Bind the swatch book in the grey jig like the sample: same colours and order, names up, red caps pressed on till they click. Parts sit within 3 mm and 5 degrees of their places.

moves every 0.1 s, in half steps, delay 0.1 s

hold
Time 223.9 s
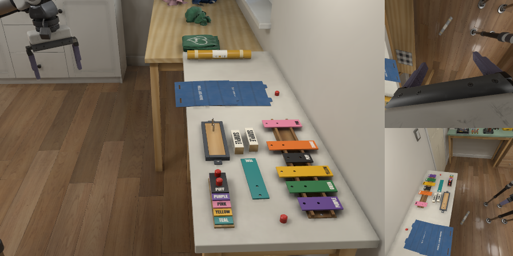C532 R398618509508600498413506451110e313594526

Re507508504
Re515528513
hold
hold
hold
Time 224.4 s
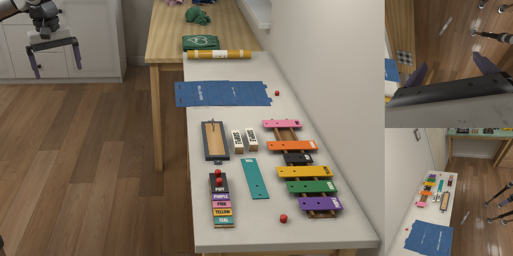C532 R398618509508600498413506451110e315598527

hold
B501502499
B502506497
B503511495
B505515492
B507520490
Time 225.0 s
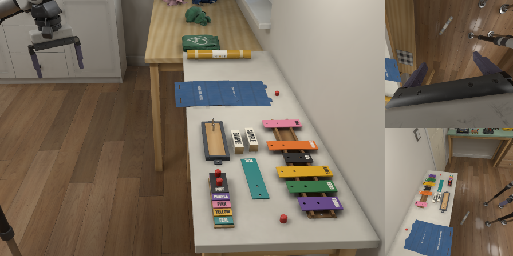C532 R400618512508600498412506453110e317598531

B509524488
B510528486
B511532484
B512535482
B514537481
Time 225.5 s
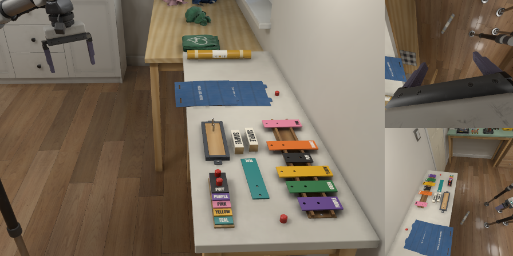C532 R408618522507600498410506458110e326598546

B515539480
B515541479
B515542478
B515543478
B515543478
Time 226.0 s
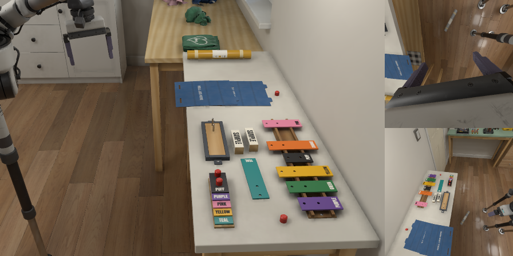C532 R420618536507600497406506465110e340598567

B515542479
B515541479
B515539480
B514537481
B513535482
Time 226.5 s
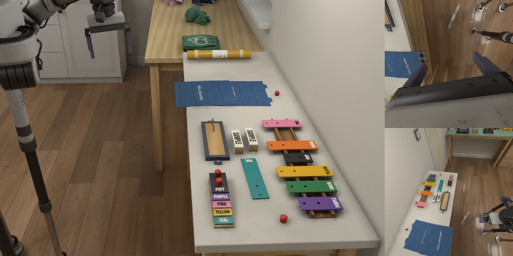C532 R433618549507600497404506473110e355598586

B511532483
B510529485
B509525488
B507520490
B505516492
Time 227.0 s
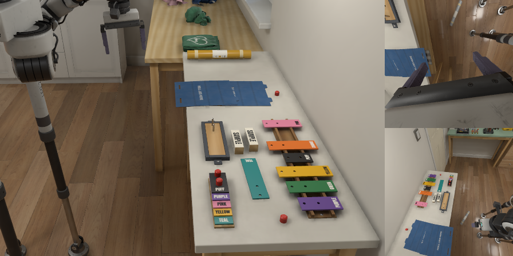C532 R442618557507600496403506478110e366598598

B504512494
B503507496
hold
hold
hold
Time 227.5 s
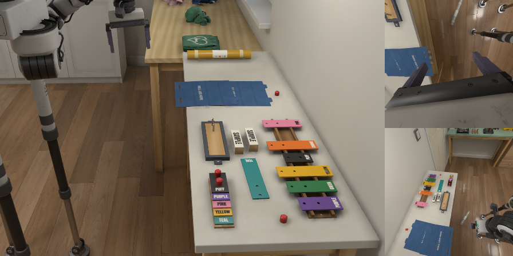C532 R444618559507600496402506479110e369598600

hold
hold
hold
R513504485496500499500e505482497
R530510467492502500500e512460495
R548516449488502499500e525444493
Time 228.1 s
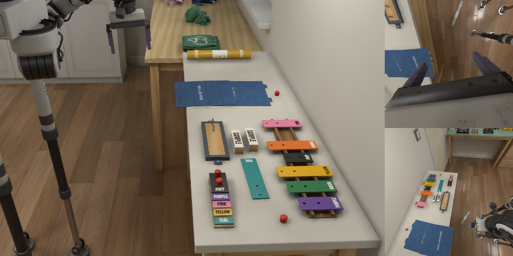C532 R447619556507600493402505479110e370594600

R560520436484502497500e546462499
R569522428482502497500e572486504
R573524421480504496500
R575526420480504496500
R575526420480504496500
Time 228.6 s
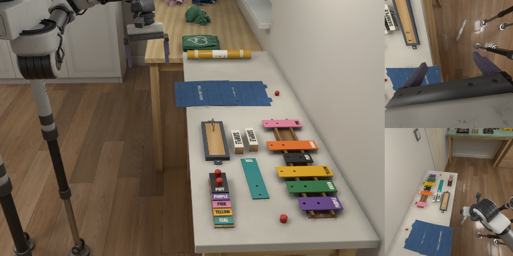C532 R465625536508597477402504481110e390590600

R575526420480502496500
R575526420480502496500
R575526420480504496500
R575526420480504496500
R575526420480502496500
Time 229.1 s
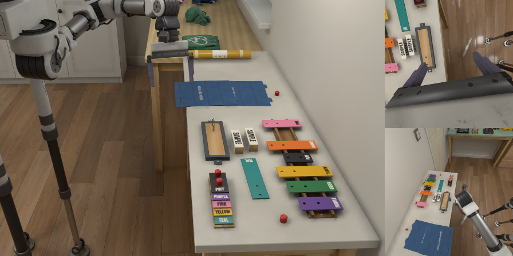C532 R486632515509591460401503484110e415596596

R575524420480502496500
R573524421480504496500
R575526422480504498500
R575526420480502498500
R575526420480502496500
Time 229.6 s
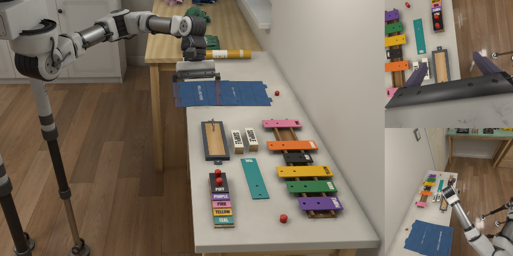C532 R506638493509582443401501487110e436607586

R573526421480504496500
R573528421480504498500
R575528422480502498500
R575526422482502499500
R573524421482502499500
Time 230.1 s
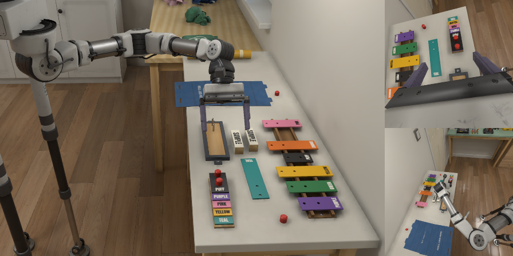C532 R526645472508570429401500490110e454618570

R572524423480502498500
R566524432482502497500
R557522440484502497500
R545516453488502499500
R532512468492500500500
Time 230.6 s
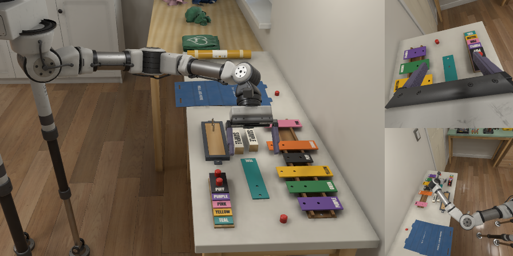C532 R542651455506559419400500492110e465627551

R517506484
R506502495498500499500
hold
hold
R498514499500500500460
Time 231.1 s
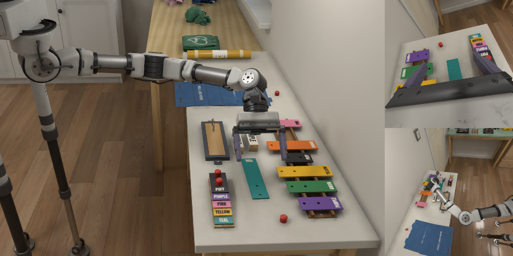C532 R545652453506557418400500492110e466628548

R498530501500500500460
R498542501500498500460
R497546503500498500460
R495542503500498500465
R498530501
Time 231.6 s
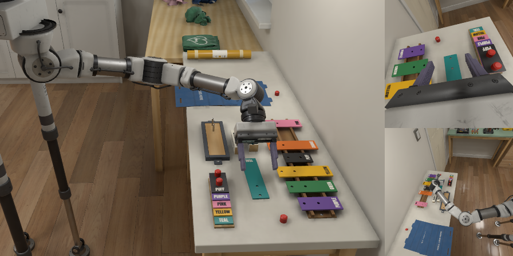C532 R544662453507557418400500491061e464634549

R498516499
hold
hold
hold
R502510494
R501522488
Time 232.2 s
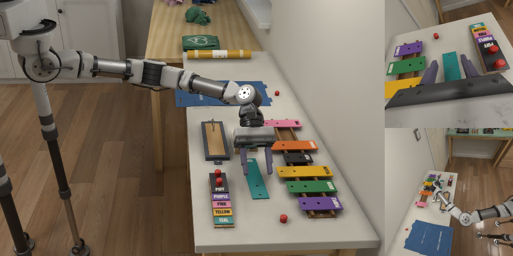C532 R544665453507557418400500491055e464635548

R501534484
R500538485
R501532490
R501522496
R501512498
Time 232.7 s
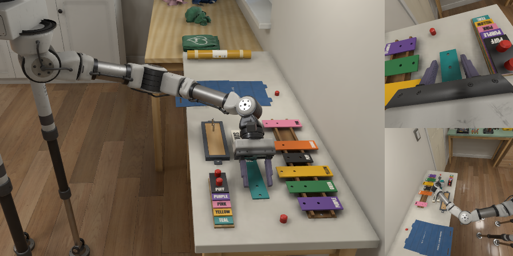C532 R544673450507557418400500491055e464639545

R500504500
hold
R500502500500500500480
hold
hold
hold
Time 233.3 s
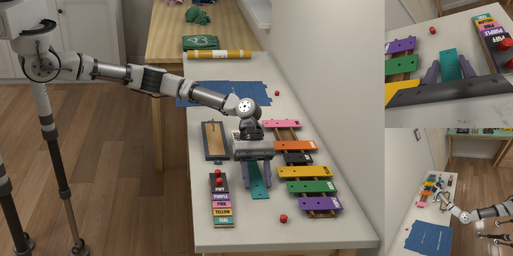C532 R544673450508557418400500491045e464639545

hold
hold
R500482500
R499460502502498501500
R500446508500486500500
R498446514500474500500
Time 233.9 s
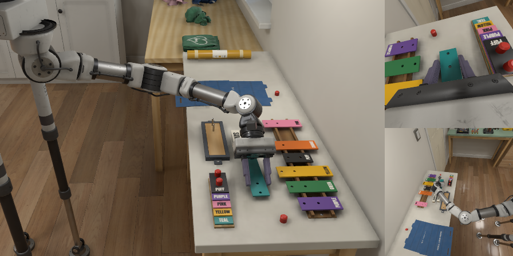C532 R544668450509558419401500489045e464636548

R497456518500466500500
R497468518500464500500e482458553
R498480520500462500500
R498486520500462500500
R498490520500462500500
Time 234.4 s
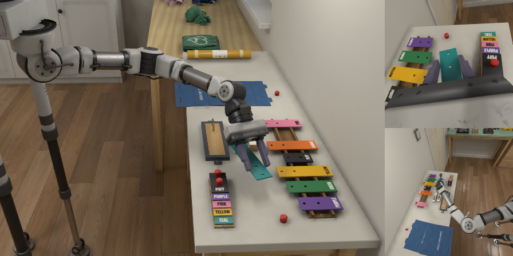C532 R543659455535558426410500457045e459624562

R496492522500462500500
R496494522500464500500e491466518
R496496520500464500500
R497498518500462500500
R496498520500460500500
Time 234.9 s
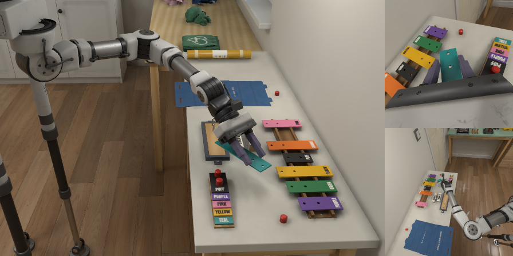C532 R542657460558558442429501430045e456618567

R498496520500460500500
R498498520500462500500
R498500520501462498500
R496500522501462498500
R494498521500462500500e509518484
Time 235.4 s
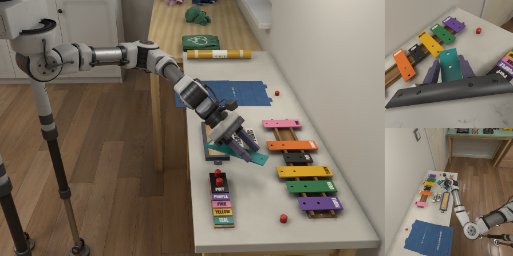C532 R541657466575557466459501409045e456627564

R494500519500462500500e515510477
R496502520500462500500e516508473
R496500520500462500500e517508470
R494500519500462500500e517508470
R494502521500462500500e520500466
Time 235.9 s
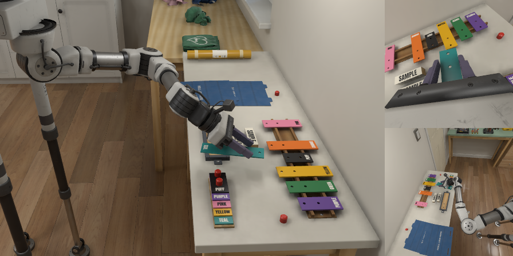C532 R540657471582557491490500401045e460629559

R496500522502462499500e523476469
R494500521502464501500e528450467
R494500519500464500500e529438465
R496500522500462500500e525442464
R494498521500462500500e524440459
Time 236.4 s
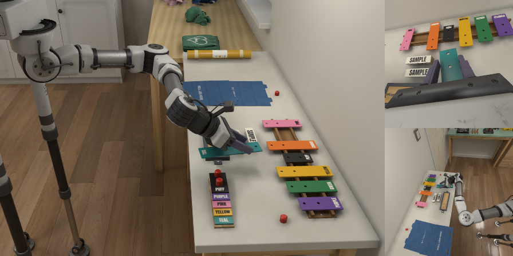C532 R538657477579557523528500404045e467618548

R494500521500462500500e521444456
R494500521500462500500e519452456
R494498521500462500500
R492502521500462500500
R494500519500462500500
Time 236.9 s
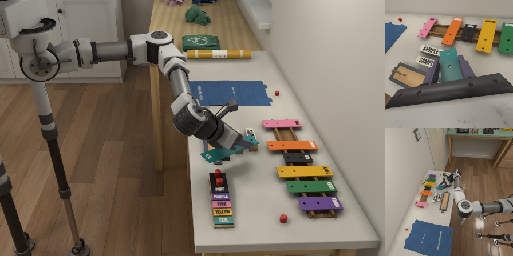C532 R536657483566557549560500420045e472610537

R494500519500464500500
R494498521500464500500
R494498521500462500500
R494500519500462500500
R493500519500462500500
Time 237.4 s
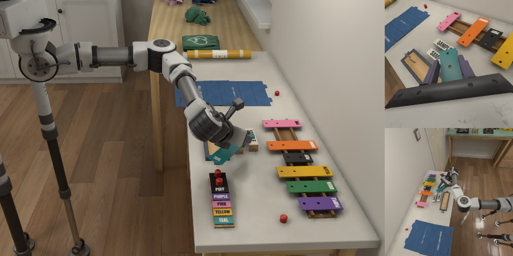C532 R535657488544557569584500446045e474610528

R492498521501464498500e496350422
R492498521500464500500e493372423
R492490527498458499500e494444448
R490502526498460501500e501500475
R490504528500464500500e502504480
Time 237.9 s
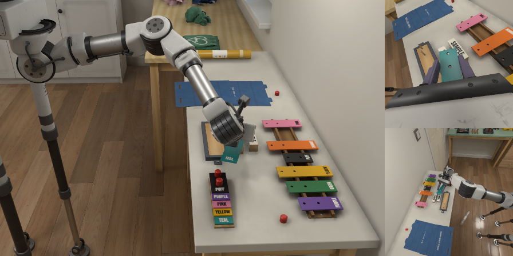C532 R533657494518557580598500478045e473592514

R489500532500466500500e501502490
R488500534500470500500
R489502536500480500500
R490502535500490500500
R494498521500496500500
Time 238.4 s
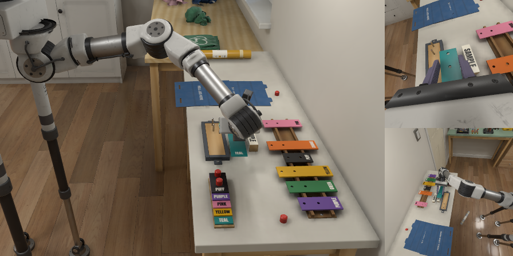C532 R530658503497557582600500504045e473592516

hold
hold
hold
hold
R490502512
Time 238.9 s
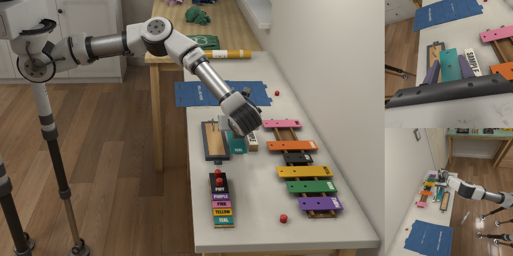C532 R529658505496557582600500505045e473592516

R478506525
R466508540
R459510548
R458510550
R459510547
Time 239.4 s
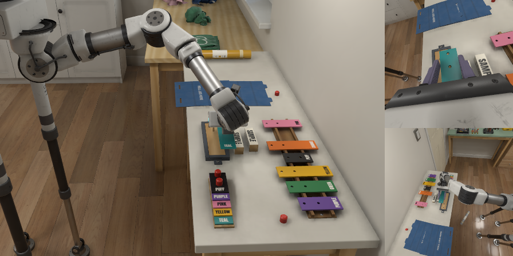C532 R520660515496557582600500505045e471587529

R469510537
R481510524
R491508510
R497504503500498500500
hold
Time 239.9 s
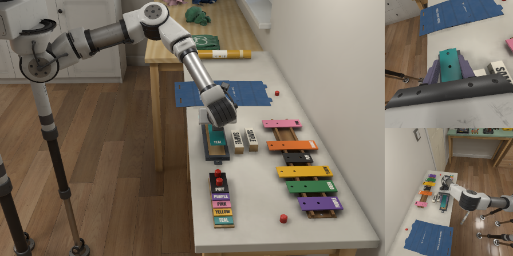C532 R515662521496557582600500505045e469586535

hold
R499502504
R498506508
R498506508
R499506502
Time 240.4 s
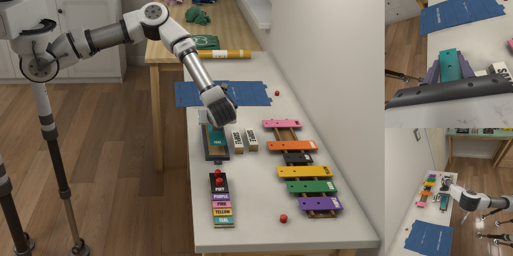C532 R515663522495557582600500506045e469586536

R500508500
R500514500
R500522500
R500528500
R500528500
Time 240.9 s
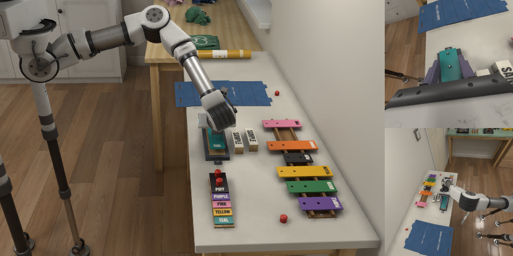C532 R515668522495557582600500506045e470589535

R500524500500500500510
R500514500
hold
hold
hold
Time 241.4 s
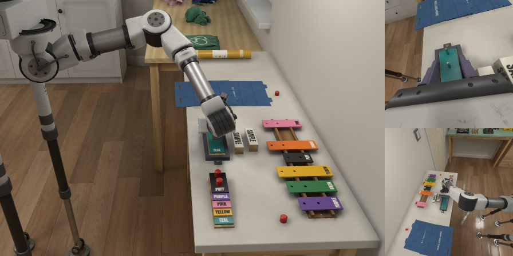C532 R515671522495557582600500506055e471591534

hold
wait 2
R498482499
R498460499
R506436493498506499500
R513430485500514500500
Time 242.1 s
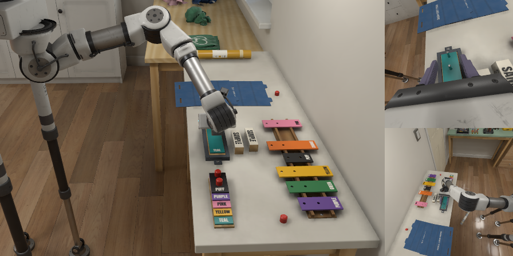C532 R515663522497557582600500504055e469586535

R524452474500524500500
R535482464500534500500
R539498459502538501500
R539502459502538501500
R539502459500538500500
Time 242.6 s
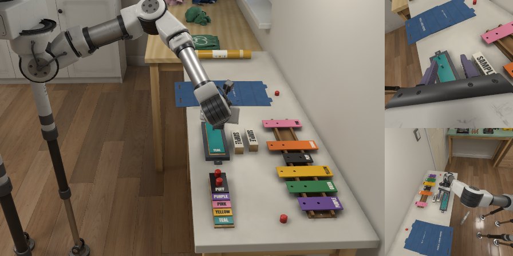C532 R524657512521556580597500474055e468581531

R539500459500538500500
R536500461500538500500
R537502459500538500500e501508502
R539502459500538500500e503518511
R539502459500538500500e503514511
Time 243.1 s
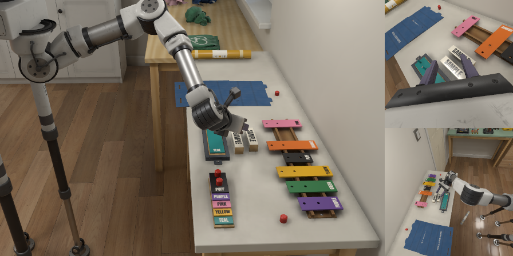C532 R535657501548556567582500442055e469581530

R538502461501538498500e503520518
R537502459501538498500e501518517
R537504459500538500500e499508512
R537500459500538500500
R536500461500538500500
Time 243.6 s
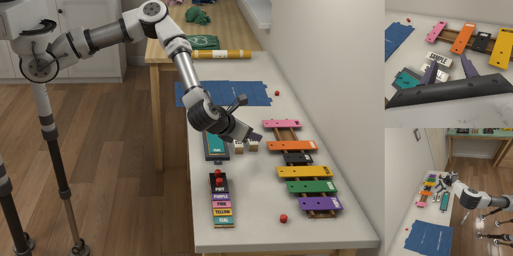C532 R545657490569556547556500417055e469584534

R537502459500538500500
R539502459500538500500
R539502459500538500500
R539502457501538498500
R541504452501536498500
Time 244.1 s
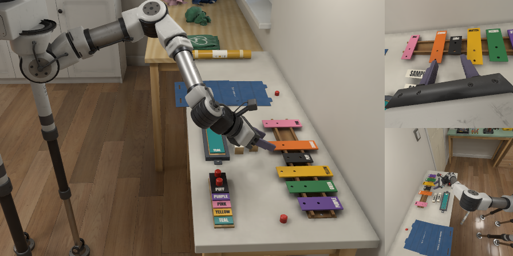C532 R556658478581555520524501403055e468585536

R547508447498532499500
R550510444498526499500e511518476
R541510452500514500500
R529508465500506500500
R513506483
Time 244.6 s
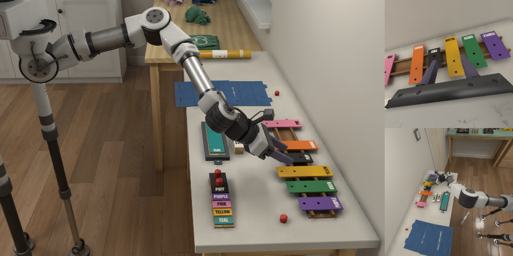C532 R567660466583555504505500400055e471590530

hold
R500498500
hold
R502502501
R504512501
R508524500
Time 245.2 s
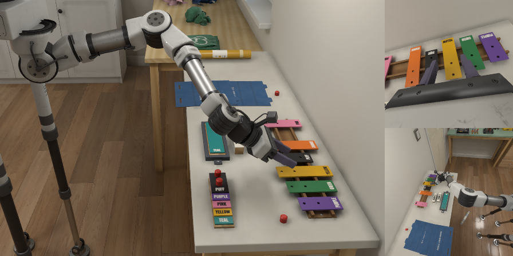C532 R568661465583555504505500400055e472591529

R513536500
R513540500500498500500
R508534500
R502524499
R500512500
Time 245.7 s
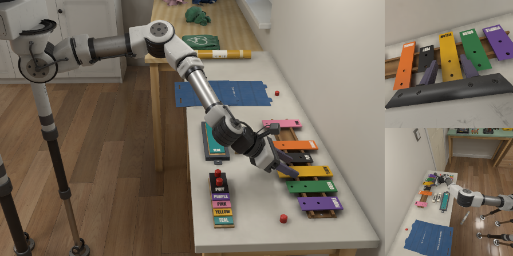C532 R570670465583555505506500400055e473598527

R500504500
hold
R500500500500500500480
hold
hold
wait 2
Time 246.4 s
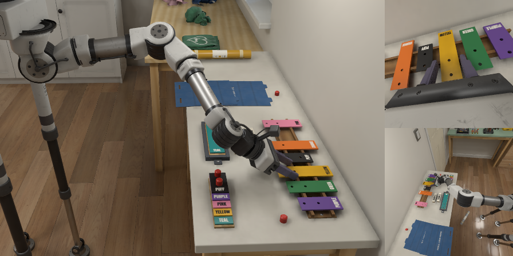C532 R570671465583555505506500400045e473599527

hold
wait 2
R500480500
R499460504500502500500e493466508
R491444516500512500500
R481442530500522500500
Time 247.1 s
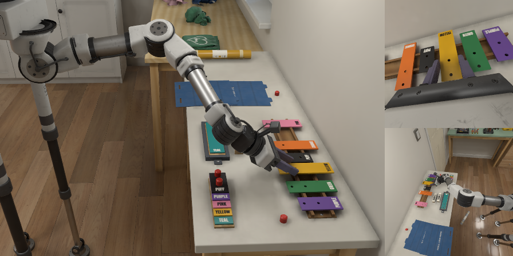C532 R570665466583555503504500400045e472592530

R475460543500528500500
R471484550499534502500e463480593
R468498553499536502500e458500600
R468502553500538500500e455510599
R468502553500538500500e452516592
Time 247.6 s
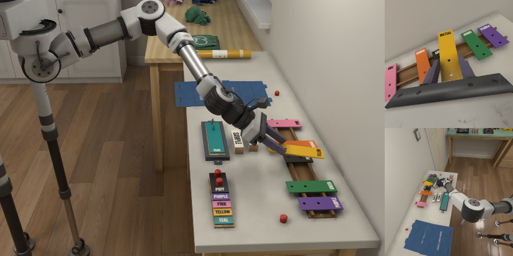C532 R562658478581555479475500403045e461587555

R468502553500536500500e452514580
R468502551499536502500e452498563
R467502551499536502500e458466538
R468502553500536500500
R468500553500536500500
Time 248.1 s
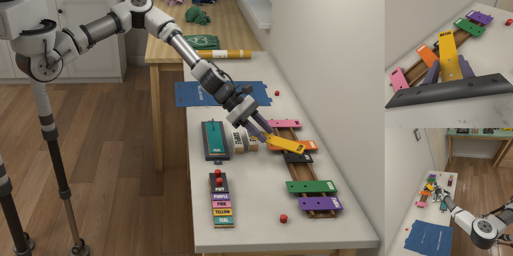C532 R553658492569555453443500418045e450582569

R470498554500536500500e484436483
R468498553500538500500
R466502553499538502500
R467502551499536502500
R465502550500536500500
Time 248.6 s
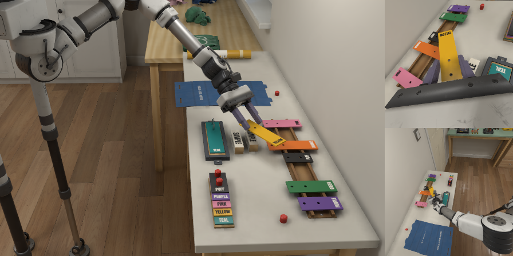C532 R545658506551555434421500439045e447572566

R464502552500536500500e494522521
R466502553499536502500e495530524
R466502553499536502500
R466502553500538500500
R465502555500536500500
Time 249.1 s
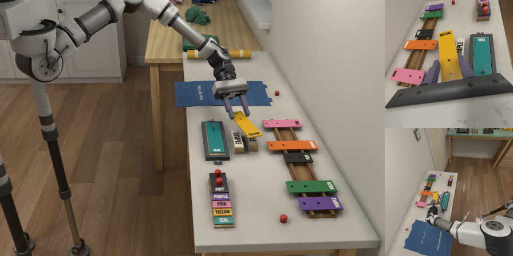C532 R535659521523555420404500472045e446578570

R462504558499532502500
R462506558499524502500
R470508547500514500500
R480508534500506500500
R489504518
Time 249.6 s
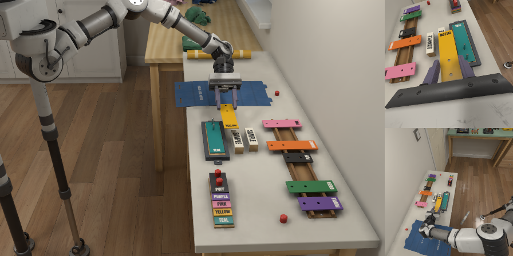C532 R526660536505555417400500494045e446583573

hold
hold
hold
hold
R493498488
R484498475
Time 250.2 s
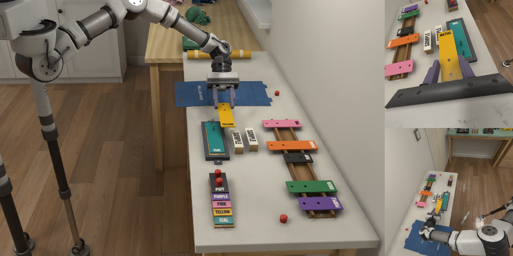C532 R525661537505555417400500494045e445582573

R476498462
R470498452
R467498449
R470500454
R477504464
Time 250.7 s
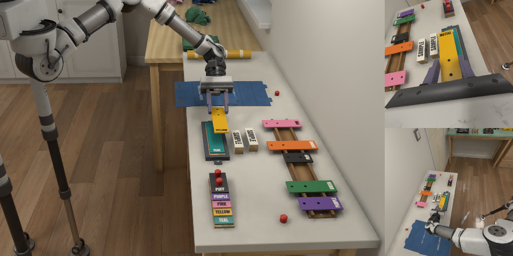C532 R517660525505556417400500494045e442574573

R486508477
R493506490
hold
hold
hold
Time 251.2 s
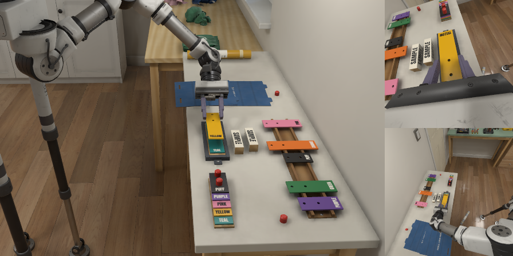C532 R514661521505555417400500494045e441574573

R503504497
R504508493
R502512494
R501514498
R500520500
R500526500
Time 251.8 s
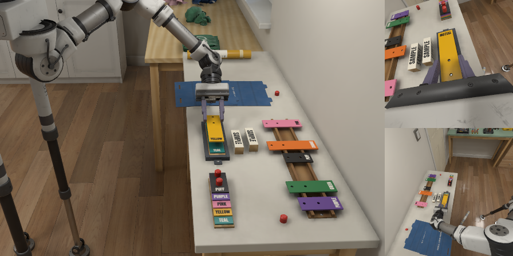C532 R515664520505555417400500494045e443576573

R500524500
R500520500500500500510
hold
R500504500
hold
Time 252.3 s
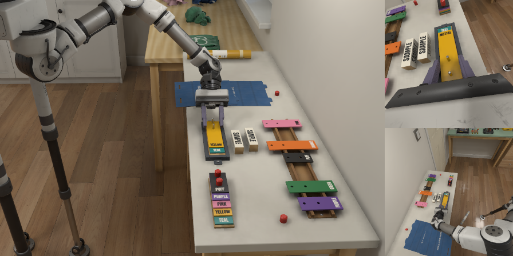C532 R515669520505555417400500494045e444579573

hold
hold
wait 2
R500480500
R502458501500498500500
R508442502500492500500
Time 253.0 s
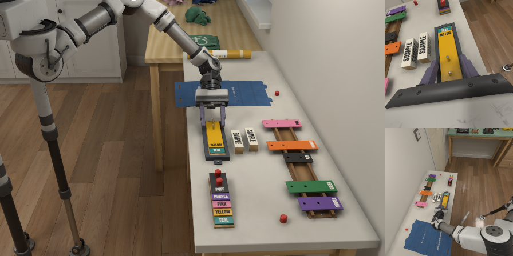C532 R515666520505555417400500494055e443576573

R514440502500484500500e472460502
R524458505500476500500
R533480508500468500500
R538494507501464498500
R536502506501462498500e479498517
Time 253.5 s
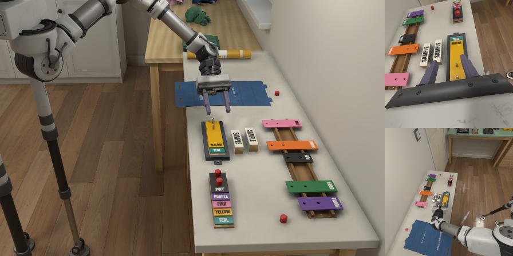C532 R521656521522556420404500473055e437568574

R535502508500462500500e477508522
R535500508498464499500
R535500508500464500500
R535500508500464500500
R535500508501464498500
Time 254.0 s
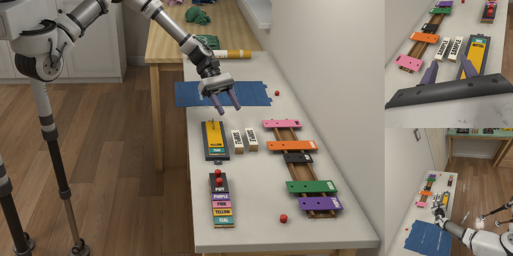C532 R531656523548556432419500442055e433569577

R535500508501462498500
R535500508500462500500
R535500508500464500500
R535502508500464500500
R535502508502464501500
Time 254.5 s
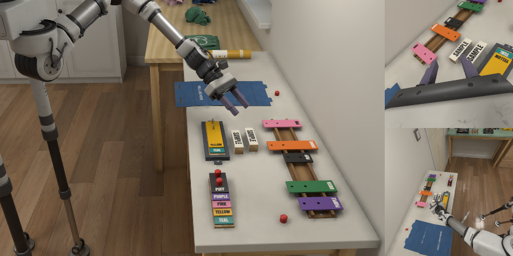C532 R541656525568556453443500418055e431574581

R537502509501464502500
R539504509501464502500
R543506510503464505500
R545506511502464507500
R549508510502464509500
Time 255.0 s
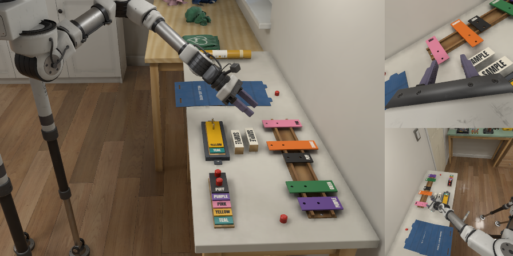C532 R551657528578559479474500404055e438584581

R550510513502466513500
R549510512504470516500e552508457
R545508509502476515500e544518465
R533510508501482511500e533516472
R523506507500488506500
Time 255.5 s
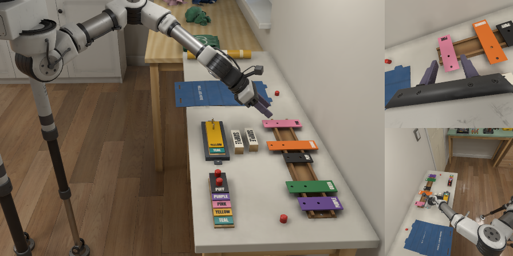C532 R564660531573569500501500400055e450587571

R512502503501494504500
hold
hold
hold
R504512499
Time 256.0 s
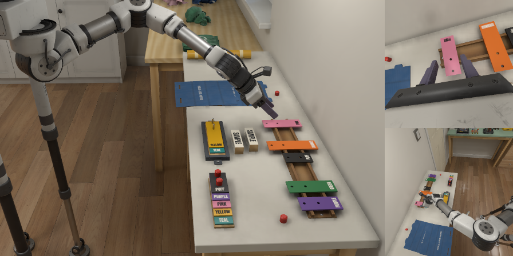C532 R566661531571571504505500400055e451587569

R511524499
R515536500
R513538498
R509532498500498500500
R504524501
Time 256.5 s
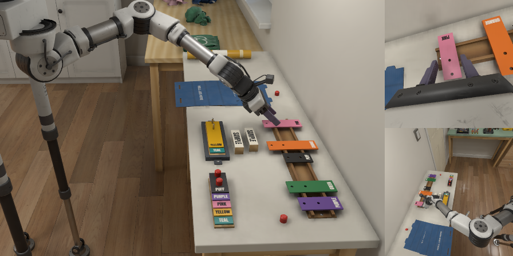C532 R569669531570571504505500400055e455594568

R500514500
R500504500
hold
R500500500500500500480
hold
hold
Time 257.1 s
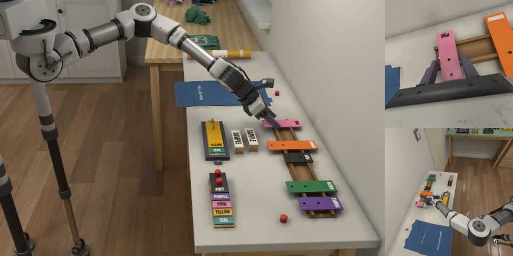C532 R569671531570571504506500400055e455595568

hold
hold
hold
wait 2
R500478500
R498456499500504500500
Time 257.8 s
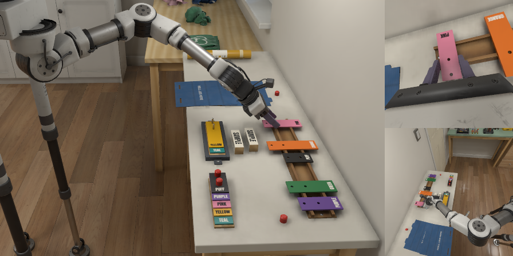C532 R569669531571571504506500400045e455594568

R486444498500516500500e477458514
R473448494500526500500e466454523
R465462492500534500500
R461480491500538500500
R461494491498538499500
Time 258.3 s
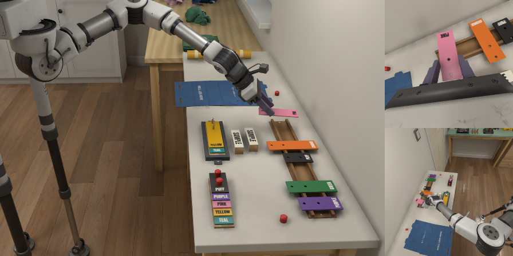C532 R562658530570571487481501402045e446585574

R461500491498538501500
R461502491499540502500
R461504491500540500500
R461504491500540500500
R459502490500540500500
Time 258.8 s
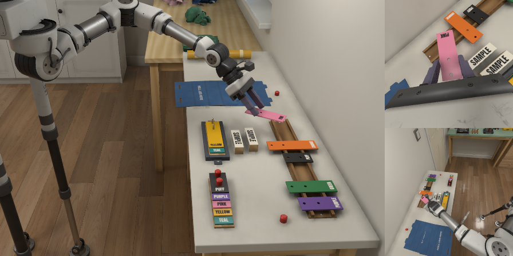C532 R551658527560571463447500415045e437595584

R459500490500540500500
R459502492500540500500
R460504493500538500500
R461502491500538500500
R459502490499540502500
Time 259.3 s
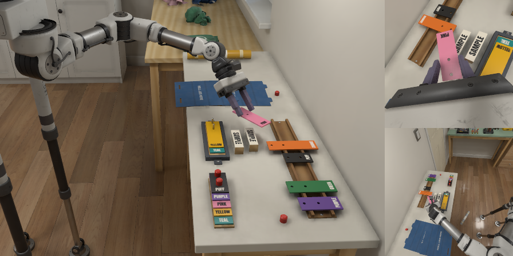C532 R540658525543570444421500439045e432609589

R459502492499540502500
R459502492500538500500
R459502492500538500500
R459502492502538501500
R455504491500538500500
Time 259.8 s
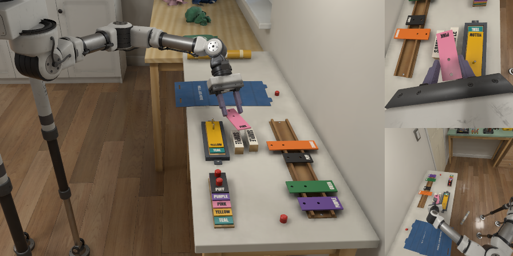C532 R529658523520571432404500472045e432616589

R446510491500536500500
R442514492500530500500
R448514491499520502500
R460512493499510502500
R478508496
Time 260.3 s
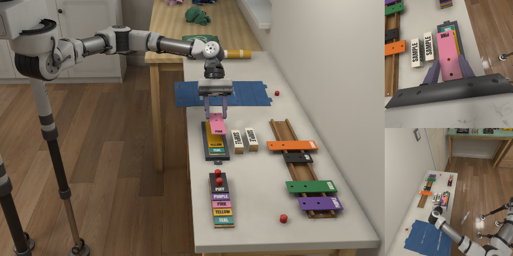C532 R515661520504571429400500494045e429620591

hold
hold
hold
R504504501
R506508502
R504512501
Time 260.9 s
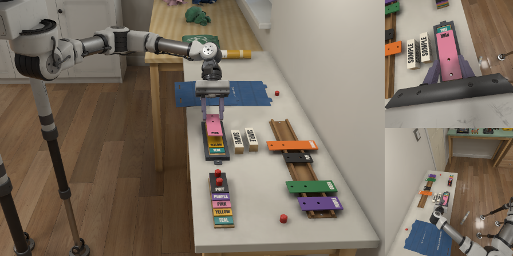C532 R515662520504571429400500494045e428620591

R500514500
R500516500
R500520500
R500520500
R500516500500500500510
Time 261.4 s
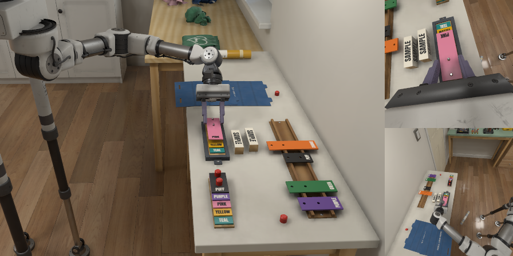C532 R515667520504571429400500494045e428623590

R500510500
hold
hold
hold
hold
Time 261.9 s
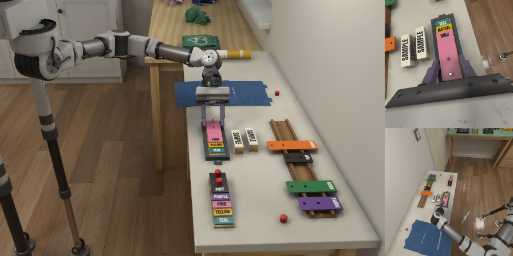C532 R515669520504571429400500494055e428624590

hold
hold
hold
R500478500
R502456499500498500500
R510442486500490500500
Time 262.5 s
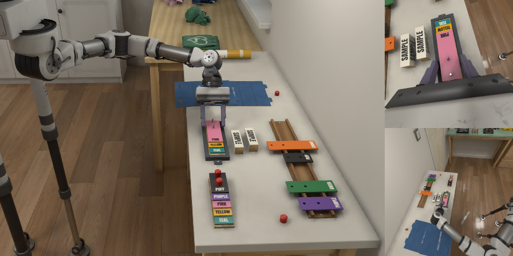C532 R515666520504571429400500494055e429621590

R522442469498482499500
R532464449496474499500
R541488439494466498500
R544500434494462498500
R547500432495462496500
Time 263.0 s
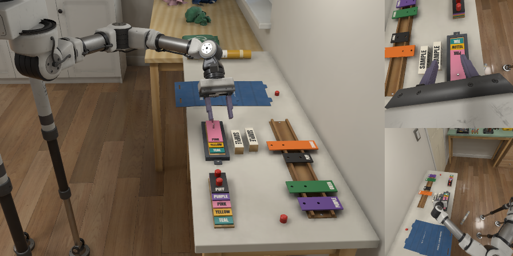C532 R523656509520568430404500472055e432616589

R547502432495462496500e532456482
R544502434495462496500e536444477
R544502436497462497500
R544500436497462495500
R542502441497464495500
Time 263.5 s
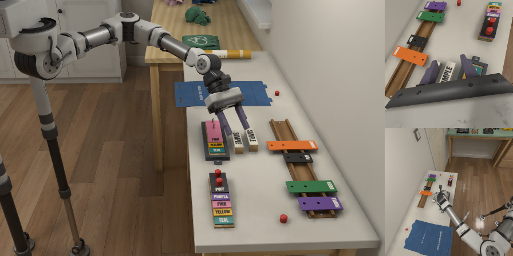C532 R536657490545565439420500440055e443599581

R536500448497470495500e544430440
R532500447497472497500e540496455
R536500440495466496500
R544498436495462494500
R546500434496460493500
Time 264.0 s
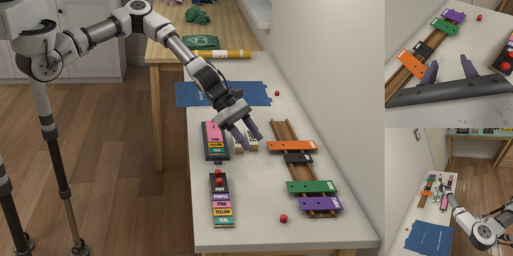C532 R545657474564561453441500419055e456599567

R546500434498460493500
R544500434498460493500
R544500434498460493500e554518399
R544502434500462494500e549504389
R544500434500462494500
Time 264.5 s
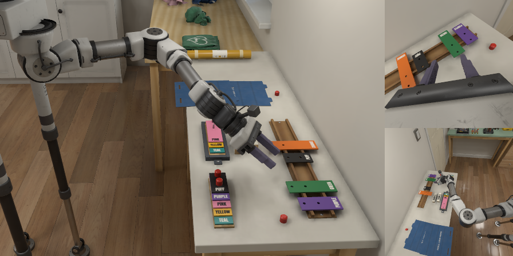C532 R558657456580556478473500404055e470609543

R545504432500462494500
R543504429500466494500
R541510431499474496500
R538512440501482498500
R530514455
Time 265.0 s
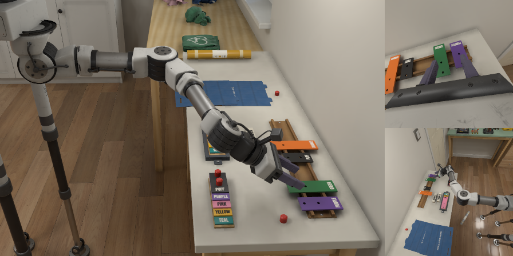C532 R570658437585553502502500400055e475615510

R519512472
R510506488
hold
hold
R506512502
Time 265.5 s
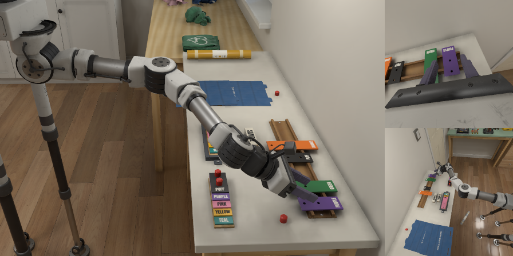C532 R573660432585553504504500400055e475616504

R513526504500498500500
R520536504
R520540502
R514534502
R506524502
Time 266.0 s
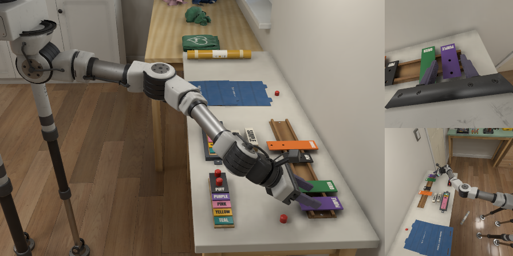C532 R578668433585553504505500400055e474621499

R502512501
hold
hold
R499500502500500500480
hold
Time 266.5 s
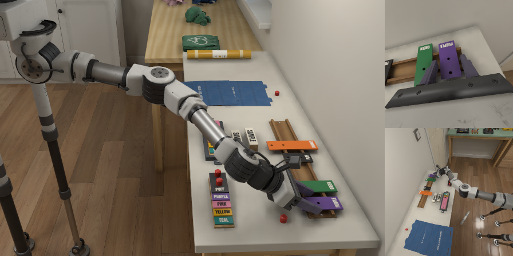C532 R578671433585553504505500400055e473622499

hold
hold
hold
hold
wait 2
R500480500
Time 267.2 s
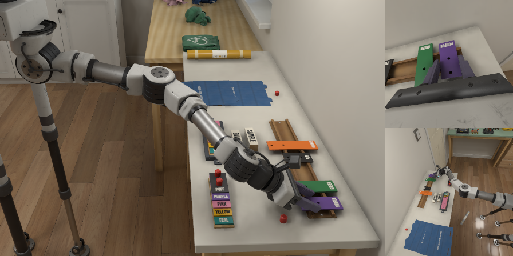C532 R578671433585553504505500400045e473622499

R497458503500502500500
R489440518500510500500e510460553
R477438535500518500500e509454590
R466458553500528500500
R457484562500534500500
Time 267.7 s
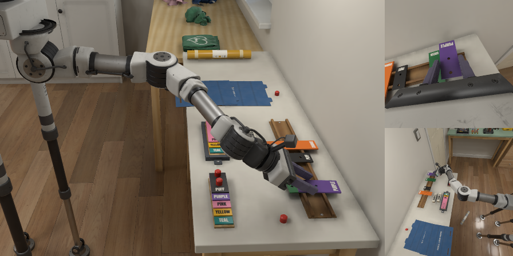C532 R573657440585552494492500400045e475613517

R453500570499538502500
R453502570499538502500
R453502570499538502500
R451504567499538502500
R451504569500538500500
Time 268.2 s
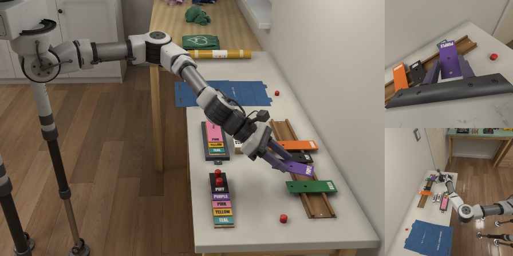C532 R560657458578553465459500409045e466610552

R453504570500538500500e448444585
R453504570499540502500
R451502569499540502500
R451502569499538502500
R454500572500538500500e473346465
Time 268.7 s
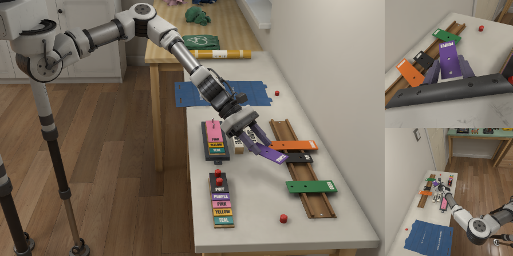C532 R547658476560553440430500429045e453587567

R456494573501538498500e477376458
R452496572500538500500e478430481
R450500571499538502500e477472508
R450502571501538502500e478500527
R450504571501538502500e477514535
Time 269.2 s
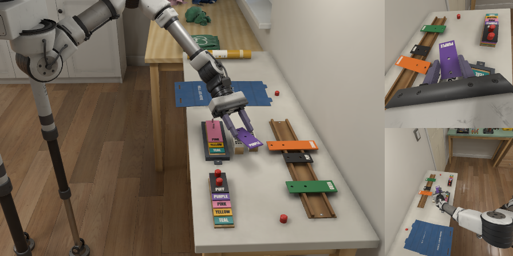C532 R534658495537553423410500457045e447570565

R450504571499538502500e483516530
R450504571500538500500e489514522
R450506571500538500500e493514517
R453512570500530500500e493516517
R456518564499522502500e488516519
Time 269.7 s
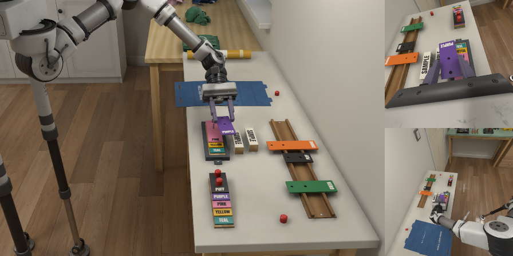C532 R520659515510553416401500489045e443574571

R465518548500512500500
R478516533500506500500
R489510516
hold
hold
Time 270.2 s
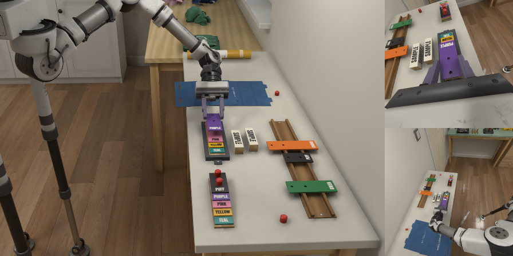C532 R515662522504553415400500495045e442576574

hold
R499500496
R498502491
R500506494
R501510498
R500516500
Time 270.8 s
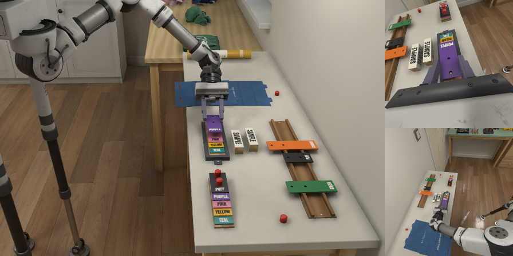C532 R515663521504553415400500495045e442577574

R500518500
R500516500
R500512500500500500510
R500508500
hold
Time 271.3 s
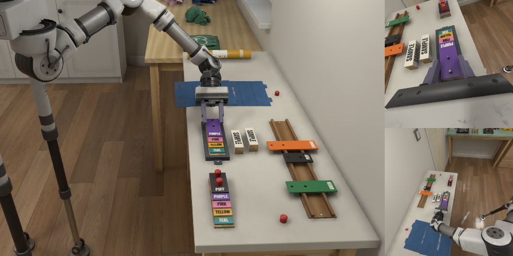C532 R515667521504553415400500495045e443579575

hold
hold
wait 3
R501480498
R502458499500498500500
R510446493500490500500
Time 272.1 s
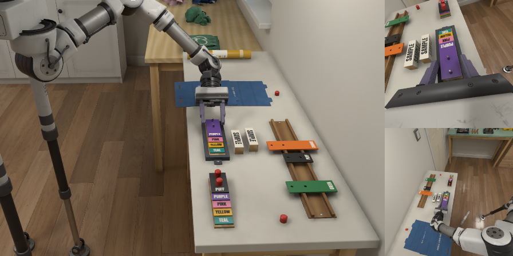C532 R515664521505553415400500495055e442576574

R521448485500480500500
R533468478500472500500
R541488474500466500500
R541498472500464500500
R541502472501462498500
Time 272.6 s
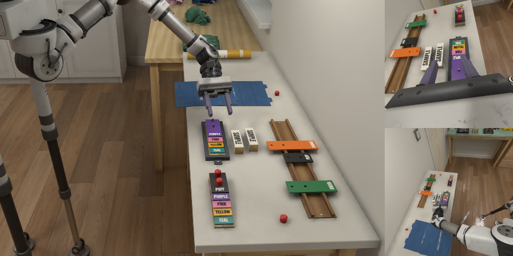C532 R522656516521553418403500475055e439569573

R541502472501462498500
R541502474502464501500
R543500473500464500500
R543500473500462500500
R541502474500462500500
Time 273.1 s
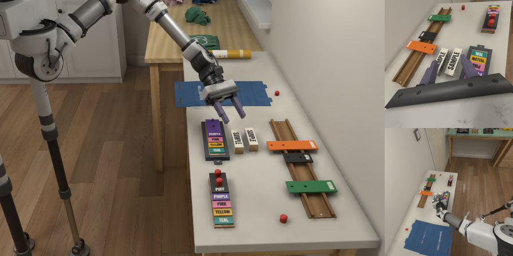C532 R534656508550553432420500441055e439570573

R539502472500462500500
R539504472500464500500
R541504472502464501500e513588529
R541502474502462501500e520594518
R541500474501462498500e529590502
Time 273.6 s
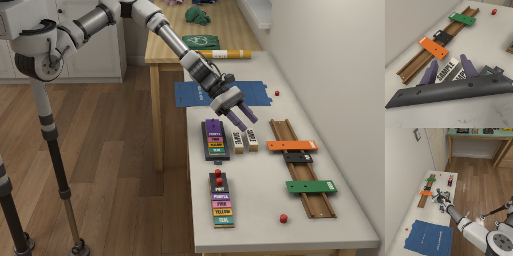C532 R545657501570554453445500417055e442589579

R541500474501462498500e537582486
R541502474500462500500e544566471
R541502474500462500500e551546454
R541502472502462501500e554536445
R544502469502464501500e557530433
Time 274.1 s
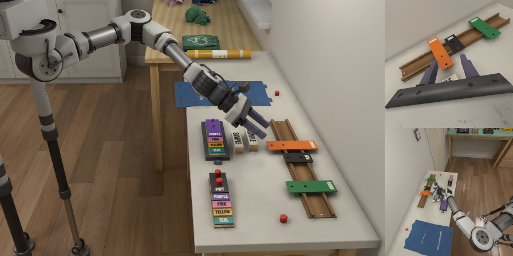C532 R556657494582554480477500403055e454605570

R547504468501464498500e558524423
R552508463501470498500e553516419
R555512462500478500500
R547514468500486500500
R534510477
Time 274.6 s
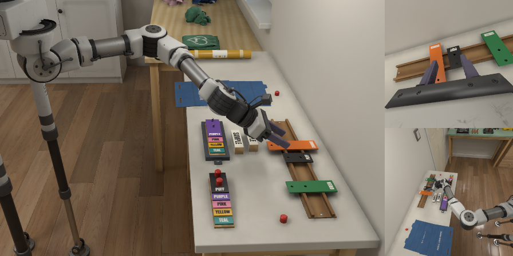C532 R570659484584555503504500400055e467610549

R516504488
hold
hold
R506512502
R512526501
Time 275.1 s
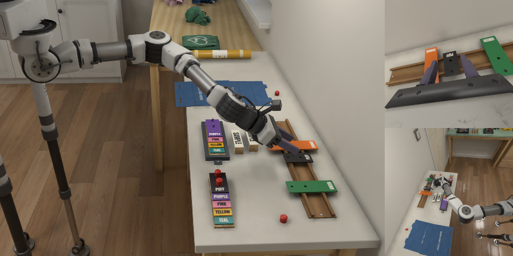C532 R573660482584554504505500400055e468611547

R516536501
R516538501
R510532501
R504524501
R502512501
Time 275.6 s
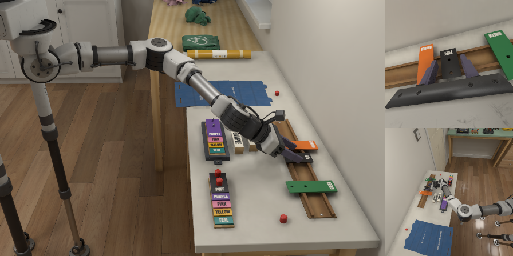C532 R577669482584555504505500400055e469617544

hold
hold
R498500499500500500480
hold
hold
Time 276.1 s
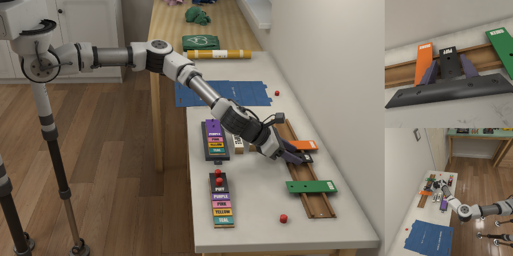C532 R577670482584554504505500400055e469618544

hold
hold
hold
hold
hold
R499480502
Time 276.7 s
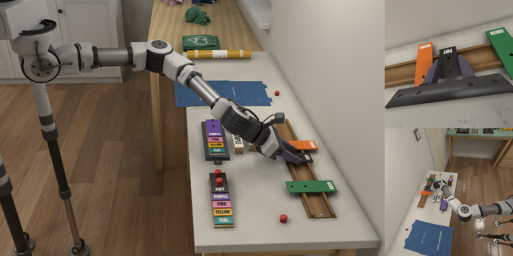C532 R577670482584554504505500400045e469618544

R497460503500502500500e500468508
R487444509500510500500
R477442516500520500500
R466458523500530500500
R459478528500536500500
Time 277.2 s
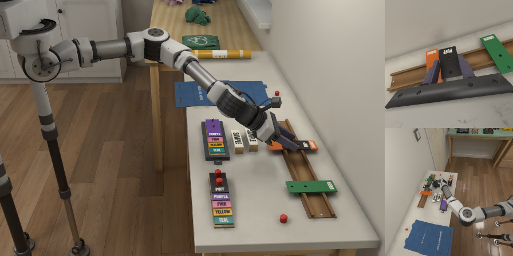C532 R572658486584554493491500400045e464608555

R456494529499536502500
R457500527499536502500
R457502527500538500500e455460554
R456502529500538500500e459444542
R456502529499536502500e462434531
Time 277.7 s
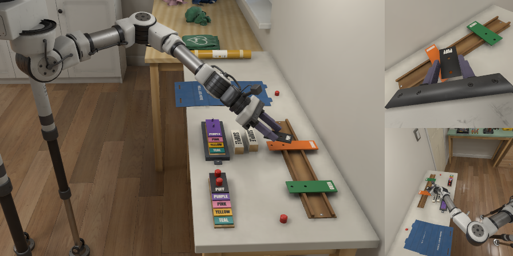C532 R560657493576554465458501409045e452599571

R454502528499536502500e471408508
R454504528500538500500
R458498530500536500500
R459494532500536500500e498388435
R458494531500536500500e495436461
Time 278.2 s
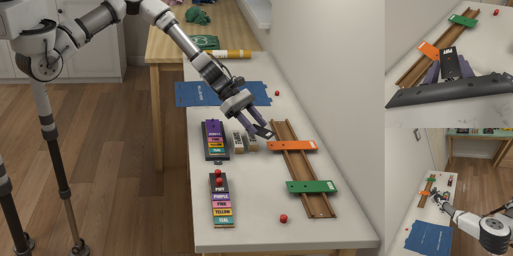C532 R548657501560554441430501428045e448571564

R454500528499536502500e493474488
R453502526499538502500e493494504
R453504526502538501500e492506514
R454504528500536500500e492514521
R454502528499536502500e491518522
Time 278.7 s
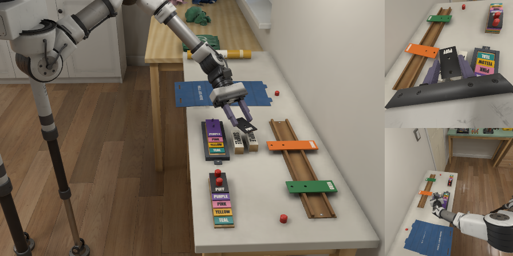C532 R535658509537554425410501456045e445569566

R454502528499536502500e493522523
R454504530500536500500e494522521
R451504532500536500500e497520516
R446510534500532500500e494514515
R446516536500526500500e492510514
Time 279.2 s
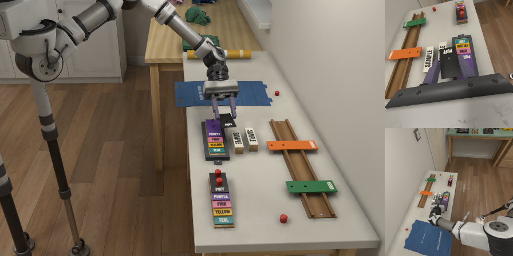C532 R522659517511555417401501487045e443574571

R456518529499514502500e489508516
R469516520499506502500
R483508510
R495502503
hold
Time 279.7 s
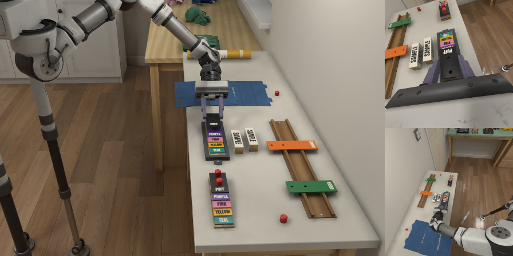C532 R514662522504554416400500495045e441575574

hold
R503502497
R504506495
R502510494
R501514498
R500516500
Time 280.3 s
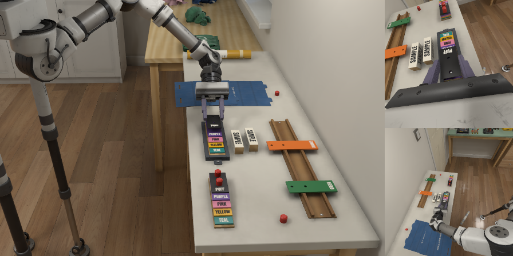C532 R515664521504554416400500495045e442576574

R500516500500500500510
R500510500
R500504500
hold
hold
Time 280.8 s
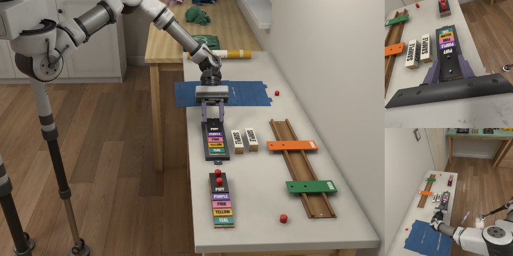C532 R515666521505554416400500495052e443578574

hold
hold
hold
R500482500
R501462496500500500487
R509450478500496500500
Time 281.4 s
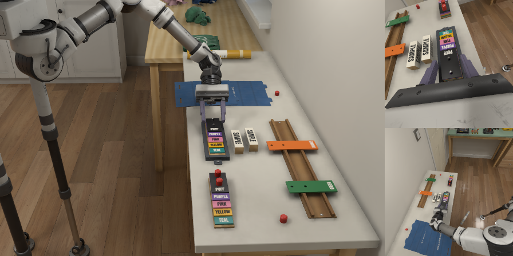C532 R515662521504554416400500495055e442575573

R517452455500492500500
R526470431502488499500
R534490412502482499500
R538502405502480501500
R539504403500480500500
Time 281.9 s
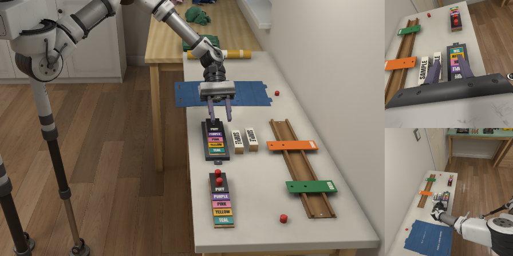C532 R523656502515556418402500482042e445568566

R537502402500482500500
R536500404502482501500e528504467
R536500404502480499500
R536502404501480498500
R536502404500482500500
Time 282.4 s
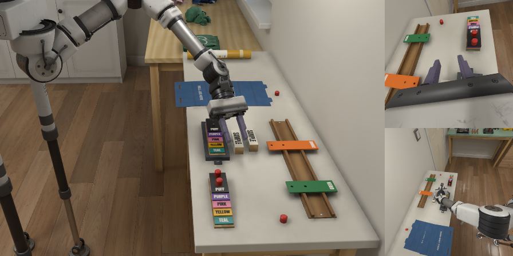C532 R533656475529556423406500465042e453570556

R538502405502482501500
R538502405502480501500
R536500404502480499500
R536500404502482499500
R536502404500482500500
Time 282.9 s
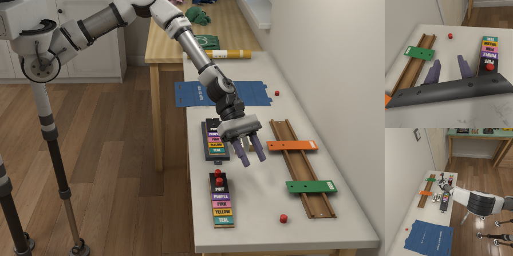C532 R543657449541558430414500449042e463572538

R535506408500482500500
R533510414500484500500
R531516423500490500500
R525522434500494500500
R518520451
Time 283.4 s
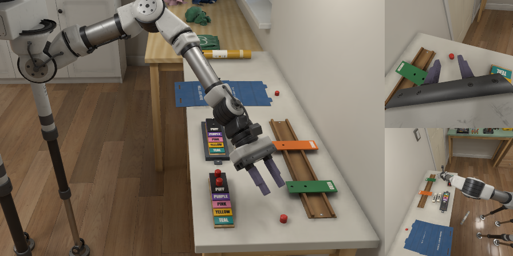C532 R551661427549558435420499440042e469578518

R511516468
R506508485501500498500
hold
hold
R500500500
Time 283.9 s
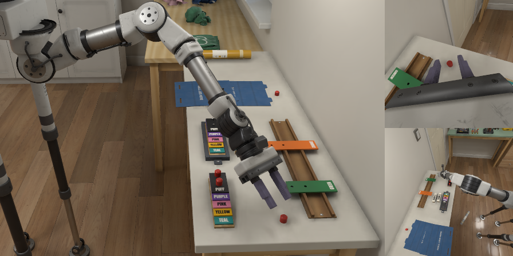C532 R553663423549558435420500439042e470580514

R501502498500500500492
R506512493
R513524491
R516534488
R514538487
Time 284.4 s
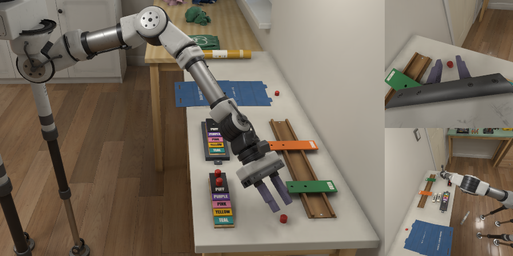C532 R555668421549558435420500439034e472585511

R507532492
R502524499
R502512501
hold
hold
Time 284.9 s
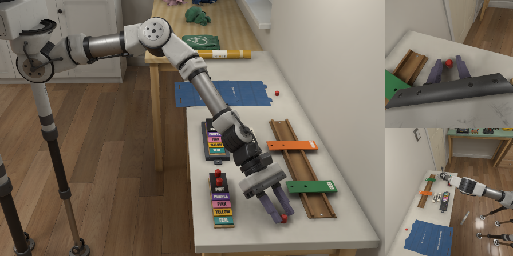C532 R556673420549558435420500439034e473590510

R498500499500500500466
hold
hold
hold
hold
hold
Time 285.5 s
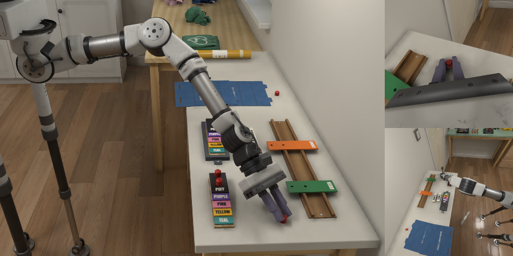C532 R556673420549558435420500439017e473590510

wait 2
R501480502
R499458504
R491436516500498500500
R482432532500494500500
R471450563499490502500
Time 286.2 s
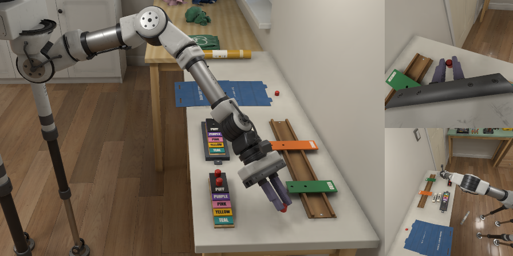C532 R555663422550558436421500438017e471582511

R460474582499486502500e483482610
R454492593500484500500e482516634
R452502594500486500500e478544639
R451504596500486500500e469556637
R451502596500484500500e459544619
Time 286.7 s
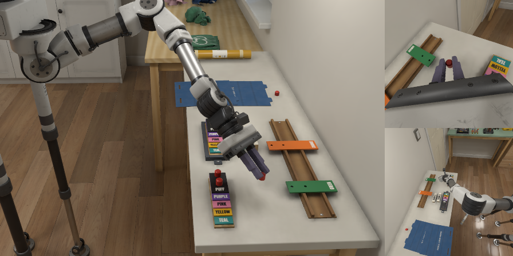C532 R542658448559559444431500427017e464584548

R452500594500484500500
R452502594499486502500
R453504597499486502500e440510585
R453504597500484500500e435508579
R452504594500484500500e434508570
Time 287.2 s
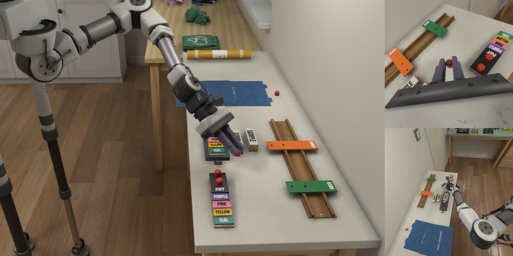C532 R529658474567558454443500418017e449589573

R452504594500484500500e429506567
R453502597500484500500e420520568
R453502597500484500500e412530568
R452502594500484500500e408518559
R452504592500486500500e407504548
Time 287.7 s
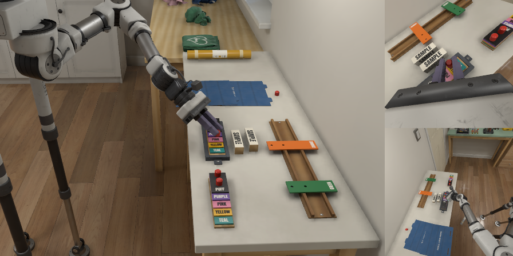C532 R515658500573558464456500410017e426593591

R457506585499490502500e410506538
R464510575499492502500e418520532
R474512555e435518525
R481510536e457506512
R491506518e480500505
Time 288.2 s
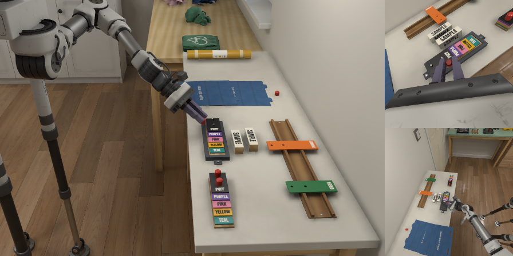C532 R506660518575558468461500408017e406596599

Re496498501
hold
hold
R515500500
R529500500
R538500499e532496491
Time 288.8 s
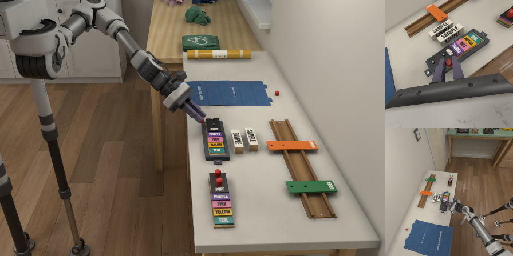C532 R508661519575559469461500408017e408596599

R540500497e534496489
R534504499e528500491
R523506500e518504495
R511504499e509504498
Re502504501
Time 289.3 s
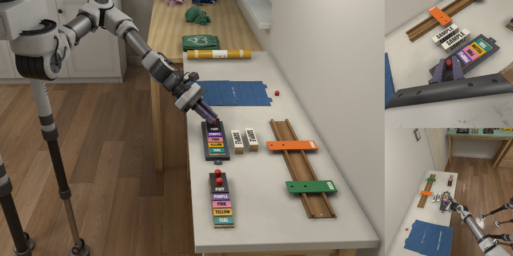C532 R516662518575559468461500408017e414596597

R500506500
R500510500
R500512500
R500514500
R502508501
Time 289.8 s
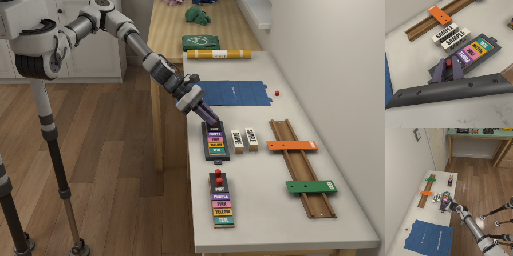C532 R516663518575558469461500408017e414598597

hold
hold
R500500500500500500500
hold
hold
hold
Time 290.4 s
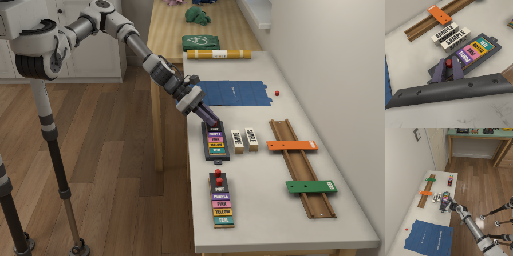C532 R517663518575558468461500408017e414599597

R500502500500500500510
R500502500500500500509
hold
hold
hold
hold
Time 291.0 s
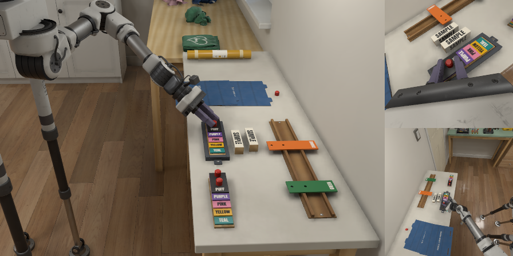C532 R517664518575558468461500408026e414600597

R500492500
R501474502500498500500
R511462514500494500516
R533464539500486500500e505462491
R555476562500478500500
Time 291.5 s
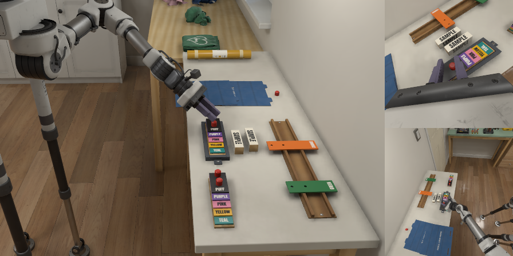C532 R520657522577558472466500406026e414593596

R568488576500474500500
R574498584500472500500e523508492
R574502588501470498500e528512491
R574502588501470498500e530512490
R575502586500470500500
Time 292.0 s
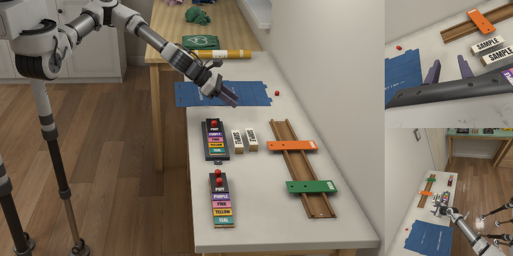C532 R539656545581558493492500400042e420594594

R575502586500468500500
R575502586501468498500e543516481
R572502588502470499500
R573500586502470499500
R573502586501470498500
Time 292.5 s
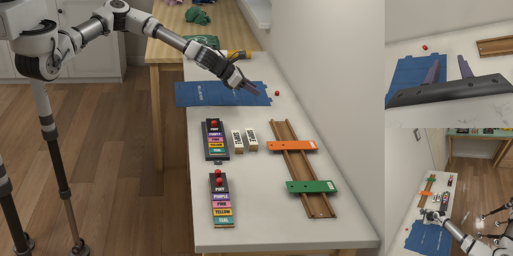C532 R560657568580558517520500402042e432599588

R572506583501472498500e558522465
R566510580502476501500e557518460
R560518567502484501500e549524462
R549524554501492498500e541528468
R534522539e525526478
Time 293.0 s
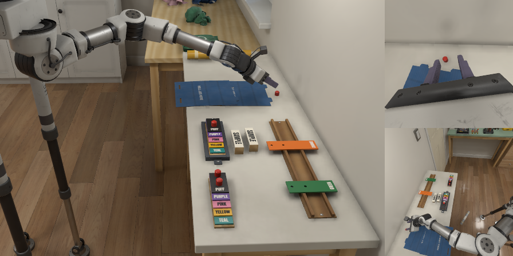C532 R577660588576557531538500407042e446605579

R520518525
R510508509
hold
R500500500
hold
R501506502500498500492
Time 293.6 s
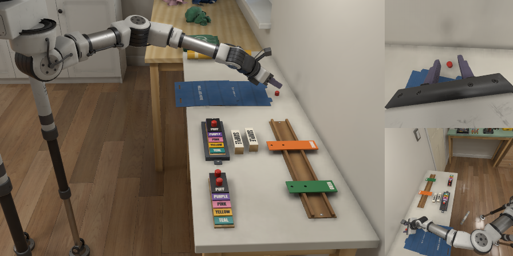C532 R580662591576557531538500407042e448608577

R508516507
R514526510
R516534511
R512536510
R507530504
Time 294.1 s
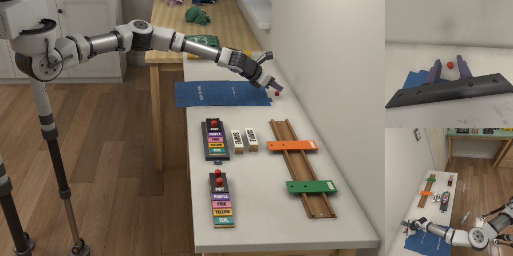C532 R582669594576557532539500408034e451613573

R501520502
R500508500
hold
hold
R500502500500502500466
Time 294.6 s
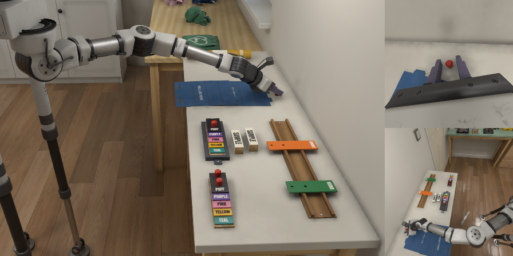C532 R583672594576557532539500408034e452615573

hold
hold
hold
hold
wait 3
R500480500
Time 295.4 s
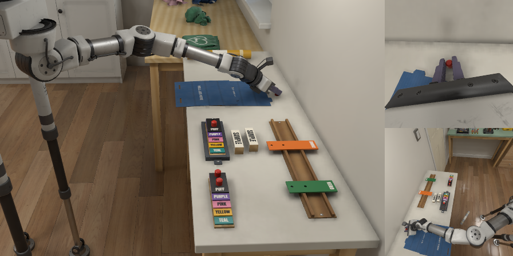C532 R583673594576557531538500407016e452615573

R498458499
R488436492500502500500
R476426481500508500500
R455438460499516502500e450440544
R435460444499522502500e437446551
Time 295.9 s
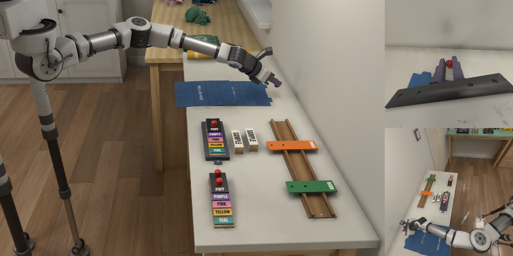C532 R579658591578557528534500406016e445604580

R423484434500526500500e427460552
R421498429500528500500e428474546
R419504429498528501500
R419504429498528501500
R419504427499528502500
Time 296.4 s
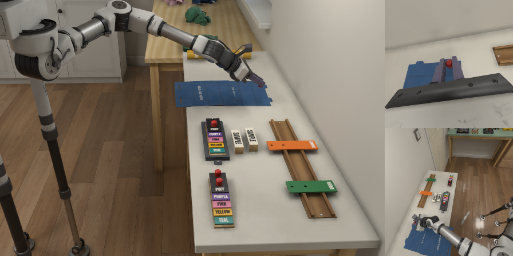C532 R558655573582557509511500401016e426597592

R417506426499528502500e443484523
R417504428500528500500e444480519
R417504428498530499500
R417504426498530501500
R417504426499528502500
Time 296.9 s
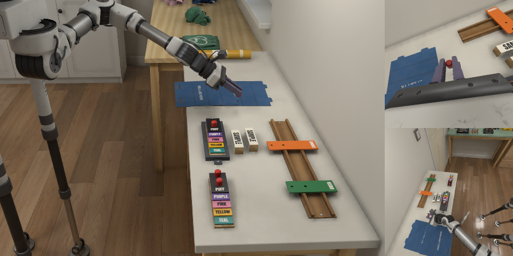C532 R536655553581557488485500401016e410593597

R417504428500528500500e459476505
R421506429500528500500e461480505
R429512438499522502500e467502507
R440518447498514501500e472522511
R457520462e481530509
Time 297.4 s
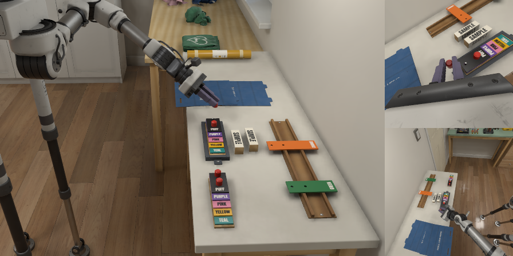C532 R515657535576557470463500407016e400593600

R472518473500502500500e490528507
R487510486e494516505
hold
R500500500
hold
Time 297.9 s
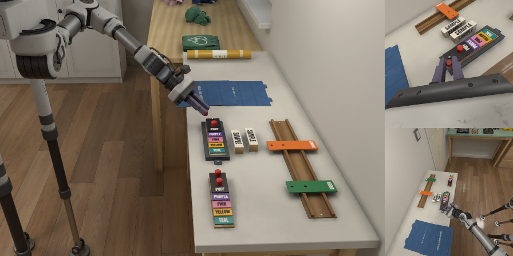C532 R510660530576557469462500408016e399597601

R502500499
R514502494
R529504487
R531506486
R524506488
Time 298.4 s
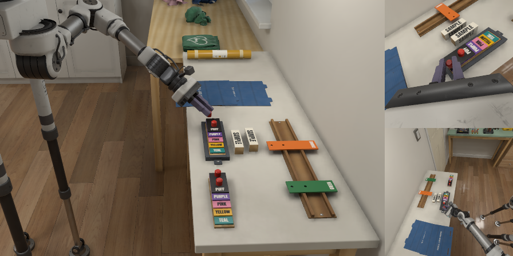C532 R514661528576557469462500408016e404599600

R514504496
R504502499
R500506500
R500510500
R500512500
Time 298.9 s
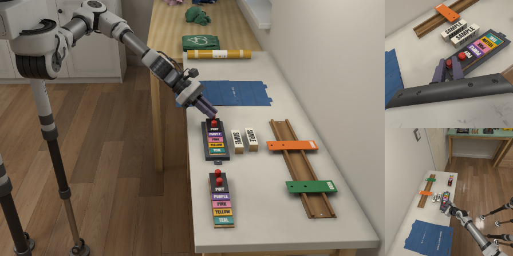C532 R516662527576557469462500408016e406601600

R500512500
hold
hold
R500500500500500500500
hold
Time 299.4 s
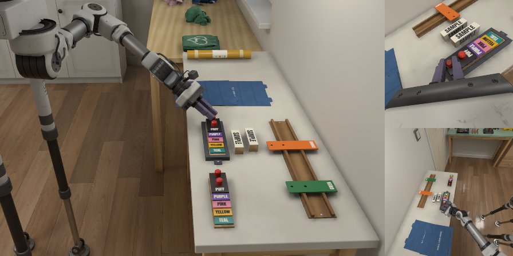C532 R516663527576557469462500408016e406603600

hold
hold
R500502500500500500510
hold
hold
hold
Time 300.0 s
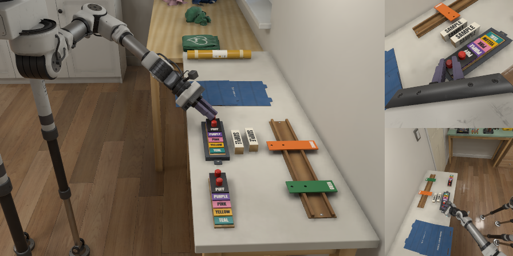C532 R516663527576557469462500408027e405604600

hold
R500492500
R500482500499500502500
R499478502
R500480500
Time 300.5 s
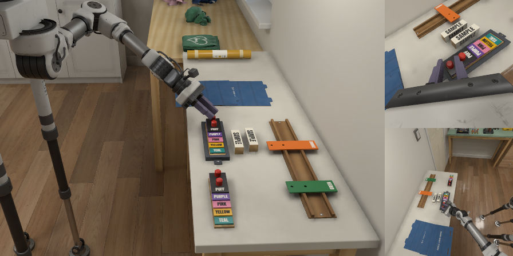C532 R516661527576557468462500408026e406600600

R500488500
hold
hold
R500500500500500500474
hold
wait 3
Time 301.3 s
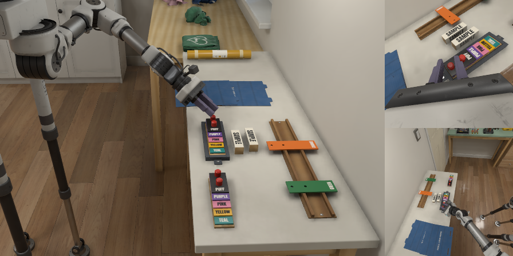C532 R516659527576557468462500408020e405598599

hold
hold
R500504500
R500508500
R500512500
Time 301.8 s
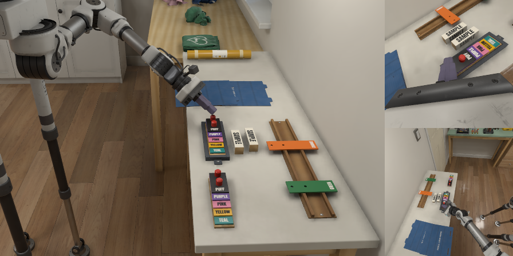C532 R516660527576557468462500408000e405599600

R500512500
R500514500
R499518502
R499524502
R499526502
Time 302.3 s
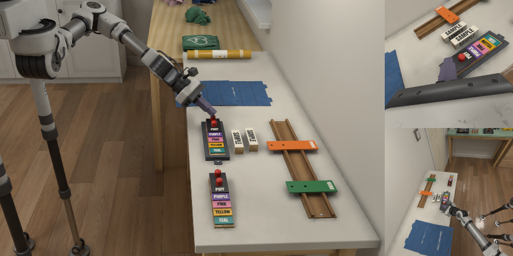C532 R516661527577556468461500408000e405603600

R499528502e509506496
hold
hold
hold
R501508502
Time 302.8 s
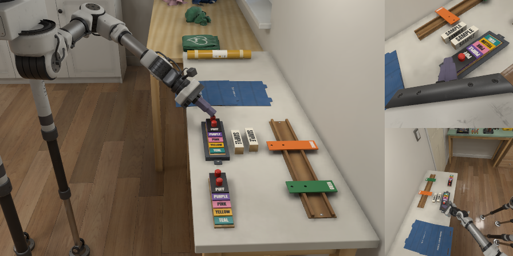C532 R516661527577555468461500408000e404603600

R503490497
R505482470
R502480449e533496493
R501498454e531514494
R502514471e522526496
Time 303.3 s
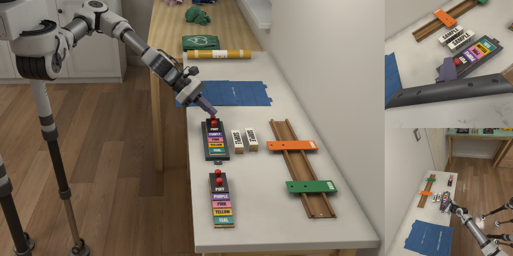C532 R516658520576557468461500408000e410601599

R501518488e508522500
R501514498
R500514500
R499518502
R499524502
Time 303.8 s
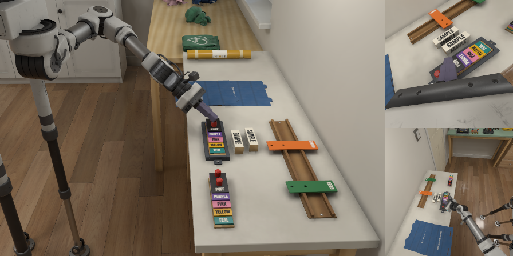C532 R517660518576556468461500408000e411606599

R499528502
R499528502
hold
hold
hold
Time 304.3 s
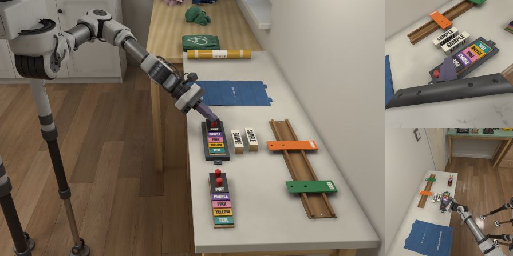C532 R516661518577555468461500408000e410608599

R501510502
R501490502e510458495
R495458503e499432496
R484428506502500501540e480418498
R471426513502500501540e463416498
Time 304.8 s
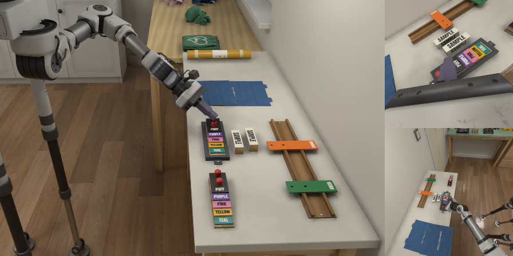C532 R516655518576557468462500408000e409597598

R468438516500500500540e453424497
R473454513500500500540e460442495
R481468509500500500540e470462495
R491484504500500500539e484482499
hold
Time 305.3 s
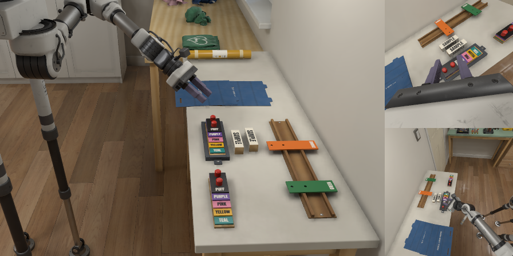C532 R509642522576557469462501408052e400583597

hold
hold
hold
hold
hold
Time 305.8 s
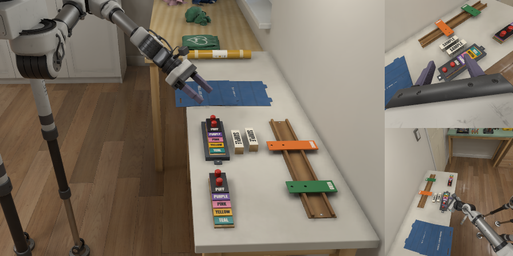C532 R509641521576557469462501408070e400583597

hold
hold
hold
hold
hold
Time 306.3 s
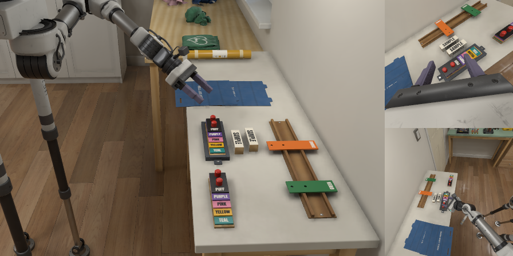C532 R509641521576557469462501408070e400583597

done
